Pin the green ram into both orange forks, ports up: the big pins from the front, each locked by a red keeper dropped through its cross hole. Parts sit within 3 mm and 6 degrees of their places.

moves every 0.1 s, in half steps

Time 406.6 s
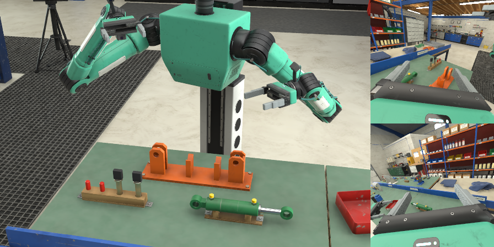C527 R453615638532507406405503468110e384684718 L556666617409507460460509591110e645716704

R500498504 L500498504
B500500505
B500500519
L500498502 B500500537
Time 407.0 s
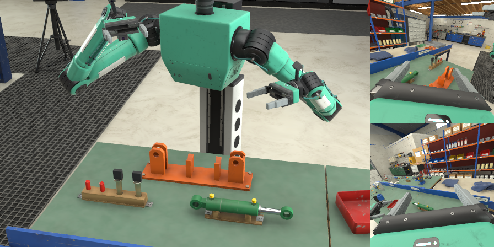C527 R457615635536507407407503464110e385684715 L561666619410507456457509590110e646716707

R502498502 B500500552
B500500562
B500500566
B500500563
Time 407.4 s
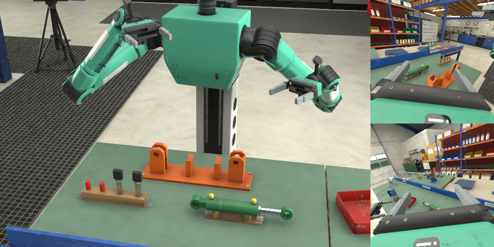C527 R479615625552507415415503448110e393684691 L584666627420507441442509581110e651716728

B500500553
B500500540
B500500522
hold
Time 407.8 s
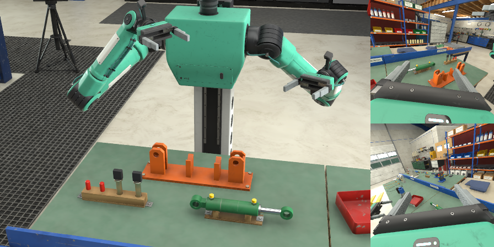C527 R492615621560507420420503440110e401684675 L596666633426507433434509574110e653716743

hold
hold
hold
L498500501501500498460
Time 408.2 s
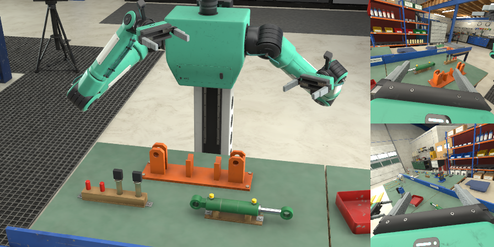C527 R491615621560507420420503440110e401684675 L596666633426507433434509575110e653716743

L486510492500500494460
L470522481498502485460
L455536469496504476463
L443548457496504468500
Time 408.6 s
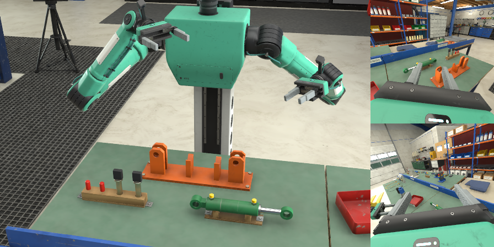C527 R491615621560507420420503440110e401684675 L589672627426516435437519576050e658712739

L434556447498504462500
L429556441497506458500
L432550440495506457500
L437544443495504457500
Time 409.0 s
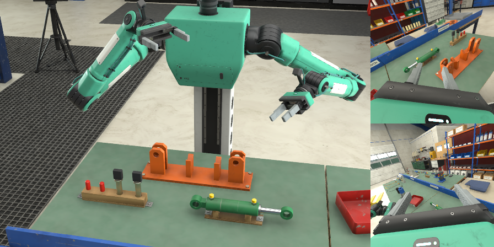C527 R491615621560507420420503440110e401684675 L575683614431535437449537577050e670697717

L447536450496504462500
L462524458498504468500e512426395
L471518463499502473500e491472412
L474516466499502475500e467524424
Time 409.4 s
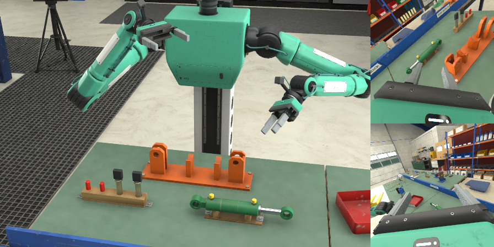C527 R491615621560507420420503440110e401684675 L567689605439549438460549578050e673684696

L467518462497502474500e445562422
L458524449497504466500e413588403
L447528436497506458500e384594387
L441532430496506453500e381566384
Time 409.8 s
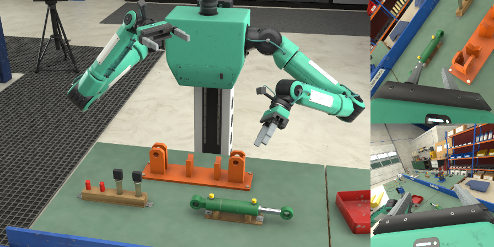C527 R491615621560507420420503440110e401684675 L558695593452562439477559578050e656700676

L441536428496506453500e394530396
L447544429496506455500e409510410
L452548433497506460500
L455554438497504466500
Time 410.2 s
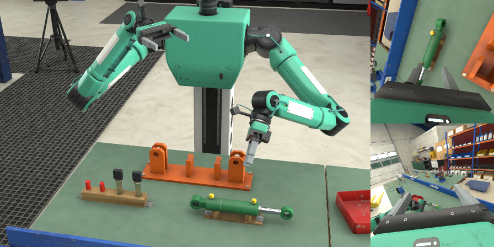C527 R491615621560507420420503440110e401684675 L547705577470573439500564577050e637704657

L456556440496502470500
L461554446497502474500
L468550452498502477500
L475540462497502482500
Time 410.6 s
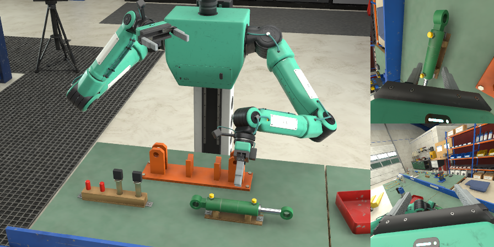C527 R491615621560507420420503440110e401684675 L538716566483577438514564576050e623705648

L482528474497502489500e471496484
L491516489500502494500
L499504498
hold
hold
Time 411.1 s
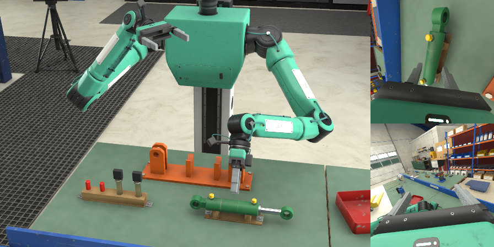C527 R491615621560507420420503440110e401684675 L537719563486577438517564575050e619704646

hold
hold
hold
L501496502
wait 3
L498512491
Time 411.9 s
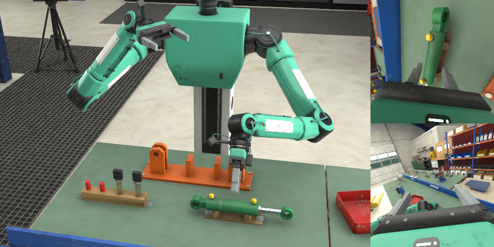C527 R491615621560507420420503440110e401684675 L537719563486577438517564575050e619704646

L498526479
L494538469
L493542467
L495536472
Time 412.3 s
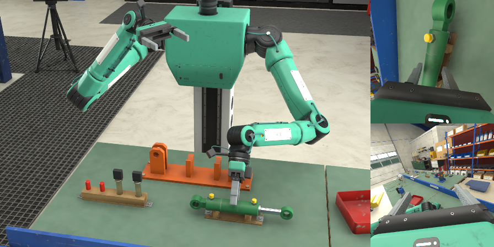C527 R491615621560507420420503440110e401684675 L536728556486577438517564575050e616706646

L497524481500500500500
L498510491
hold
hold
L499498502500500500460
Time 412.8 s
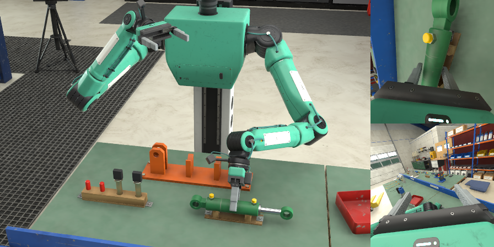C527 R491615621560507420420503440110e401684675 L535730554486577438517564575050e614707646

L499498502500500500460
L499498502500500500460
L499498502500500500490
L499496502500500500490
L499490502500500500490
L499482502
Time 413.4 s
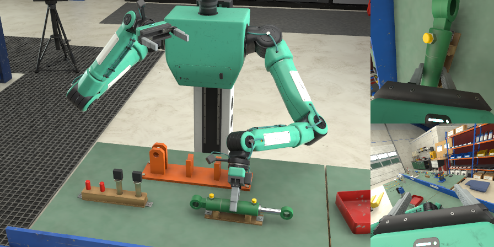C527 R491615621560507420420503440110e401684675 L535730554486577438517563575042e614707646

L499464502e499484487
L499444504498502499500e503476482
L497430510498512501500
L496426522498522501500
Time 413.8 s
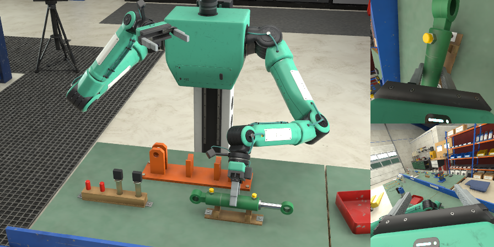C527 R491615620560507420420503440110e401684675 L535723554484578440520562575042e615704643

L496432524498530501500
L493442525498534501500
L493452525498538501500
L493452525498538499500
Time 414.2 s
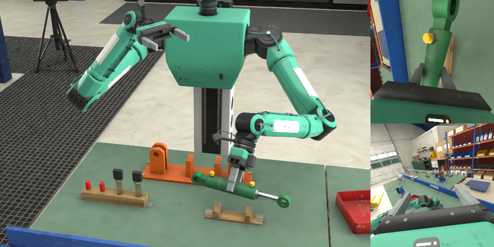C527 R491615620560507420420503440110e401684675 L534714559469578445538563568042e621700643

L493454527498538499500e520476495
L493456527498538501500e518478497
L493460527499538502500e516480496
L493460527499538502500e512482495
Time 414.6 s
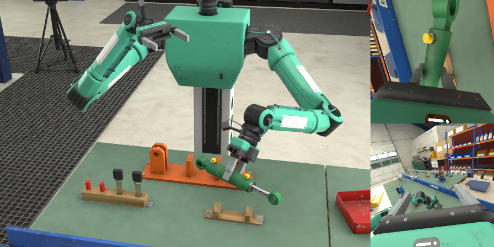C527 R491615621560507420420503440110e401684675 L532707564455578457556563554042e626695643

L493464527498536501500e508484494
L493466527498536501500e505486495
L494468529499538502500e502486494
L494468528499538502500e498488493
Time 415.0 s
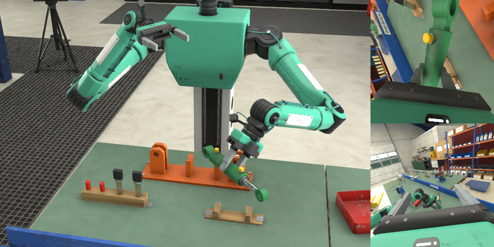C527 R491615620560507420420503440110e401684675 L530703569444578471569563536042e627692642

L493472527499538502500e494490490
L492474529500538500500e491490489
L494478529500538500500e489490489
L494476528499536502500e488492490
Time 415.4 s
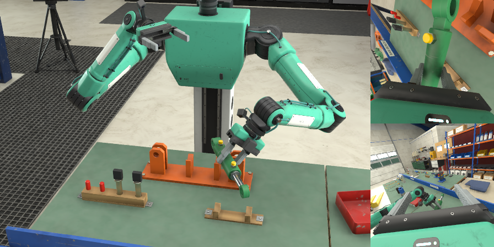C527 R491615620560507420420503440110e401684675 L529700574438578488576563514042e626690641

L494480528499536502500e483492487
L494480529499538502500e481492486
L494482529500538500500e479492486
L494482528500536500500e477490485
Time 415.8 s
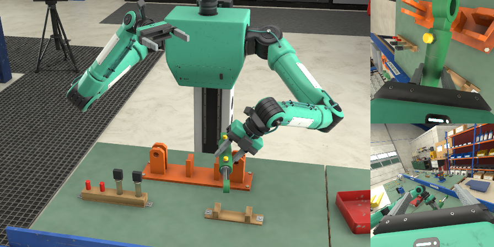C527 R491615620560507420420503440110e401684675 L527698580437578506577563492042e623689638

L494482528499536502500e477490485
L494484528499536502500e475490485
L494484528500538500500e473490484
L494484528500536500500e471490484
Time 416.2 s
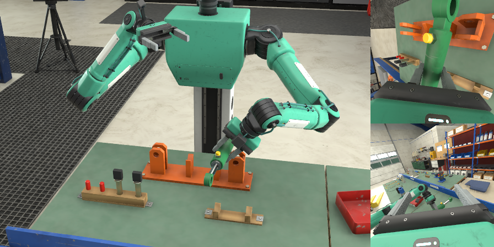C527 R491615621560507420420503440110e401684675 L526697585441578523572563471042e619687636

L494486528500536500500e471490484
L494486528500536500500e471490486
L494486528500534500500e469490485
L492488529502534501500e471486486
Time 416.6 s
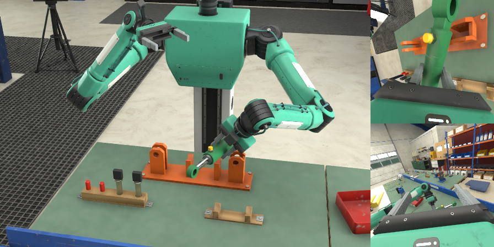C527 R491615620560507420420503440110e401684675 L525696590450578538562563453042e613686633

L493488527500534500500e476476483
L491486526499534502500e480468482
L493488527500534500500e482466483
L493488527500534500500e482462483
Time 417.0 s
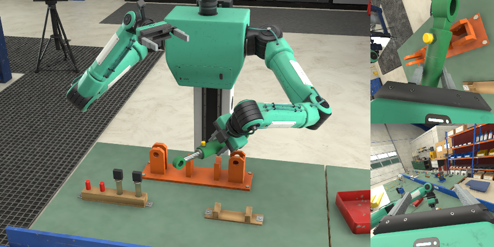C527 R491615621560507420420503440110e401684675 L523696596461578550547563438042e610681630

L491490525500532500500e480460482
L489490526500532500500e478462483
L491492526500532500500e475466485
L491490526500532500500e473464484
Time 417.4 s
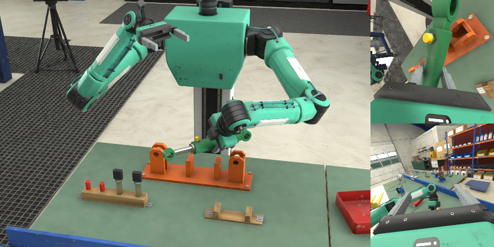C527 R491615621560507420420503440110e401684675 L521697601475578557530563428042e606674626

L489492524500532500500e473464486
L489492524500532500500e471462486
L489492524500532500500e470464488
L489492524500530500500e466464487
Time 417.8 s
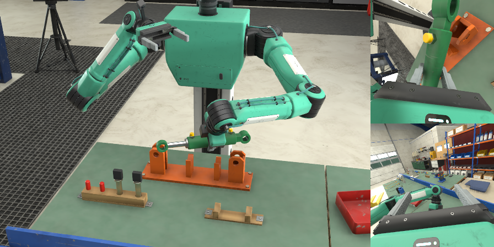C527 R491615621560507420420503440110e401684675 L518698606489578561512562423042e602667624

L487492525500530500500e466464489
L487492523500530500500e465464490
L488492522500530500500e467464493
L488494520500528500500e465466492
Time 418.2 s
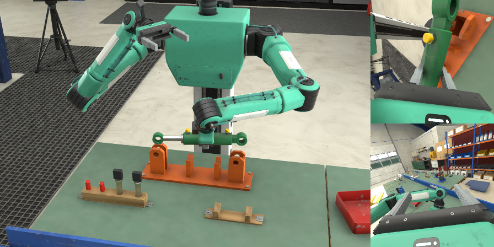C527 R491615621560507420420503440110e401684675 L516698610503578562494562422042e596660622

L491494518500522500500e469474493
L494492515501518498500e476478497
L495488509501512498500e480478499
L496490507500508500500e480478497
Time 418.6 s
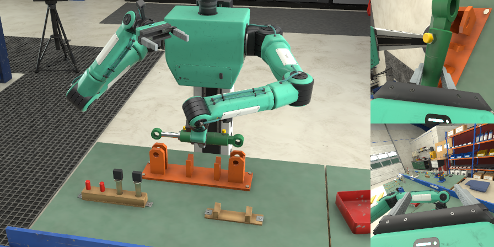C527 R491615621560507420420503440110e401683676 L514699613512578561483562423042e592655621

L499490504500504500500e490488499
Le492496500
hold
hold
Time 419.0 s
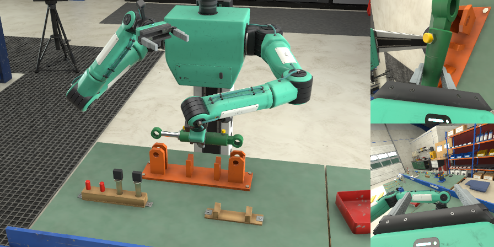C527 R491615621560507420420503440110e401684676 L514699614513579560482562424042e591653621

hold
hold
hold
L501488502
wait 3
L501506504502500499500e494496500
L500524508504500499500e492492500
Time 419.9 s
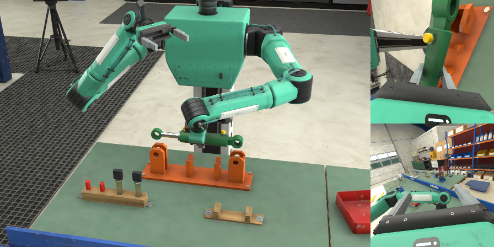C527 R491616621560507420420503440110e401684676 L514701614514578561482563424042e591653621

L500536508505500497500e489502501
L500532506e489516501
L501530504502500499500e489520501
L501528502e491518502
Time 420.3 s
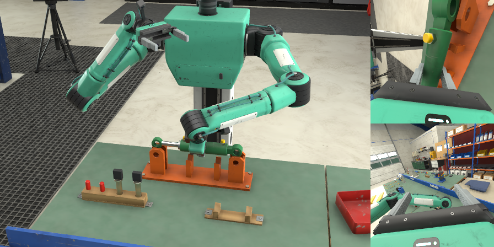C527 R491616621560507420420503440110e401684675 L514711615514576563483564426042e590656621

L500522500e489512501
L501520502e491516502
L501518502e493516502
L502514501e488508499
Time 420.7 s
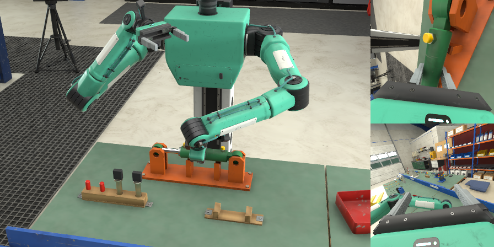C527 R491615621560507420420503440110e401684675 L514717615514577563483564425042e590659621

L500506500e488502499
hold
hold
R501498504
L501496502500500500522
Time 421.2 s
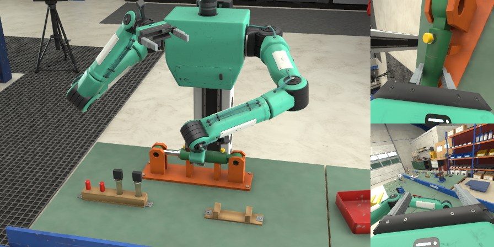C527 R491615621560507420420503440110e401684675 L514718615514576563482564426042e589659621

hold
L503502503
hold
L502500501
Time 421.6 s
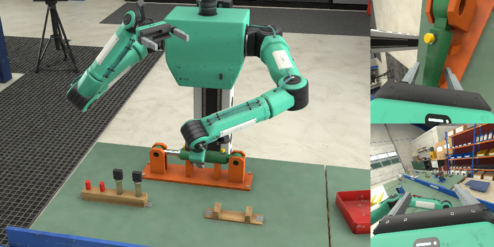C527 R491615621560507420420503440110e401684675 L514718615514576563482564426064e589659621

L499484489
L496466478
L491450464
L487440455498500501500e460456495
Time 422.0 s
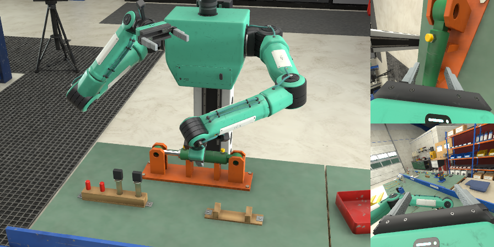C527 R491615621560507420420503440110e401684675 L513712611514576563483565426064e586657621

L474436445493498509500e455440496
L456438442486494519500
L431454442478490535500
L414470443470486548500
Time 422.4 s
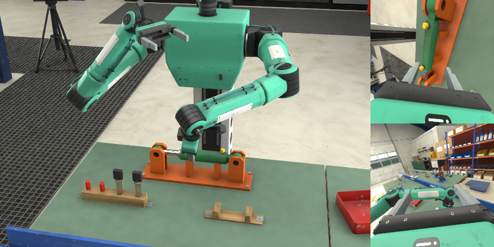C527 R491615621560507420420503440110e401684675 L503701598501583556477555419064e580648620

L408484443465484553500
L406492443465484553500
L401502444467484553500
L405512445468484549500
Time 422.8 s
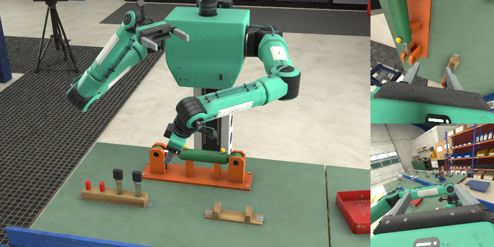C527 R491615621560507420420503440110e401684675 L483699586464587533472524407064e581651620

L416520450472486542500
L431522458478488533500
L448520471485492525500
L464514482489494518500
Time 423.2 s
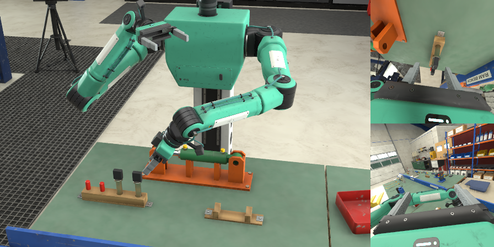C527 R491615621560507420420503440110e401684675 L468703576441579516476503403064e578659621

L484508491e489510503
L496502499
hold
hold
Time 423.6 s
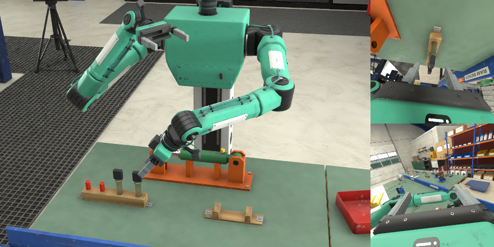C527 R491615621560507420420503440110e401684675 L466704575438577514478499403064e577660621

hold
hold
L504498501
hold
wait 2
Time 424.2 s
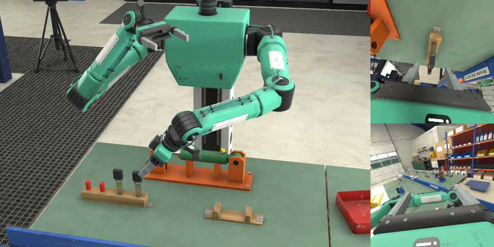C527 R491615621560507420420503440110e401684675 L466704575438577514478499403064e577660621

L491510504499500502476
L479522507
L470532510
L468534512
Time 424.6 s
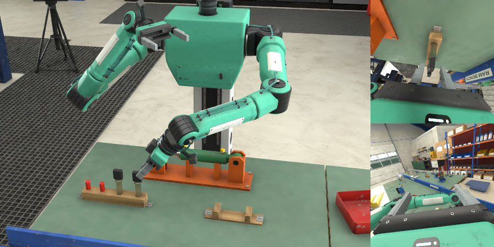C527 R491615621560507420420503440110e401684675 L462708576437577514478499403040e573663622

L472532511
L479522507499500502500
L491508504
hold
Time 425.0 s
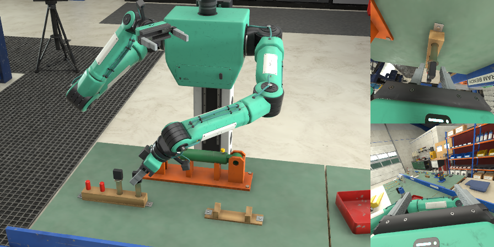C527 R491615621560507420420503440110e401684675 L457714577437576514478499403040e569666623

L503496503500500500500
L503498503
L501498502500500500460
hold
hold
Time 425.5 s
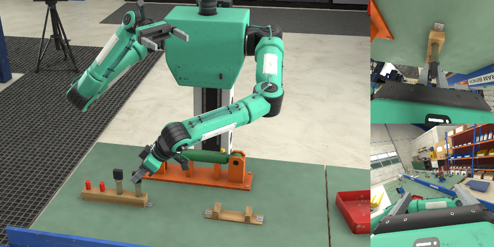C527 R491615621560507420420503440110e401684675 L457713577437576514478499403013e569666623

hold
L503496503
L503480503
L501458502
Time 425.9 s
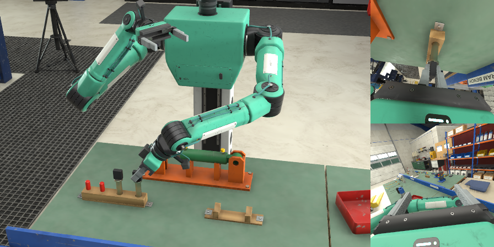C527 R491616621560507420420503440110e401684675 L457711577437576514478499403014e569665623

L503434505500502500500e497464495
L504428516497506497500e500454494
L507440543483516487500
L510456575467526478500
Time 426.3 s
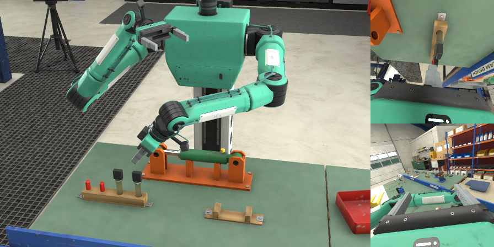C527 R491615621560507420420503440110e401684675 L458699583443581512470493405000e571656621

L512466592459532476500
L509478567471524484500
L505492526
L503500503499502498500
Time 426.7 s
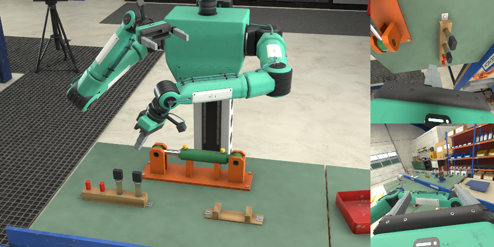C527 R491615621560507420420503440110e401684675 L459695593452588504456480412000e574647621

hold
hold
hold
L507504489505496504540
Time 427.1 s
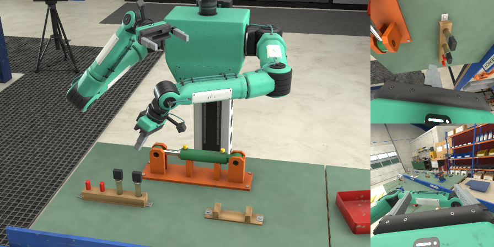C527 R491615621560507420420503440110e401684675 L459696593452588505456481412000e574647621

L512512472512490508500
L519522453520484512500
L521526446523482515500
L521528446523482515500
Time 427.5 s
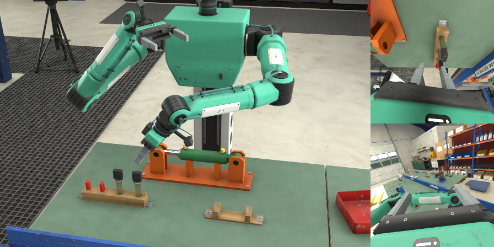C527 R491615621560507420420503440110e401684675 L463701583444582511468491406040e576655621

L518522449519484514500
L515516461516488511500
R501498502 L511512474511490507500
L507506489505494504500
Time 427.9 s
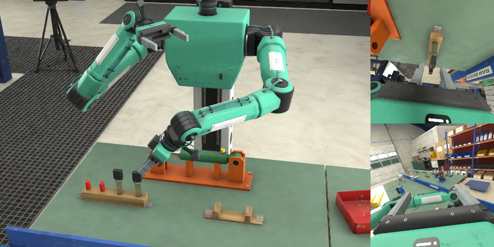C527 R491615621560507420420503440110e401684675 L465704575438577515476499403040e576662621

hold
hold
hold
L491508504
L480522505e472508505
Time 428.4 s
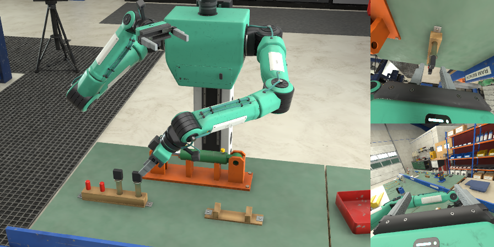C527 R491615621560507420420503440110e401684675 L465705575437577514477499403040e576662621

L471532509e463514506
L469534508500498500500e462518508
L473530507e463514506
L481518507
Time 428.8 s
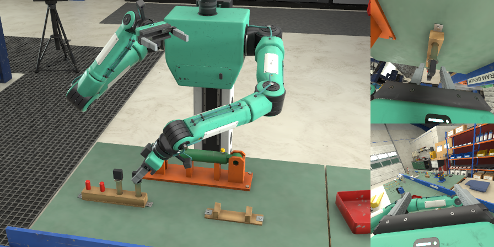C527 R491615621560507420420503440110e401684675 L458712576438577514477500403040e569665623

L493508504
L499502504
hold
hold
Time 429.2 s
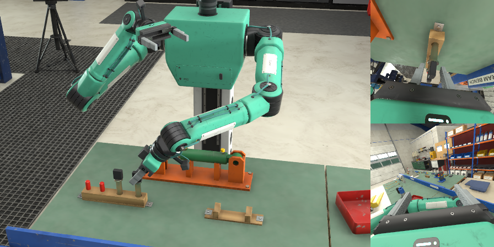C527 R491615621560507420420503440110e401684675 L457713577437577514477500403040e568665623

L504498501500500500460
hold
hold
L501496502
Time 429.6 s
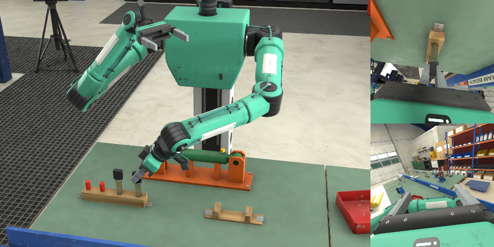C527 R491615621560507420420503440110e401684675 L457713577437577514477500403014e568665623

L501494502
L501478502499500502500
L501456502
L503434505498502501500
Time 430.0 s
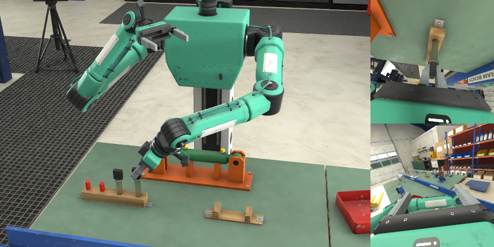C527 R491615621560507420420503440110e401684675 L457708577437577515477500403014e569664622

L502426515494504498500
L508438546480516488500e516452494
L510454577466528480500e522440494
L513464597457534476500e521430493
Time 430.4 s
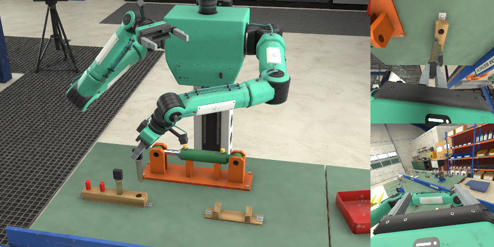C527 R491615621560507420420503440110e401683676 L458697588447584508463486408014e573653621

L514470601456536473500e507428498
L514470599456536471500e495428503
L514470599456538471500e488426507
L517476598456538471500e480424511
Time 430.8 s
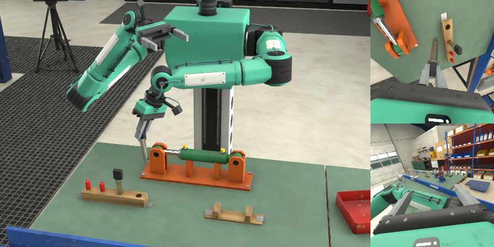C527 R491615621560507420420503440110e401684675 L461692608465593490436469429014e574638621

L519480597454538473500
L524488594454536473500
L528498593456536473500
L534506588456536471500e458442524
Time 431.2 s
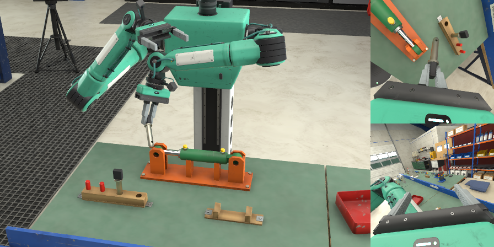C527 R491615621560507420420503440110e401684675 L466691627478592467415465461014e568623625

L536514587454538471500e451442528
L538520587454538471500e442448532
L539524585456536473500e432458535
L540530582456536473500
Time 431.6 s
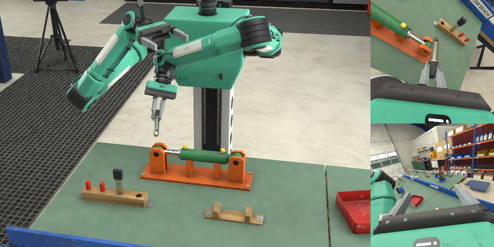C527 R491615621560507420420503440110e401684675 L474696645483580443403477496014e556611631

L538538575457534474500
L530550556465528478500
L524562534473520484500
L517568513484512491500e455560498
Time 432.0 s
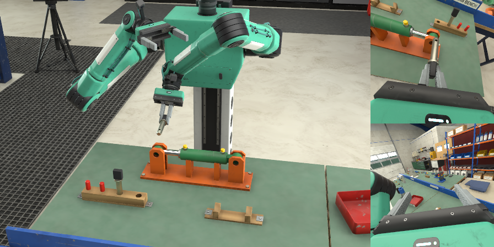C527 R490615621560507420420503440110e401684675 L479707655482567428402493519014e538611639

L510562503489508493500e476574483
L507550498493504496500e491572479
L506536500496504499500e503560480
L506518502498502499500e506538487
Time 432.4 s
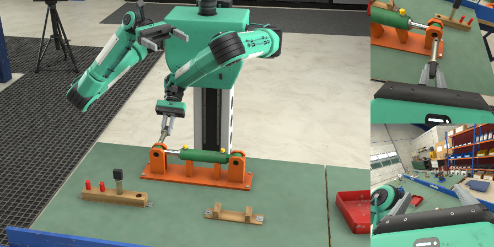C527 R491615621560507420420503440110e401684675 L480717654481565427403496522014e535625635

Le504514495
hold
hold
L504498493
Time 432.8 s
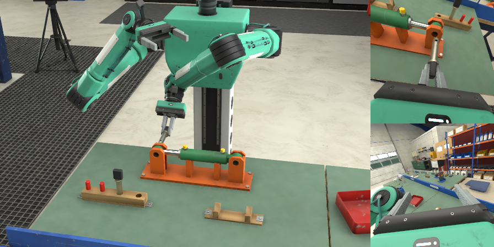C527 R491615621560507420420503440110e401684675 L480718654481565427403496522014e536627635

L505500483
L504502478498500501500
L503500480
L501498482
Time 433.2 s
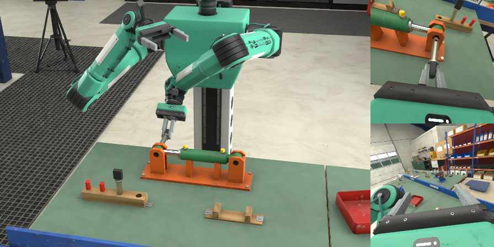C527 R491615621560507420420503440110e401684675 L481718650481565426403496522014e538627634

L497496481
L496496476
L497498474
L496498470
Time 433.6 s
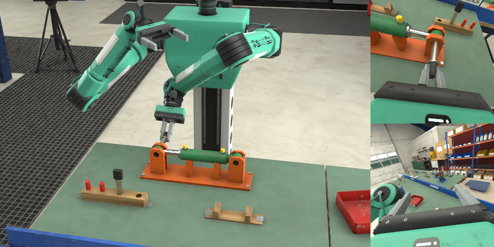C527 R491615621560507420420503440110e401684675 L479718644481565426403496522014e541626632

L495498465
L496496462
L496496464
L495496465
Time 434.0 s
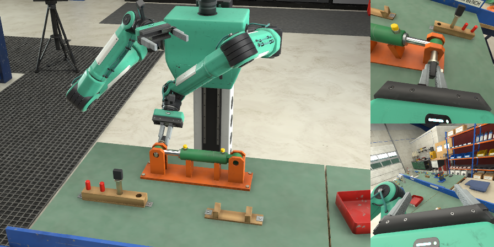C527 R491615621560507420420503440110e401684675 L478718636480565426403496522014e545625631

L494498467
L497500472
L498502479
L501500488
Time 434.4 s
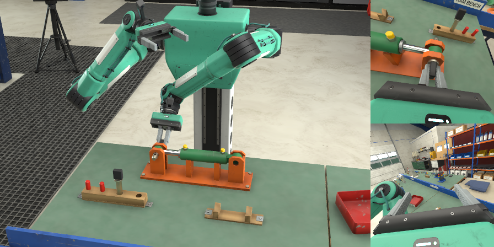C527 R491615621560507420420503440110e401684675 L476719631480564426403496522014e547625630

hold
hold
hold
R492514492507504496460 L503502497502500501526
R479530480518510488460 L504498499
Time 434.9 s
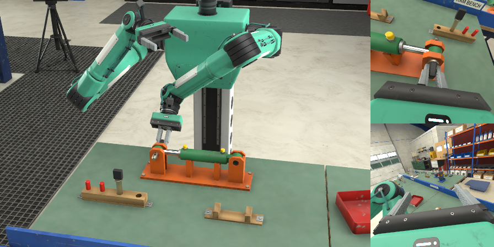C527 R490616620559508420419505441104e401685676 L477719630480565426403496523026e547625630

R463546467528516483460 L506484508
R453558458533518478460 L506464522
R444568454538522473476 L511442534
R439576450545526473500 L521430535
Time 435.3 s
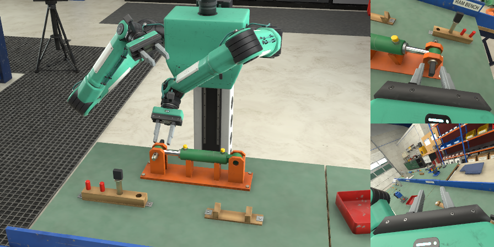C527 R480628611551519416416531456040e401692680 L478712634480565427403496522040e549621631

R440582448548528470500 L549436511502502499500e554444500
R443582451548528468500 L578450482503506497500
R450582457550528468500 L596464460503508497500
R454580464550526470500 L602472453503510497500
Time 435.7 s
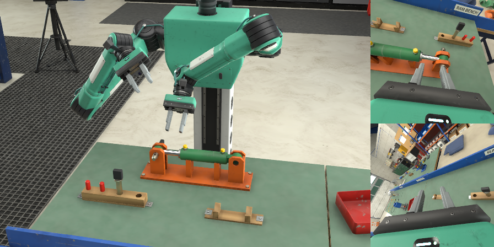C527 R467646600541539417421560489040e402698683 L491701632479566428404497526040e566609630

R454580471550528470500 L603476452505510497500
R457576476550528470500 L599478450505510497500
R462576481550528468500 L601482449503510497500e647478522
R465574484548528468500 L603484450503508497500e655502526
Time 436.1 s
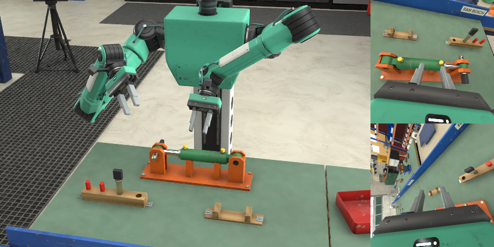C527 R458663594536559428438573528040e405701684 L512697621474569432406498533040e596604632

R467572485550528468500 L603484450503508497500e675542527
R471570486550528470500 L601488449505510497500e685576536
R473568486548528470500 L604490448505510497500e676588553
R473564486548526470500 L603490450503508497500e654576567
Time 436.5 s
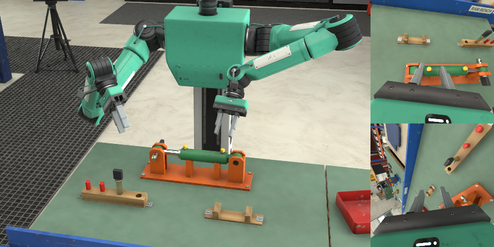C527 R451678590538574444464567565040e408704683 L534694610471572437408498540040e634616641

R473560486548526470500 L601488451503508497500e631570575
R473556486545526471500 L598488452503510497500
R476552483543526472500e497482489 L596488452503510497500e588542580
R476550481545524473500e494478486 L593486455503508497500e572542572
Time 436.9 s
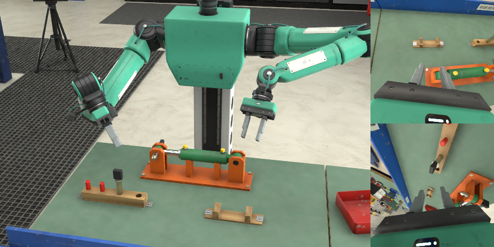C527 R446690586547580463491546589040e411703681 L555692600469574441411499546040e658628658

R476544481543524472500e499476481 L589486456503506497500
R483540481543524472500e500472479 L589486456501508496500
R483534481538522475500e501472480 L584486457501508496500
R484528483533520478500 L584486459503506497500
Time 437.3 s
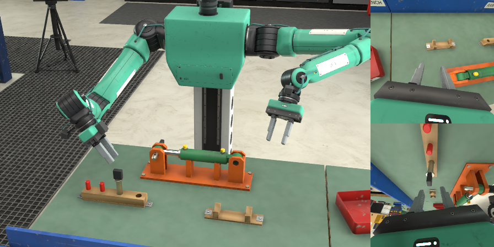C527 R442699582558579479514515598040e410698677 L573690590467576444414500551040e669634672

R489520487525514484500 L577486463503504497500
R492514492517510490500 L567488469501504498500
R497506497508504494500 L550490476501504498500
R498500501 L535492485
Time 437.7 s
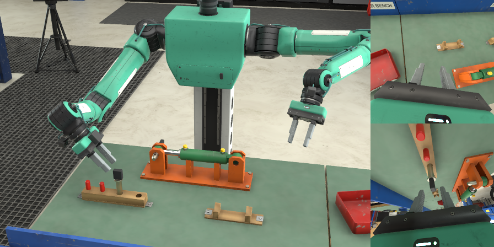C527 R440703579563576486522500598040e412696674 L588688583466577446416500554040e673638678

L516494494
hold
L498496501
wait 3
R499498504 L497498503
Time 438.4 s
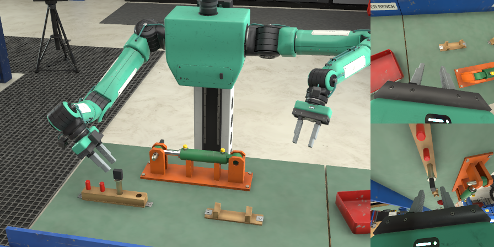C527 R440703579563576486522500598040e412695674 L590687582466577446416500554040e673638679

R498496506 L495496505
hold
hold
L498498501
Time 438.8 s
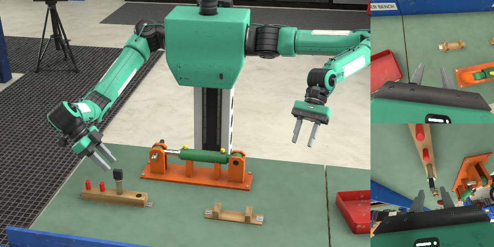C527 R440703579563576486522500598040e412696674 L590687582466577446416500554040e673638679

hold
R504504501500502500500
R512516501
R521526500499502502500
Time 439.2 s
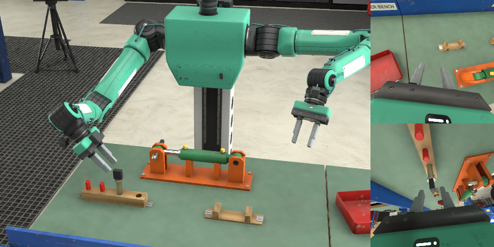C527 R441704579563576485523500597040e412697674 L590687582466577446416500554040e673638678

R526534497
R526536497498500501500
R521530498498500501500
R515516500
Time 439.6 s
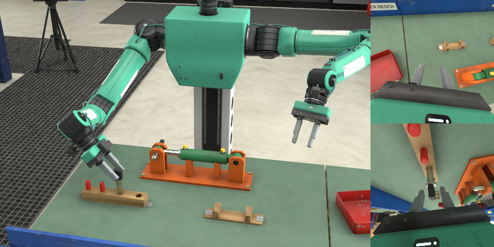C527 R446711578562577484523501597040e415700675 L590687582466577446416500554040e673638678

R506506502
hold
hold
R499498504500502500460
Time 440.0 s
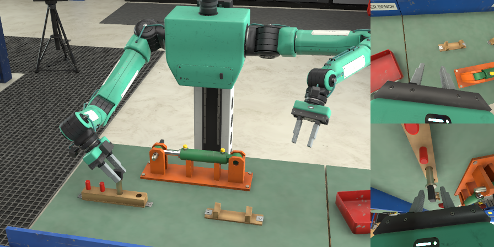C527 R447712578562577484523502597040e415701675 L590687582466577446416500554040e673638678

hold
hold
hold
hold
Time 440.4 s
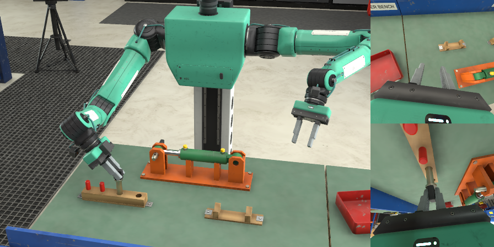C527 R447712578562577484524502597014e415701676 L590687582466577446416500554040e673638678

hold
R499496502
R498480501
R499460502
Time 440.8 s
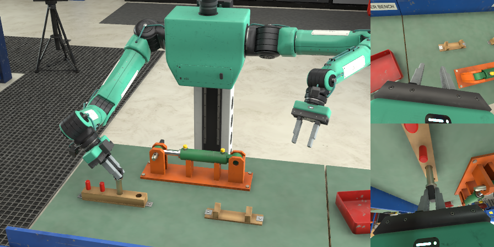C527 R447710578562577484524501597014e415700675 L590687581466577446416500554040e673638678

R501440504498498501500
R506432508
R530440519493490511500e508488486
R559458533488482522500e504496493
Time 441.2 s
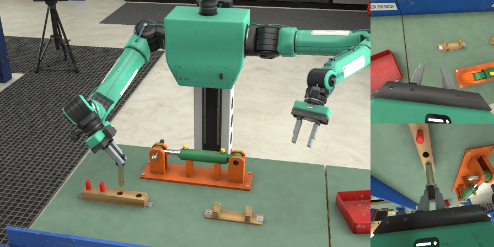C527 R452699580558580484519506598014e415697673 L589687582466577446416500554040e673638678

R584470542484478527500e494492498
R589476545484476529500e497488497
R591480548482474528500e494480492
R591480548482474528500e500476485
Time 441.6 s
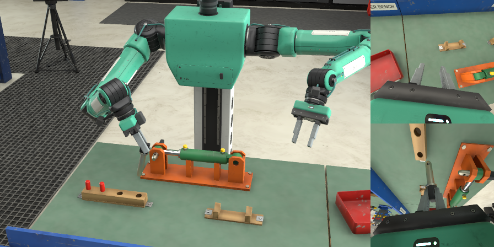C527 R471695590543588482499521598014e414695673 L590687582466577446416500554040e673638678

R589478545482474528500e504468478
R593476546483472531500e508458471
R591478546483474531500e518456465
R591478546481474530500e521444462
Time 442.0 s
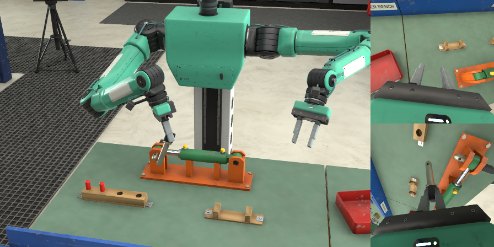C527 R490691599526594477475530592014e415687667 L590687582466577446416500554040e673638678

R591478546481474530500e527444462
R589480547481472530500e532432459
R589488552481472532500e540434459
R587494555480470534500e545418458
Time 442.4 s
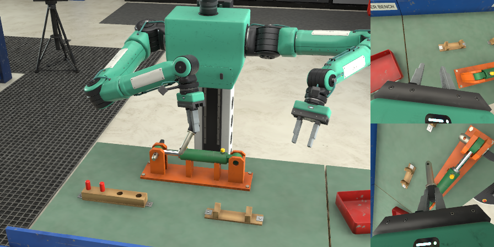C527 R509689609510594467450533580014e422673659 L590687582466577446416500554040e673638678

R585500559480468536500e555410459
R582506562477466537500e562412463
R578514565477466539500e577422467
R577518567474466541500e593414470
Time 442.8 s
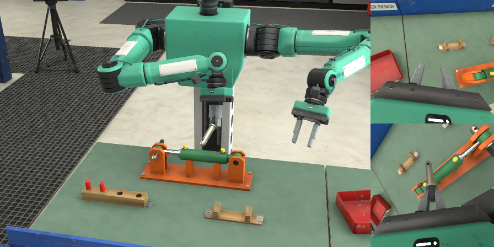C527 R526691622493587452424527559014e436655651 L590687582466577446416500554040e673638678

R575518566476466541500e608402478
R575520568477464539500e624402488
R572526563477466537500e631418499
R567534558478468535500e631454505
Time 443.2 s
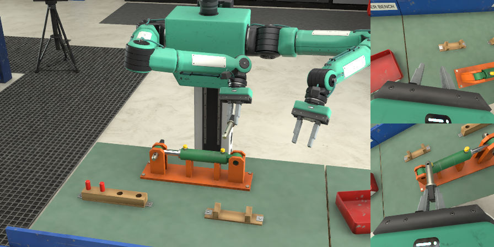C527 R542697635484574435407510534014e460636648 L590687582466577446416500554040e673638678

R555546540483474531500e608490507
R539556523488482522500e579516505
R523562508492488514500e553534504
R512558501493492509500e531544500 Le500498500
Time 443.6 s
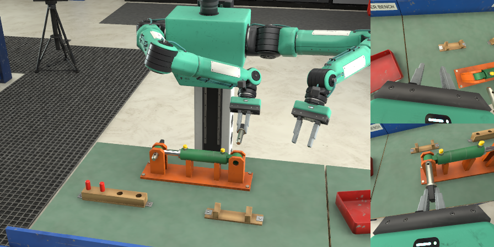C527 R549710639482566427402497522014e478637650 L590688582466577446416500554040e673638678

R509548498496494505500
R506532500497496503500
R503518503
hold
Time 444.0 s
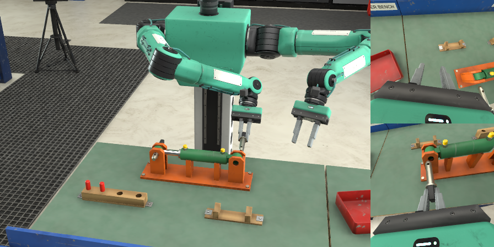C527 R551716638482564425402496520014e482643650 L590687582466577446416500554040e673638678

R499498502 L499498504
hold
R498498501
R493500496
R486504490499502502500
R483506485499504502500
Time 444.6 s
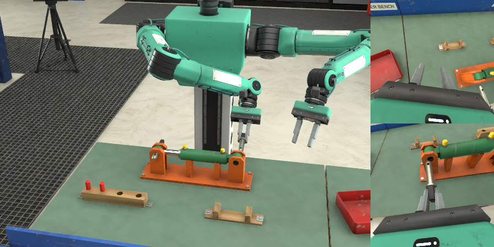C527 R550717637482564426402495520014e481643650 L590687582466577446416500554040e673638678

R486504484
R490500483
R491498481
R493496479
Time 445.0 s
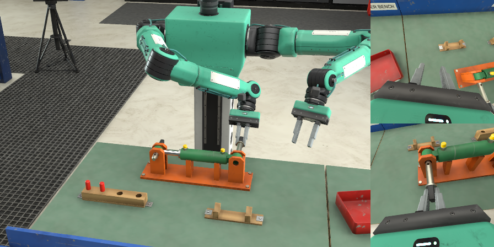C527 R548718632480564426402495521014e478643649 L590687582466577446416500554040e673638678

R494496478
R491496471
R491498466
R490498462
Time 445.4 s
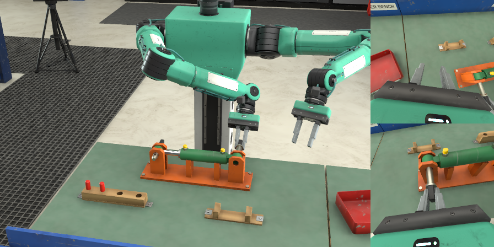C527 R546718626480564426402495521014e476643649 L590687582466577446416500554040e673638678

R490498462
R491498464
R491498466
R492500469
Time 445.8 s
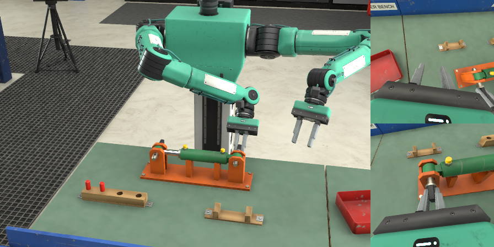C527 R545718618480564426402495522014e473643648 L590687582466577446416500554040e673638678

R492502475
R495502486
hold
hold
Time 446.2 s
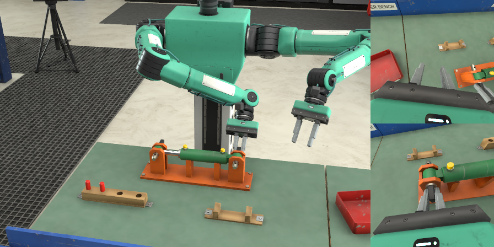C527 R544718615480564426402495522014e472643648 L590687582466577446416500554040e673638678

hold
R499502498502500501526
hold
hold
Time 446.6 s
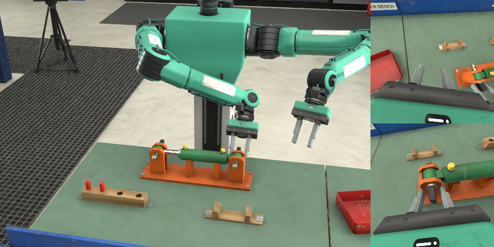C527 R544719614480564426403494522040e472643648 L590687582466577446416500554040e673638678

hold
R499490510
R503474519
R505454528e501470502
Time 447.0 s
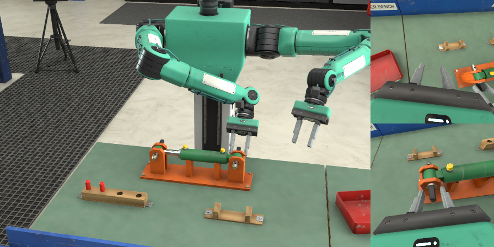C527 R544715616480564426402495522040e472642648 L590687582466577446416500554040e673638678

R504436536e497458503
R486432529501500498500e481460503
R448442508502500499500e437460501
R411458486504500499500e406466503
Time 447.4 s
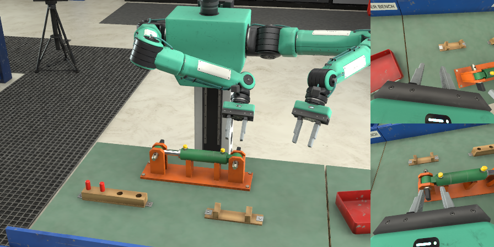C527 R538703619481565427402495521040e466633649 L590687582466577446416500554040e673638678

R393472473505500497500e392474508
R391480468505500497500e384478514
R391484468e391482520
R391488468502500499500e393484527
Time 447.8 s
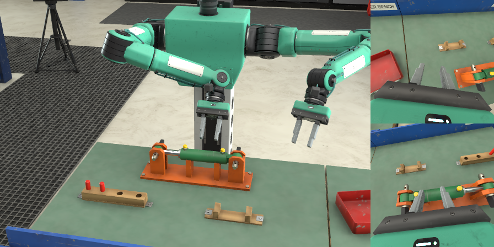C527 R515699612482568429402496521040e442628651 L590687582466577446416500554040e673638678

R391490468505500497500
R389492465505500497500
R389496467504500499500e401498541
R389498467504500499500e409496545
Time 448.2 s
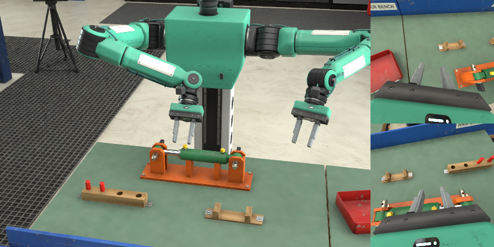C527 R493698605484571431402497520040e420626659 L589687582466577446416500554040e673638678

R393498468505500497500e414498549
R393502468e418504550
R394506469502500499500e428506549
R396512469504500499500e435512546
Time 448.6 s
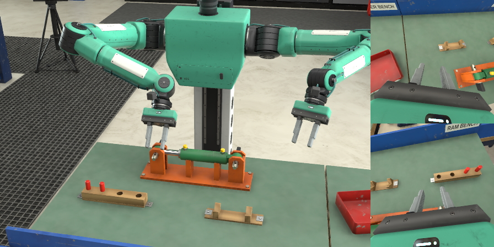C527 R470699597485573434402498520040e402626670 L590687582466577446416500554040e673638678

R400518472505500497500e442516544
R402524473e450520540
R406530474502500499500e459520534
R411534476502500499500e464520532
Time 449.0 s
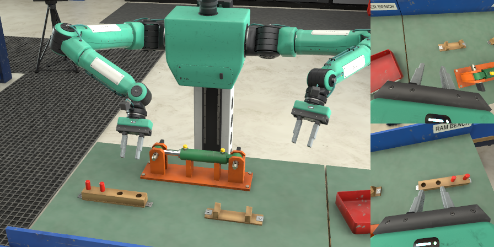C527 R450705591486575436402499520040e391629679 L590687582466577446416500554040e673638678

R415536477502500499500
R421536478
R427534480502500499500
R438530483
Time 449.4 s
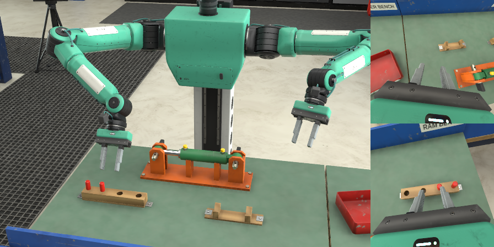C527 R434713586487577437402500520040e385634684 L590687582466577446416500554040e673638678

R454522487e495508505
R472512494e498506501
R488502499e500500500
Re500502500
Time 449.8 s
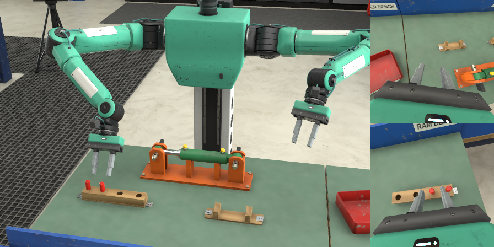C527 R429715584487577437402500520040e384636685 L590687582466577446416500554040e673638678

hold
hold
R501510498500500500496
R500522494
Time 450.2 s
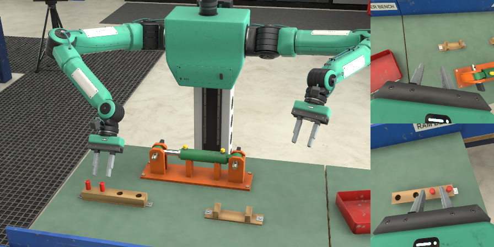C527 R430717584487577437402500520036e384636685 L590687582466577446416500554040e673638678

R500532492
R499532489498500499500
R500526492
R499518496
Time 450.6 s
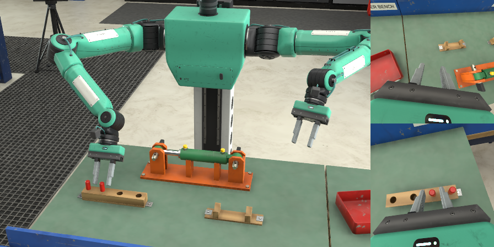C527 R430723581487576437402500520036e385641683 L590687582466577446416500554040e673638678

R500508500
R499502502
hold
hold
R499498502500500500464
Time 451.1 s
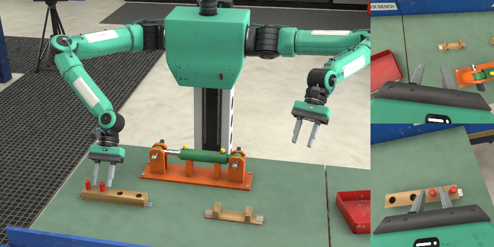C527 R430724581487576437402500520036e385642682 L590687582466577446416500554040e673638678

hold
hold
hold
R497488503e502488499
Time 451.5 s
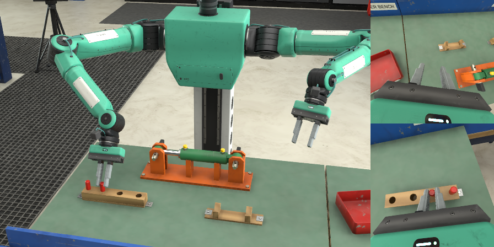C527 R430724581487576437402500520015e385642682 L590687582466577446416500554040e673638678

R497470503
R501450502498500501500
R503438503
R522436504e507468498
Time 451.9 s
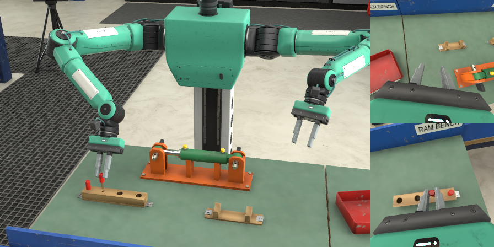C527 R430714581487576436402499520015e385637684 L590687582466577446416500554040e673638678

R554446507e525468478
R585458509e537474464
R599468511499502502500e545480456
R603470510e556484449
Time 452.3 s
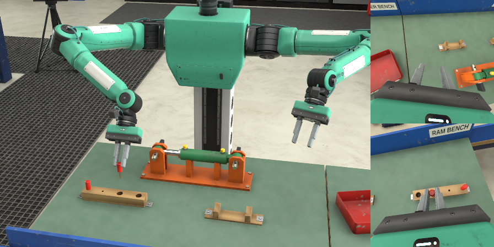C527 R448705583486575436402499520015e391631678 L590687582466577446416500554040e673638678

R605470510e557482451
R603472512502500501500
R602472514
R602472514
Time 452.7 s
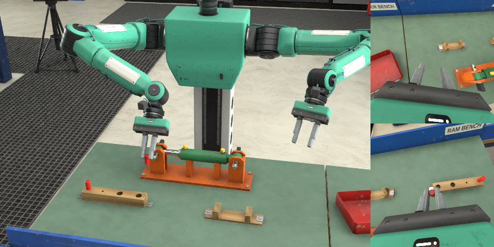C527 R470700585485576437402498520015e403627669 L590687582466577446416500554040e673638678

R600474513499500502500e572486456
R600478513e578484457
R598482513e577490461
R596486514e576496465
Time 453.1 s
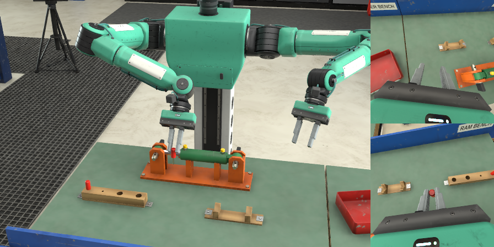C527 R491696587484576437402496521015e419624660 L590687582466577446416500554040e673638678

R591490515500500500500
R589494516
R589498516500502500500
R586500518
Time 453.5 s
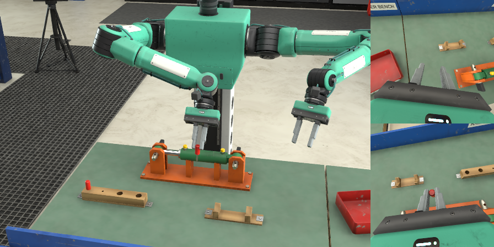C527 R511695590483576437402496522015e434624654 L590687582466577446416500554040e673638678

R586500518e580502481
R585502517
R585502517
R581502516
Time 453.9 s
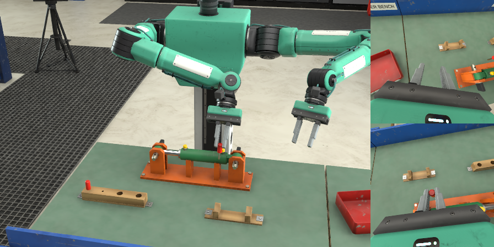C527 R529696593483576437402496522015e451625651 L590687582466577446416500554040e673638678

R573500514500500500500
R559500512
R545500510
R525498509
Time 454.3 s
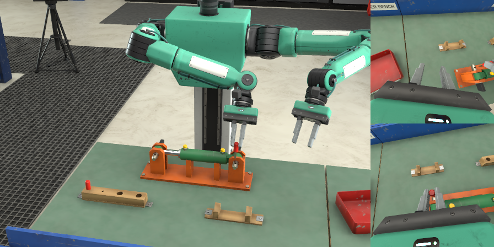C527 R541696595482576437403496522015e463627650 L590687582466577446416500554040e673638678

hold
R499498502
R498498501
hold
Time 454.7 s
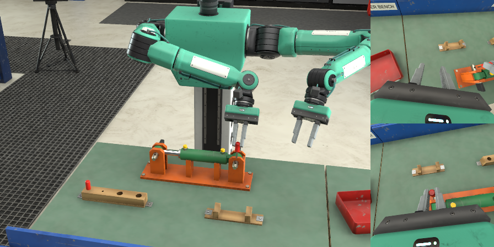C527 R541696595483576437402496522015e464628650 L590687582466577446416500554040e673638678

R497502503
R494510500501502498500
R492516500
R494518500
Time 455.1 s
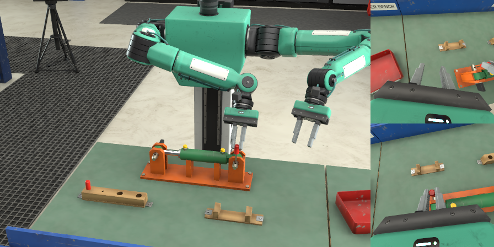C527 R540699595483576437403496523015e464629649 L590687582466577446416500554040e673638678

R497516503
R499516504
R499518504
R497522503
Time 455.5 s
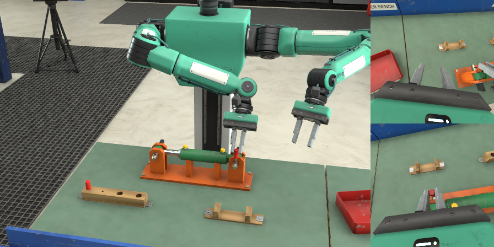C527 R540703595483576437403496522015e464631649 L590687582466577446416500554040e673638678

R497524503
R497524503
R498518501
R498508501
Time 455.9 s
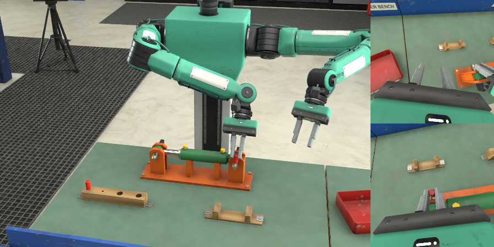C527 R540708595483576437403496522015e464634649 L590687582466577446416500554040e673638678

hold
R499498504
hold
R499498502500500500510
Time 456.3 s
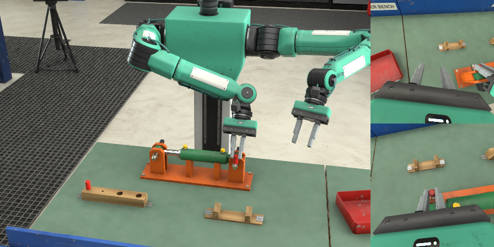C527 R540708595483576437403496522015e464634649 L590687582466577446416500554040e673638678

R499498502500500500508
hold
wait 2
R501498502
R504498501
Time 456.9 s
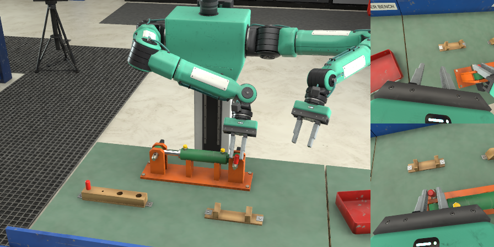C527 R540708595483576437403496522023e465635648 L590687582466577446416500554040e673638678

R506498500
R506498502
hold
hold
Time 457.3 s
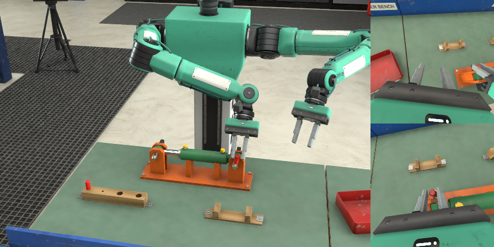C527 R542708595483576437403496523023e466635649 L590687582466577446416500554040e673638678

R495496503
R491496504
R488498505
R488498505
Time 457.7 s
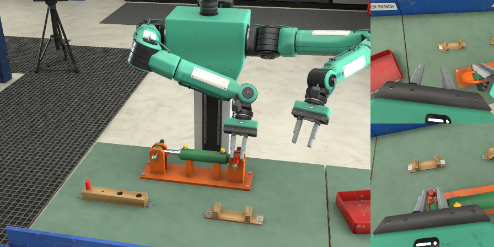C527 R541708595483576437403496522023e465635649 L590687582466577446416500554040e673638678

R489498503
R491498504e498492501
Re502496501
R497498503
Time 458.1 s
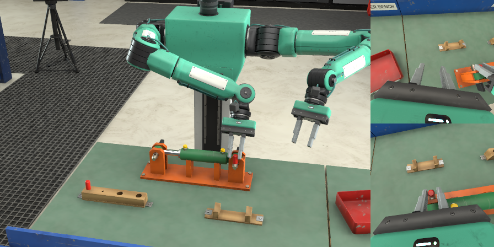C527 R539708595483576437403496522023e464633649 L590687582466577446416500554040e673638678

hold
hold
R499478504
R497460503
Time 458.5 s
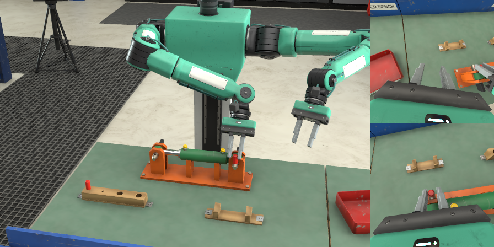C527 R539707595483576437403496522023e463633649 L590687582466577446416500554040e673638678

R483452502
R465458501
R435472496
R412486496
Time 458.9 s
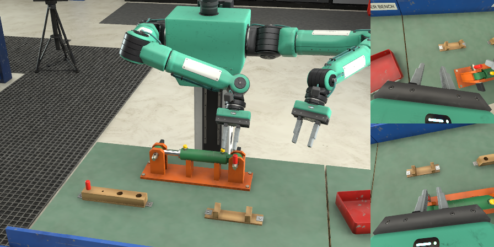C527 R532699595483576437403496522023e455628650 L590687582466577446416500554040e673638678

R395494496499500498500e409486514
R389494496e405488520
R387496496e404490525
R389496496500502500500e409494529
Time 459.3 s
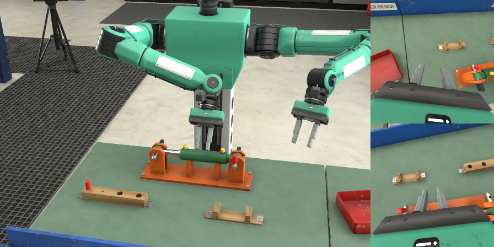C527 R509698593484576437403498522023e435625654 L590687582466577446416500554040e673638678

R389496496e410496533
R387496496e411498538
R387498496e412500542
R387498496501500498500e417502546
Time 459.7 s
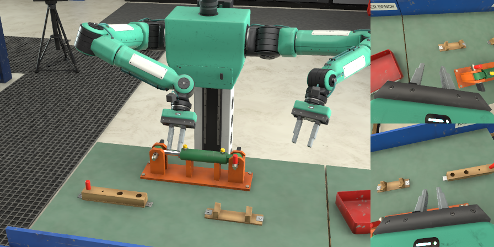C527 R486698592483576437403498523023e416624662 L590687582466577446416500554040e673638678

R389500496e420504549
R389500496e426506550
R393506497500502500500e433510548
R393510495498502499500e437514549
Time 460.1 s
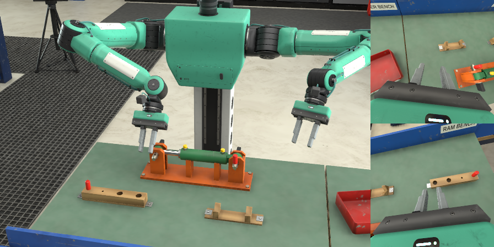C527 R463698591484576437403499523023e399625673 L590687582466577446416500554040e673638678

R397518497e444516547
R399522497e448522546
R405526497e455520542
R409532498e463520537
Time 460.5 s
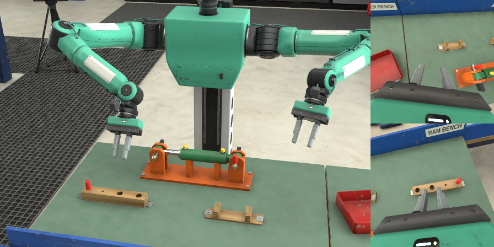C527 R442703589484576437403499524023e387628683 L590687582466577446416500554040e673638678

R414532497
R416536497
R426534498
R434530500501502498500e482518520
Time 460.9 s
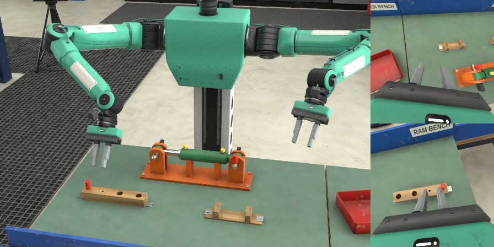C527 R425711588484576437403499524023e380633690 L590687582466577446416500554040e673638678

R450522501e488510515
R465516501e494510507
R483508502e497506503
hold
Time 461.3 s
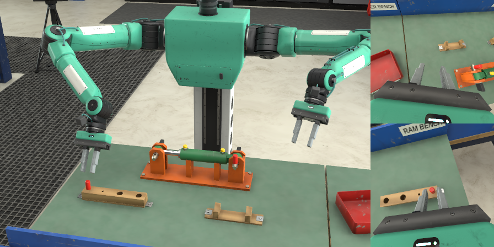C527 R417715588484576437403500524023e378635693 L590687582466577446416500554040e673638678

hold
hold
hold
R499510498500500500514
R498524491
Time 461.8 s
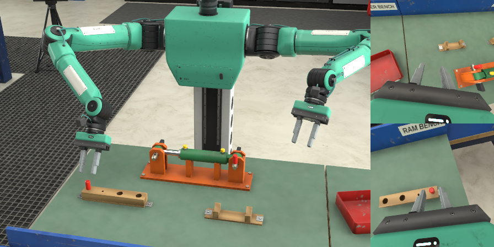C527 R417716587484576437403500524037e378635692 L590687582466577446416500554040e673638678

R499534487
R500534485
R501530490
R500520492
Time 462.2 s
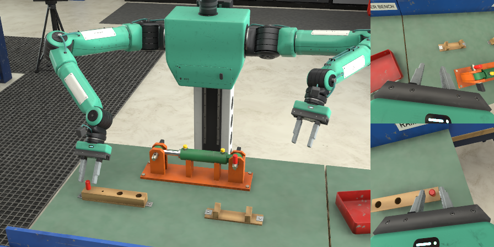C527 R417723584484577438403500524037e380640689 L590687582466577446416500554040e673638678

R501510498498498499500
R500502500
hold
hold
R499498502500500500464
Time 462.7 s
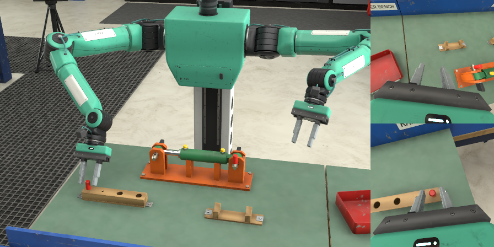C527 R417724584485576437403500524037e380641688 L590687582466577446416500554040e673638678

Re507496491
hold
hold
R499496504
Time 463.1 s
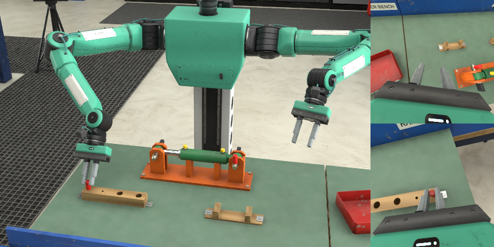C527 R417724584485576437403500524015e381640688 L590687582466577446416500554040e673638678

R499478504
R499458502
R501440502500502500500
R509432507e503460505
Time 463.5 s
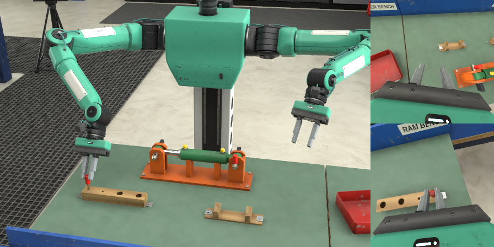C527 R418717584485576437403500524015e380637690 L589687582466577446416500554040e673638678

R535432518501500502500
R565438528
R584446535501498502500
R591450540501498502500e525468478
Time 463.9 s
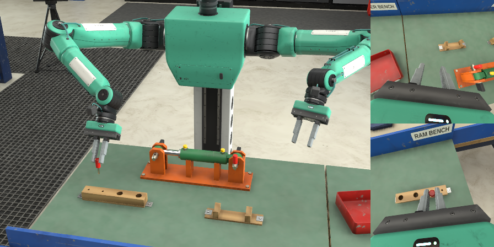C527 R429704589484576437403499524015e382629689 L590687582466577446416500554040e673638678

R592460542e528468474
R590466541501500502500e534474468
R588474543501498502500e534478468
R588480543499498502500e539482463
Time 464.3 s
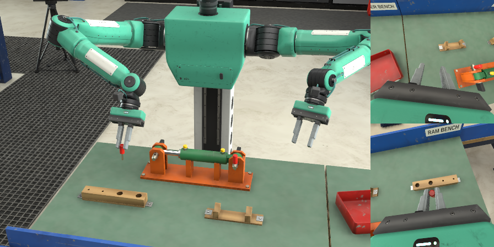C527 R448697597483577438403496523015e388623684 L590687582466577446416500554040e673638678

R585488544499498502500e542486462
R581496543e547488459
R574500541501500502500e544494460
R563502536e541496464
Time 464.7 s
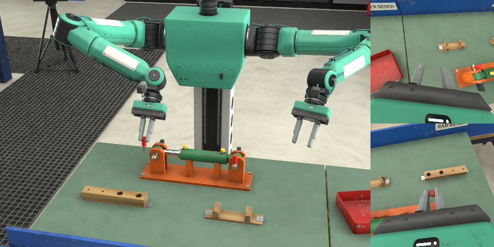C527 R466696606482576438403495522015e397620676 L590687582466577446416500554040e673638678

R548504530
R532502521
R515500512
R505498505500498500500
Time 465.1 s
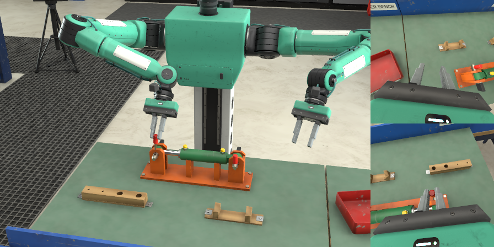C527 R473696610481576438403494522015e402620672 L590687582466577446416500554040e673638678

hold
hold
R493508502499502498500
R489516501499504496500
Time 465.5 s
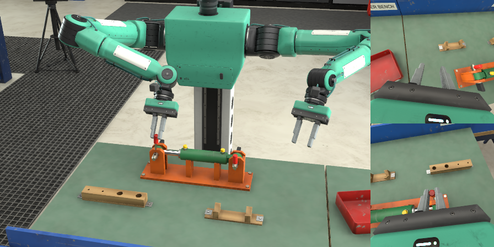C527 R473697610482576438403495522015e402620672 L590687582466577446416500554040e673638678

R491518502499502496500
R495516503
R497518503
R497518503
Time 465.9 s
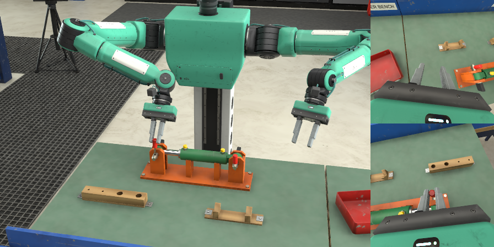C527 R472701610483576438403497523015e400623672 L590687582466577446416500554040e673638678

R497520503
R497524503
R498526501e507512491
R498524501
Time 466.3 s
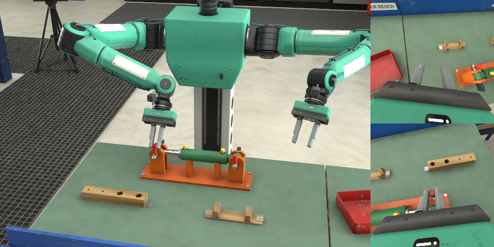C527 R472706610483576438403497523015e401626671 L590687582466577446416500554040e673638678

R499514504
R499504504
hold
hold
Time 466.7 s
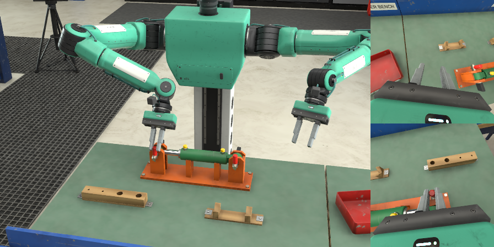C527 R472708610483576438403497523015e401627670 L590687582466577446416500554040e673638678

R499500502500500500510
R499500502500500500508
hold
hold
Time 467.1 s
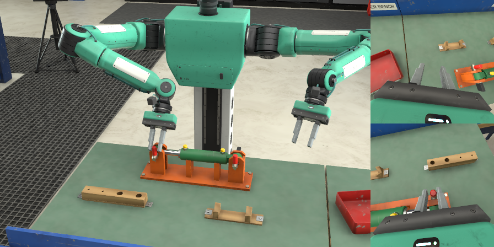C527 R472708610483576438403497523023e401627670 L590687582466577446416500554040e673638678

R497498503
R491496504
R490488506
R493472504
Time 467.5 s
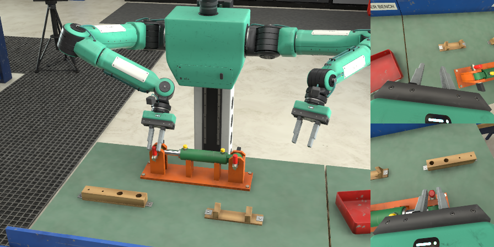C527 R471708611483576438403497523023e400627671 L590687582466577446416500554040e673638678

R493458502
R487450501498498499500
R468452502500494500500e467472539
R439458502501488498500e443478563
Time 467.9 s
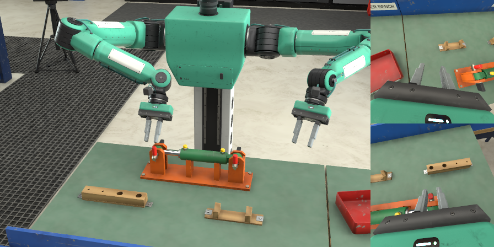C527 R468698610484576437402497521023e396622676 L590687582466577446416500554040e673638678

R416464502501482498500e425488585
R404464503499480498500e422496597
R404464503499480498500e429500599
R410464502501482498500e439502595
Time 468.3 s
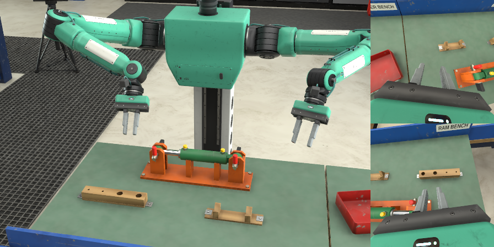C527 R450691610494576436400499507023e380620696 L589687582466577446416500554040e673638678

R418468502501484498500e452506584
R429472501501488498500e464506569
R444478501500490500500e475506551
R460484501500492500500e485506533
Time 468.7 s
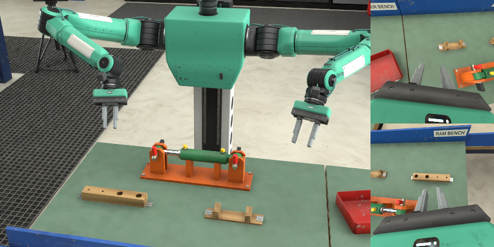C527 R435685610502577436400500497023e372622711 L590687582466577446416500554040e673638678

R477490502
R489494503
R497498503
hold
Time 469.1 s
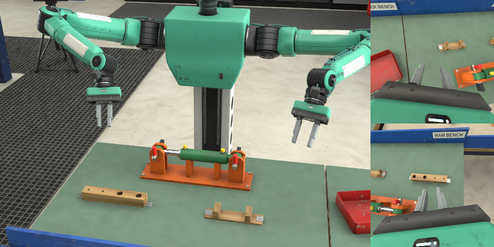C527 R432684610503577436400500496023e370622714 L590687582466577446416500554040e673638678

hold
hold
R501498502500500500538
hold
hold
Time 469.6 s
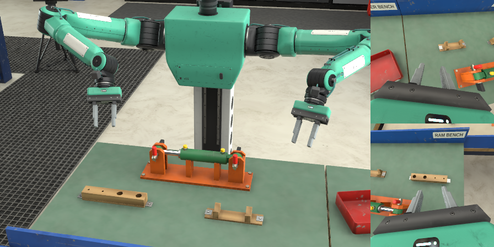C527 R432684610503577436400500496059e370622714 L589687582466577446416500554040e673638678

hold
hold
hold
hold
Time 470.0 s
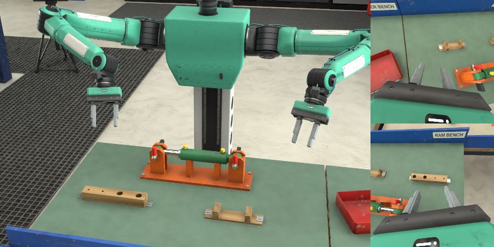C527 R432684610503577436400500496061e370622714 L589687582466577446416500554040e673638678

hold
hold
hold
hold
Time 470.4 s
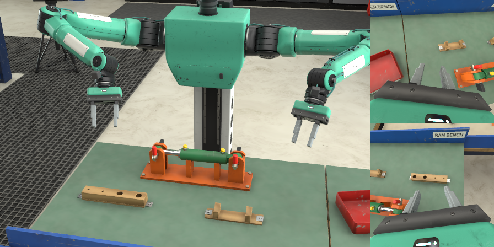C527 R432684610503577436400500496061e370622714 L590687582466577446416500554040e673638678

done
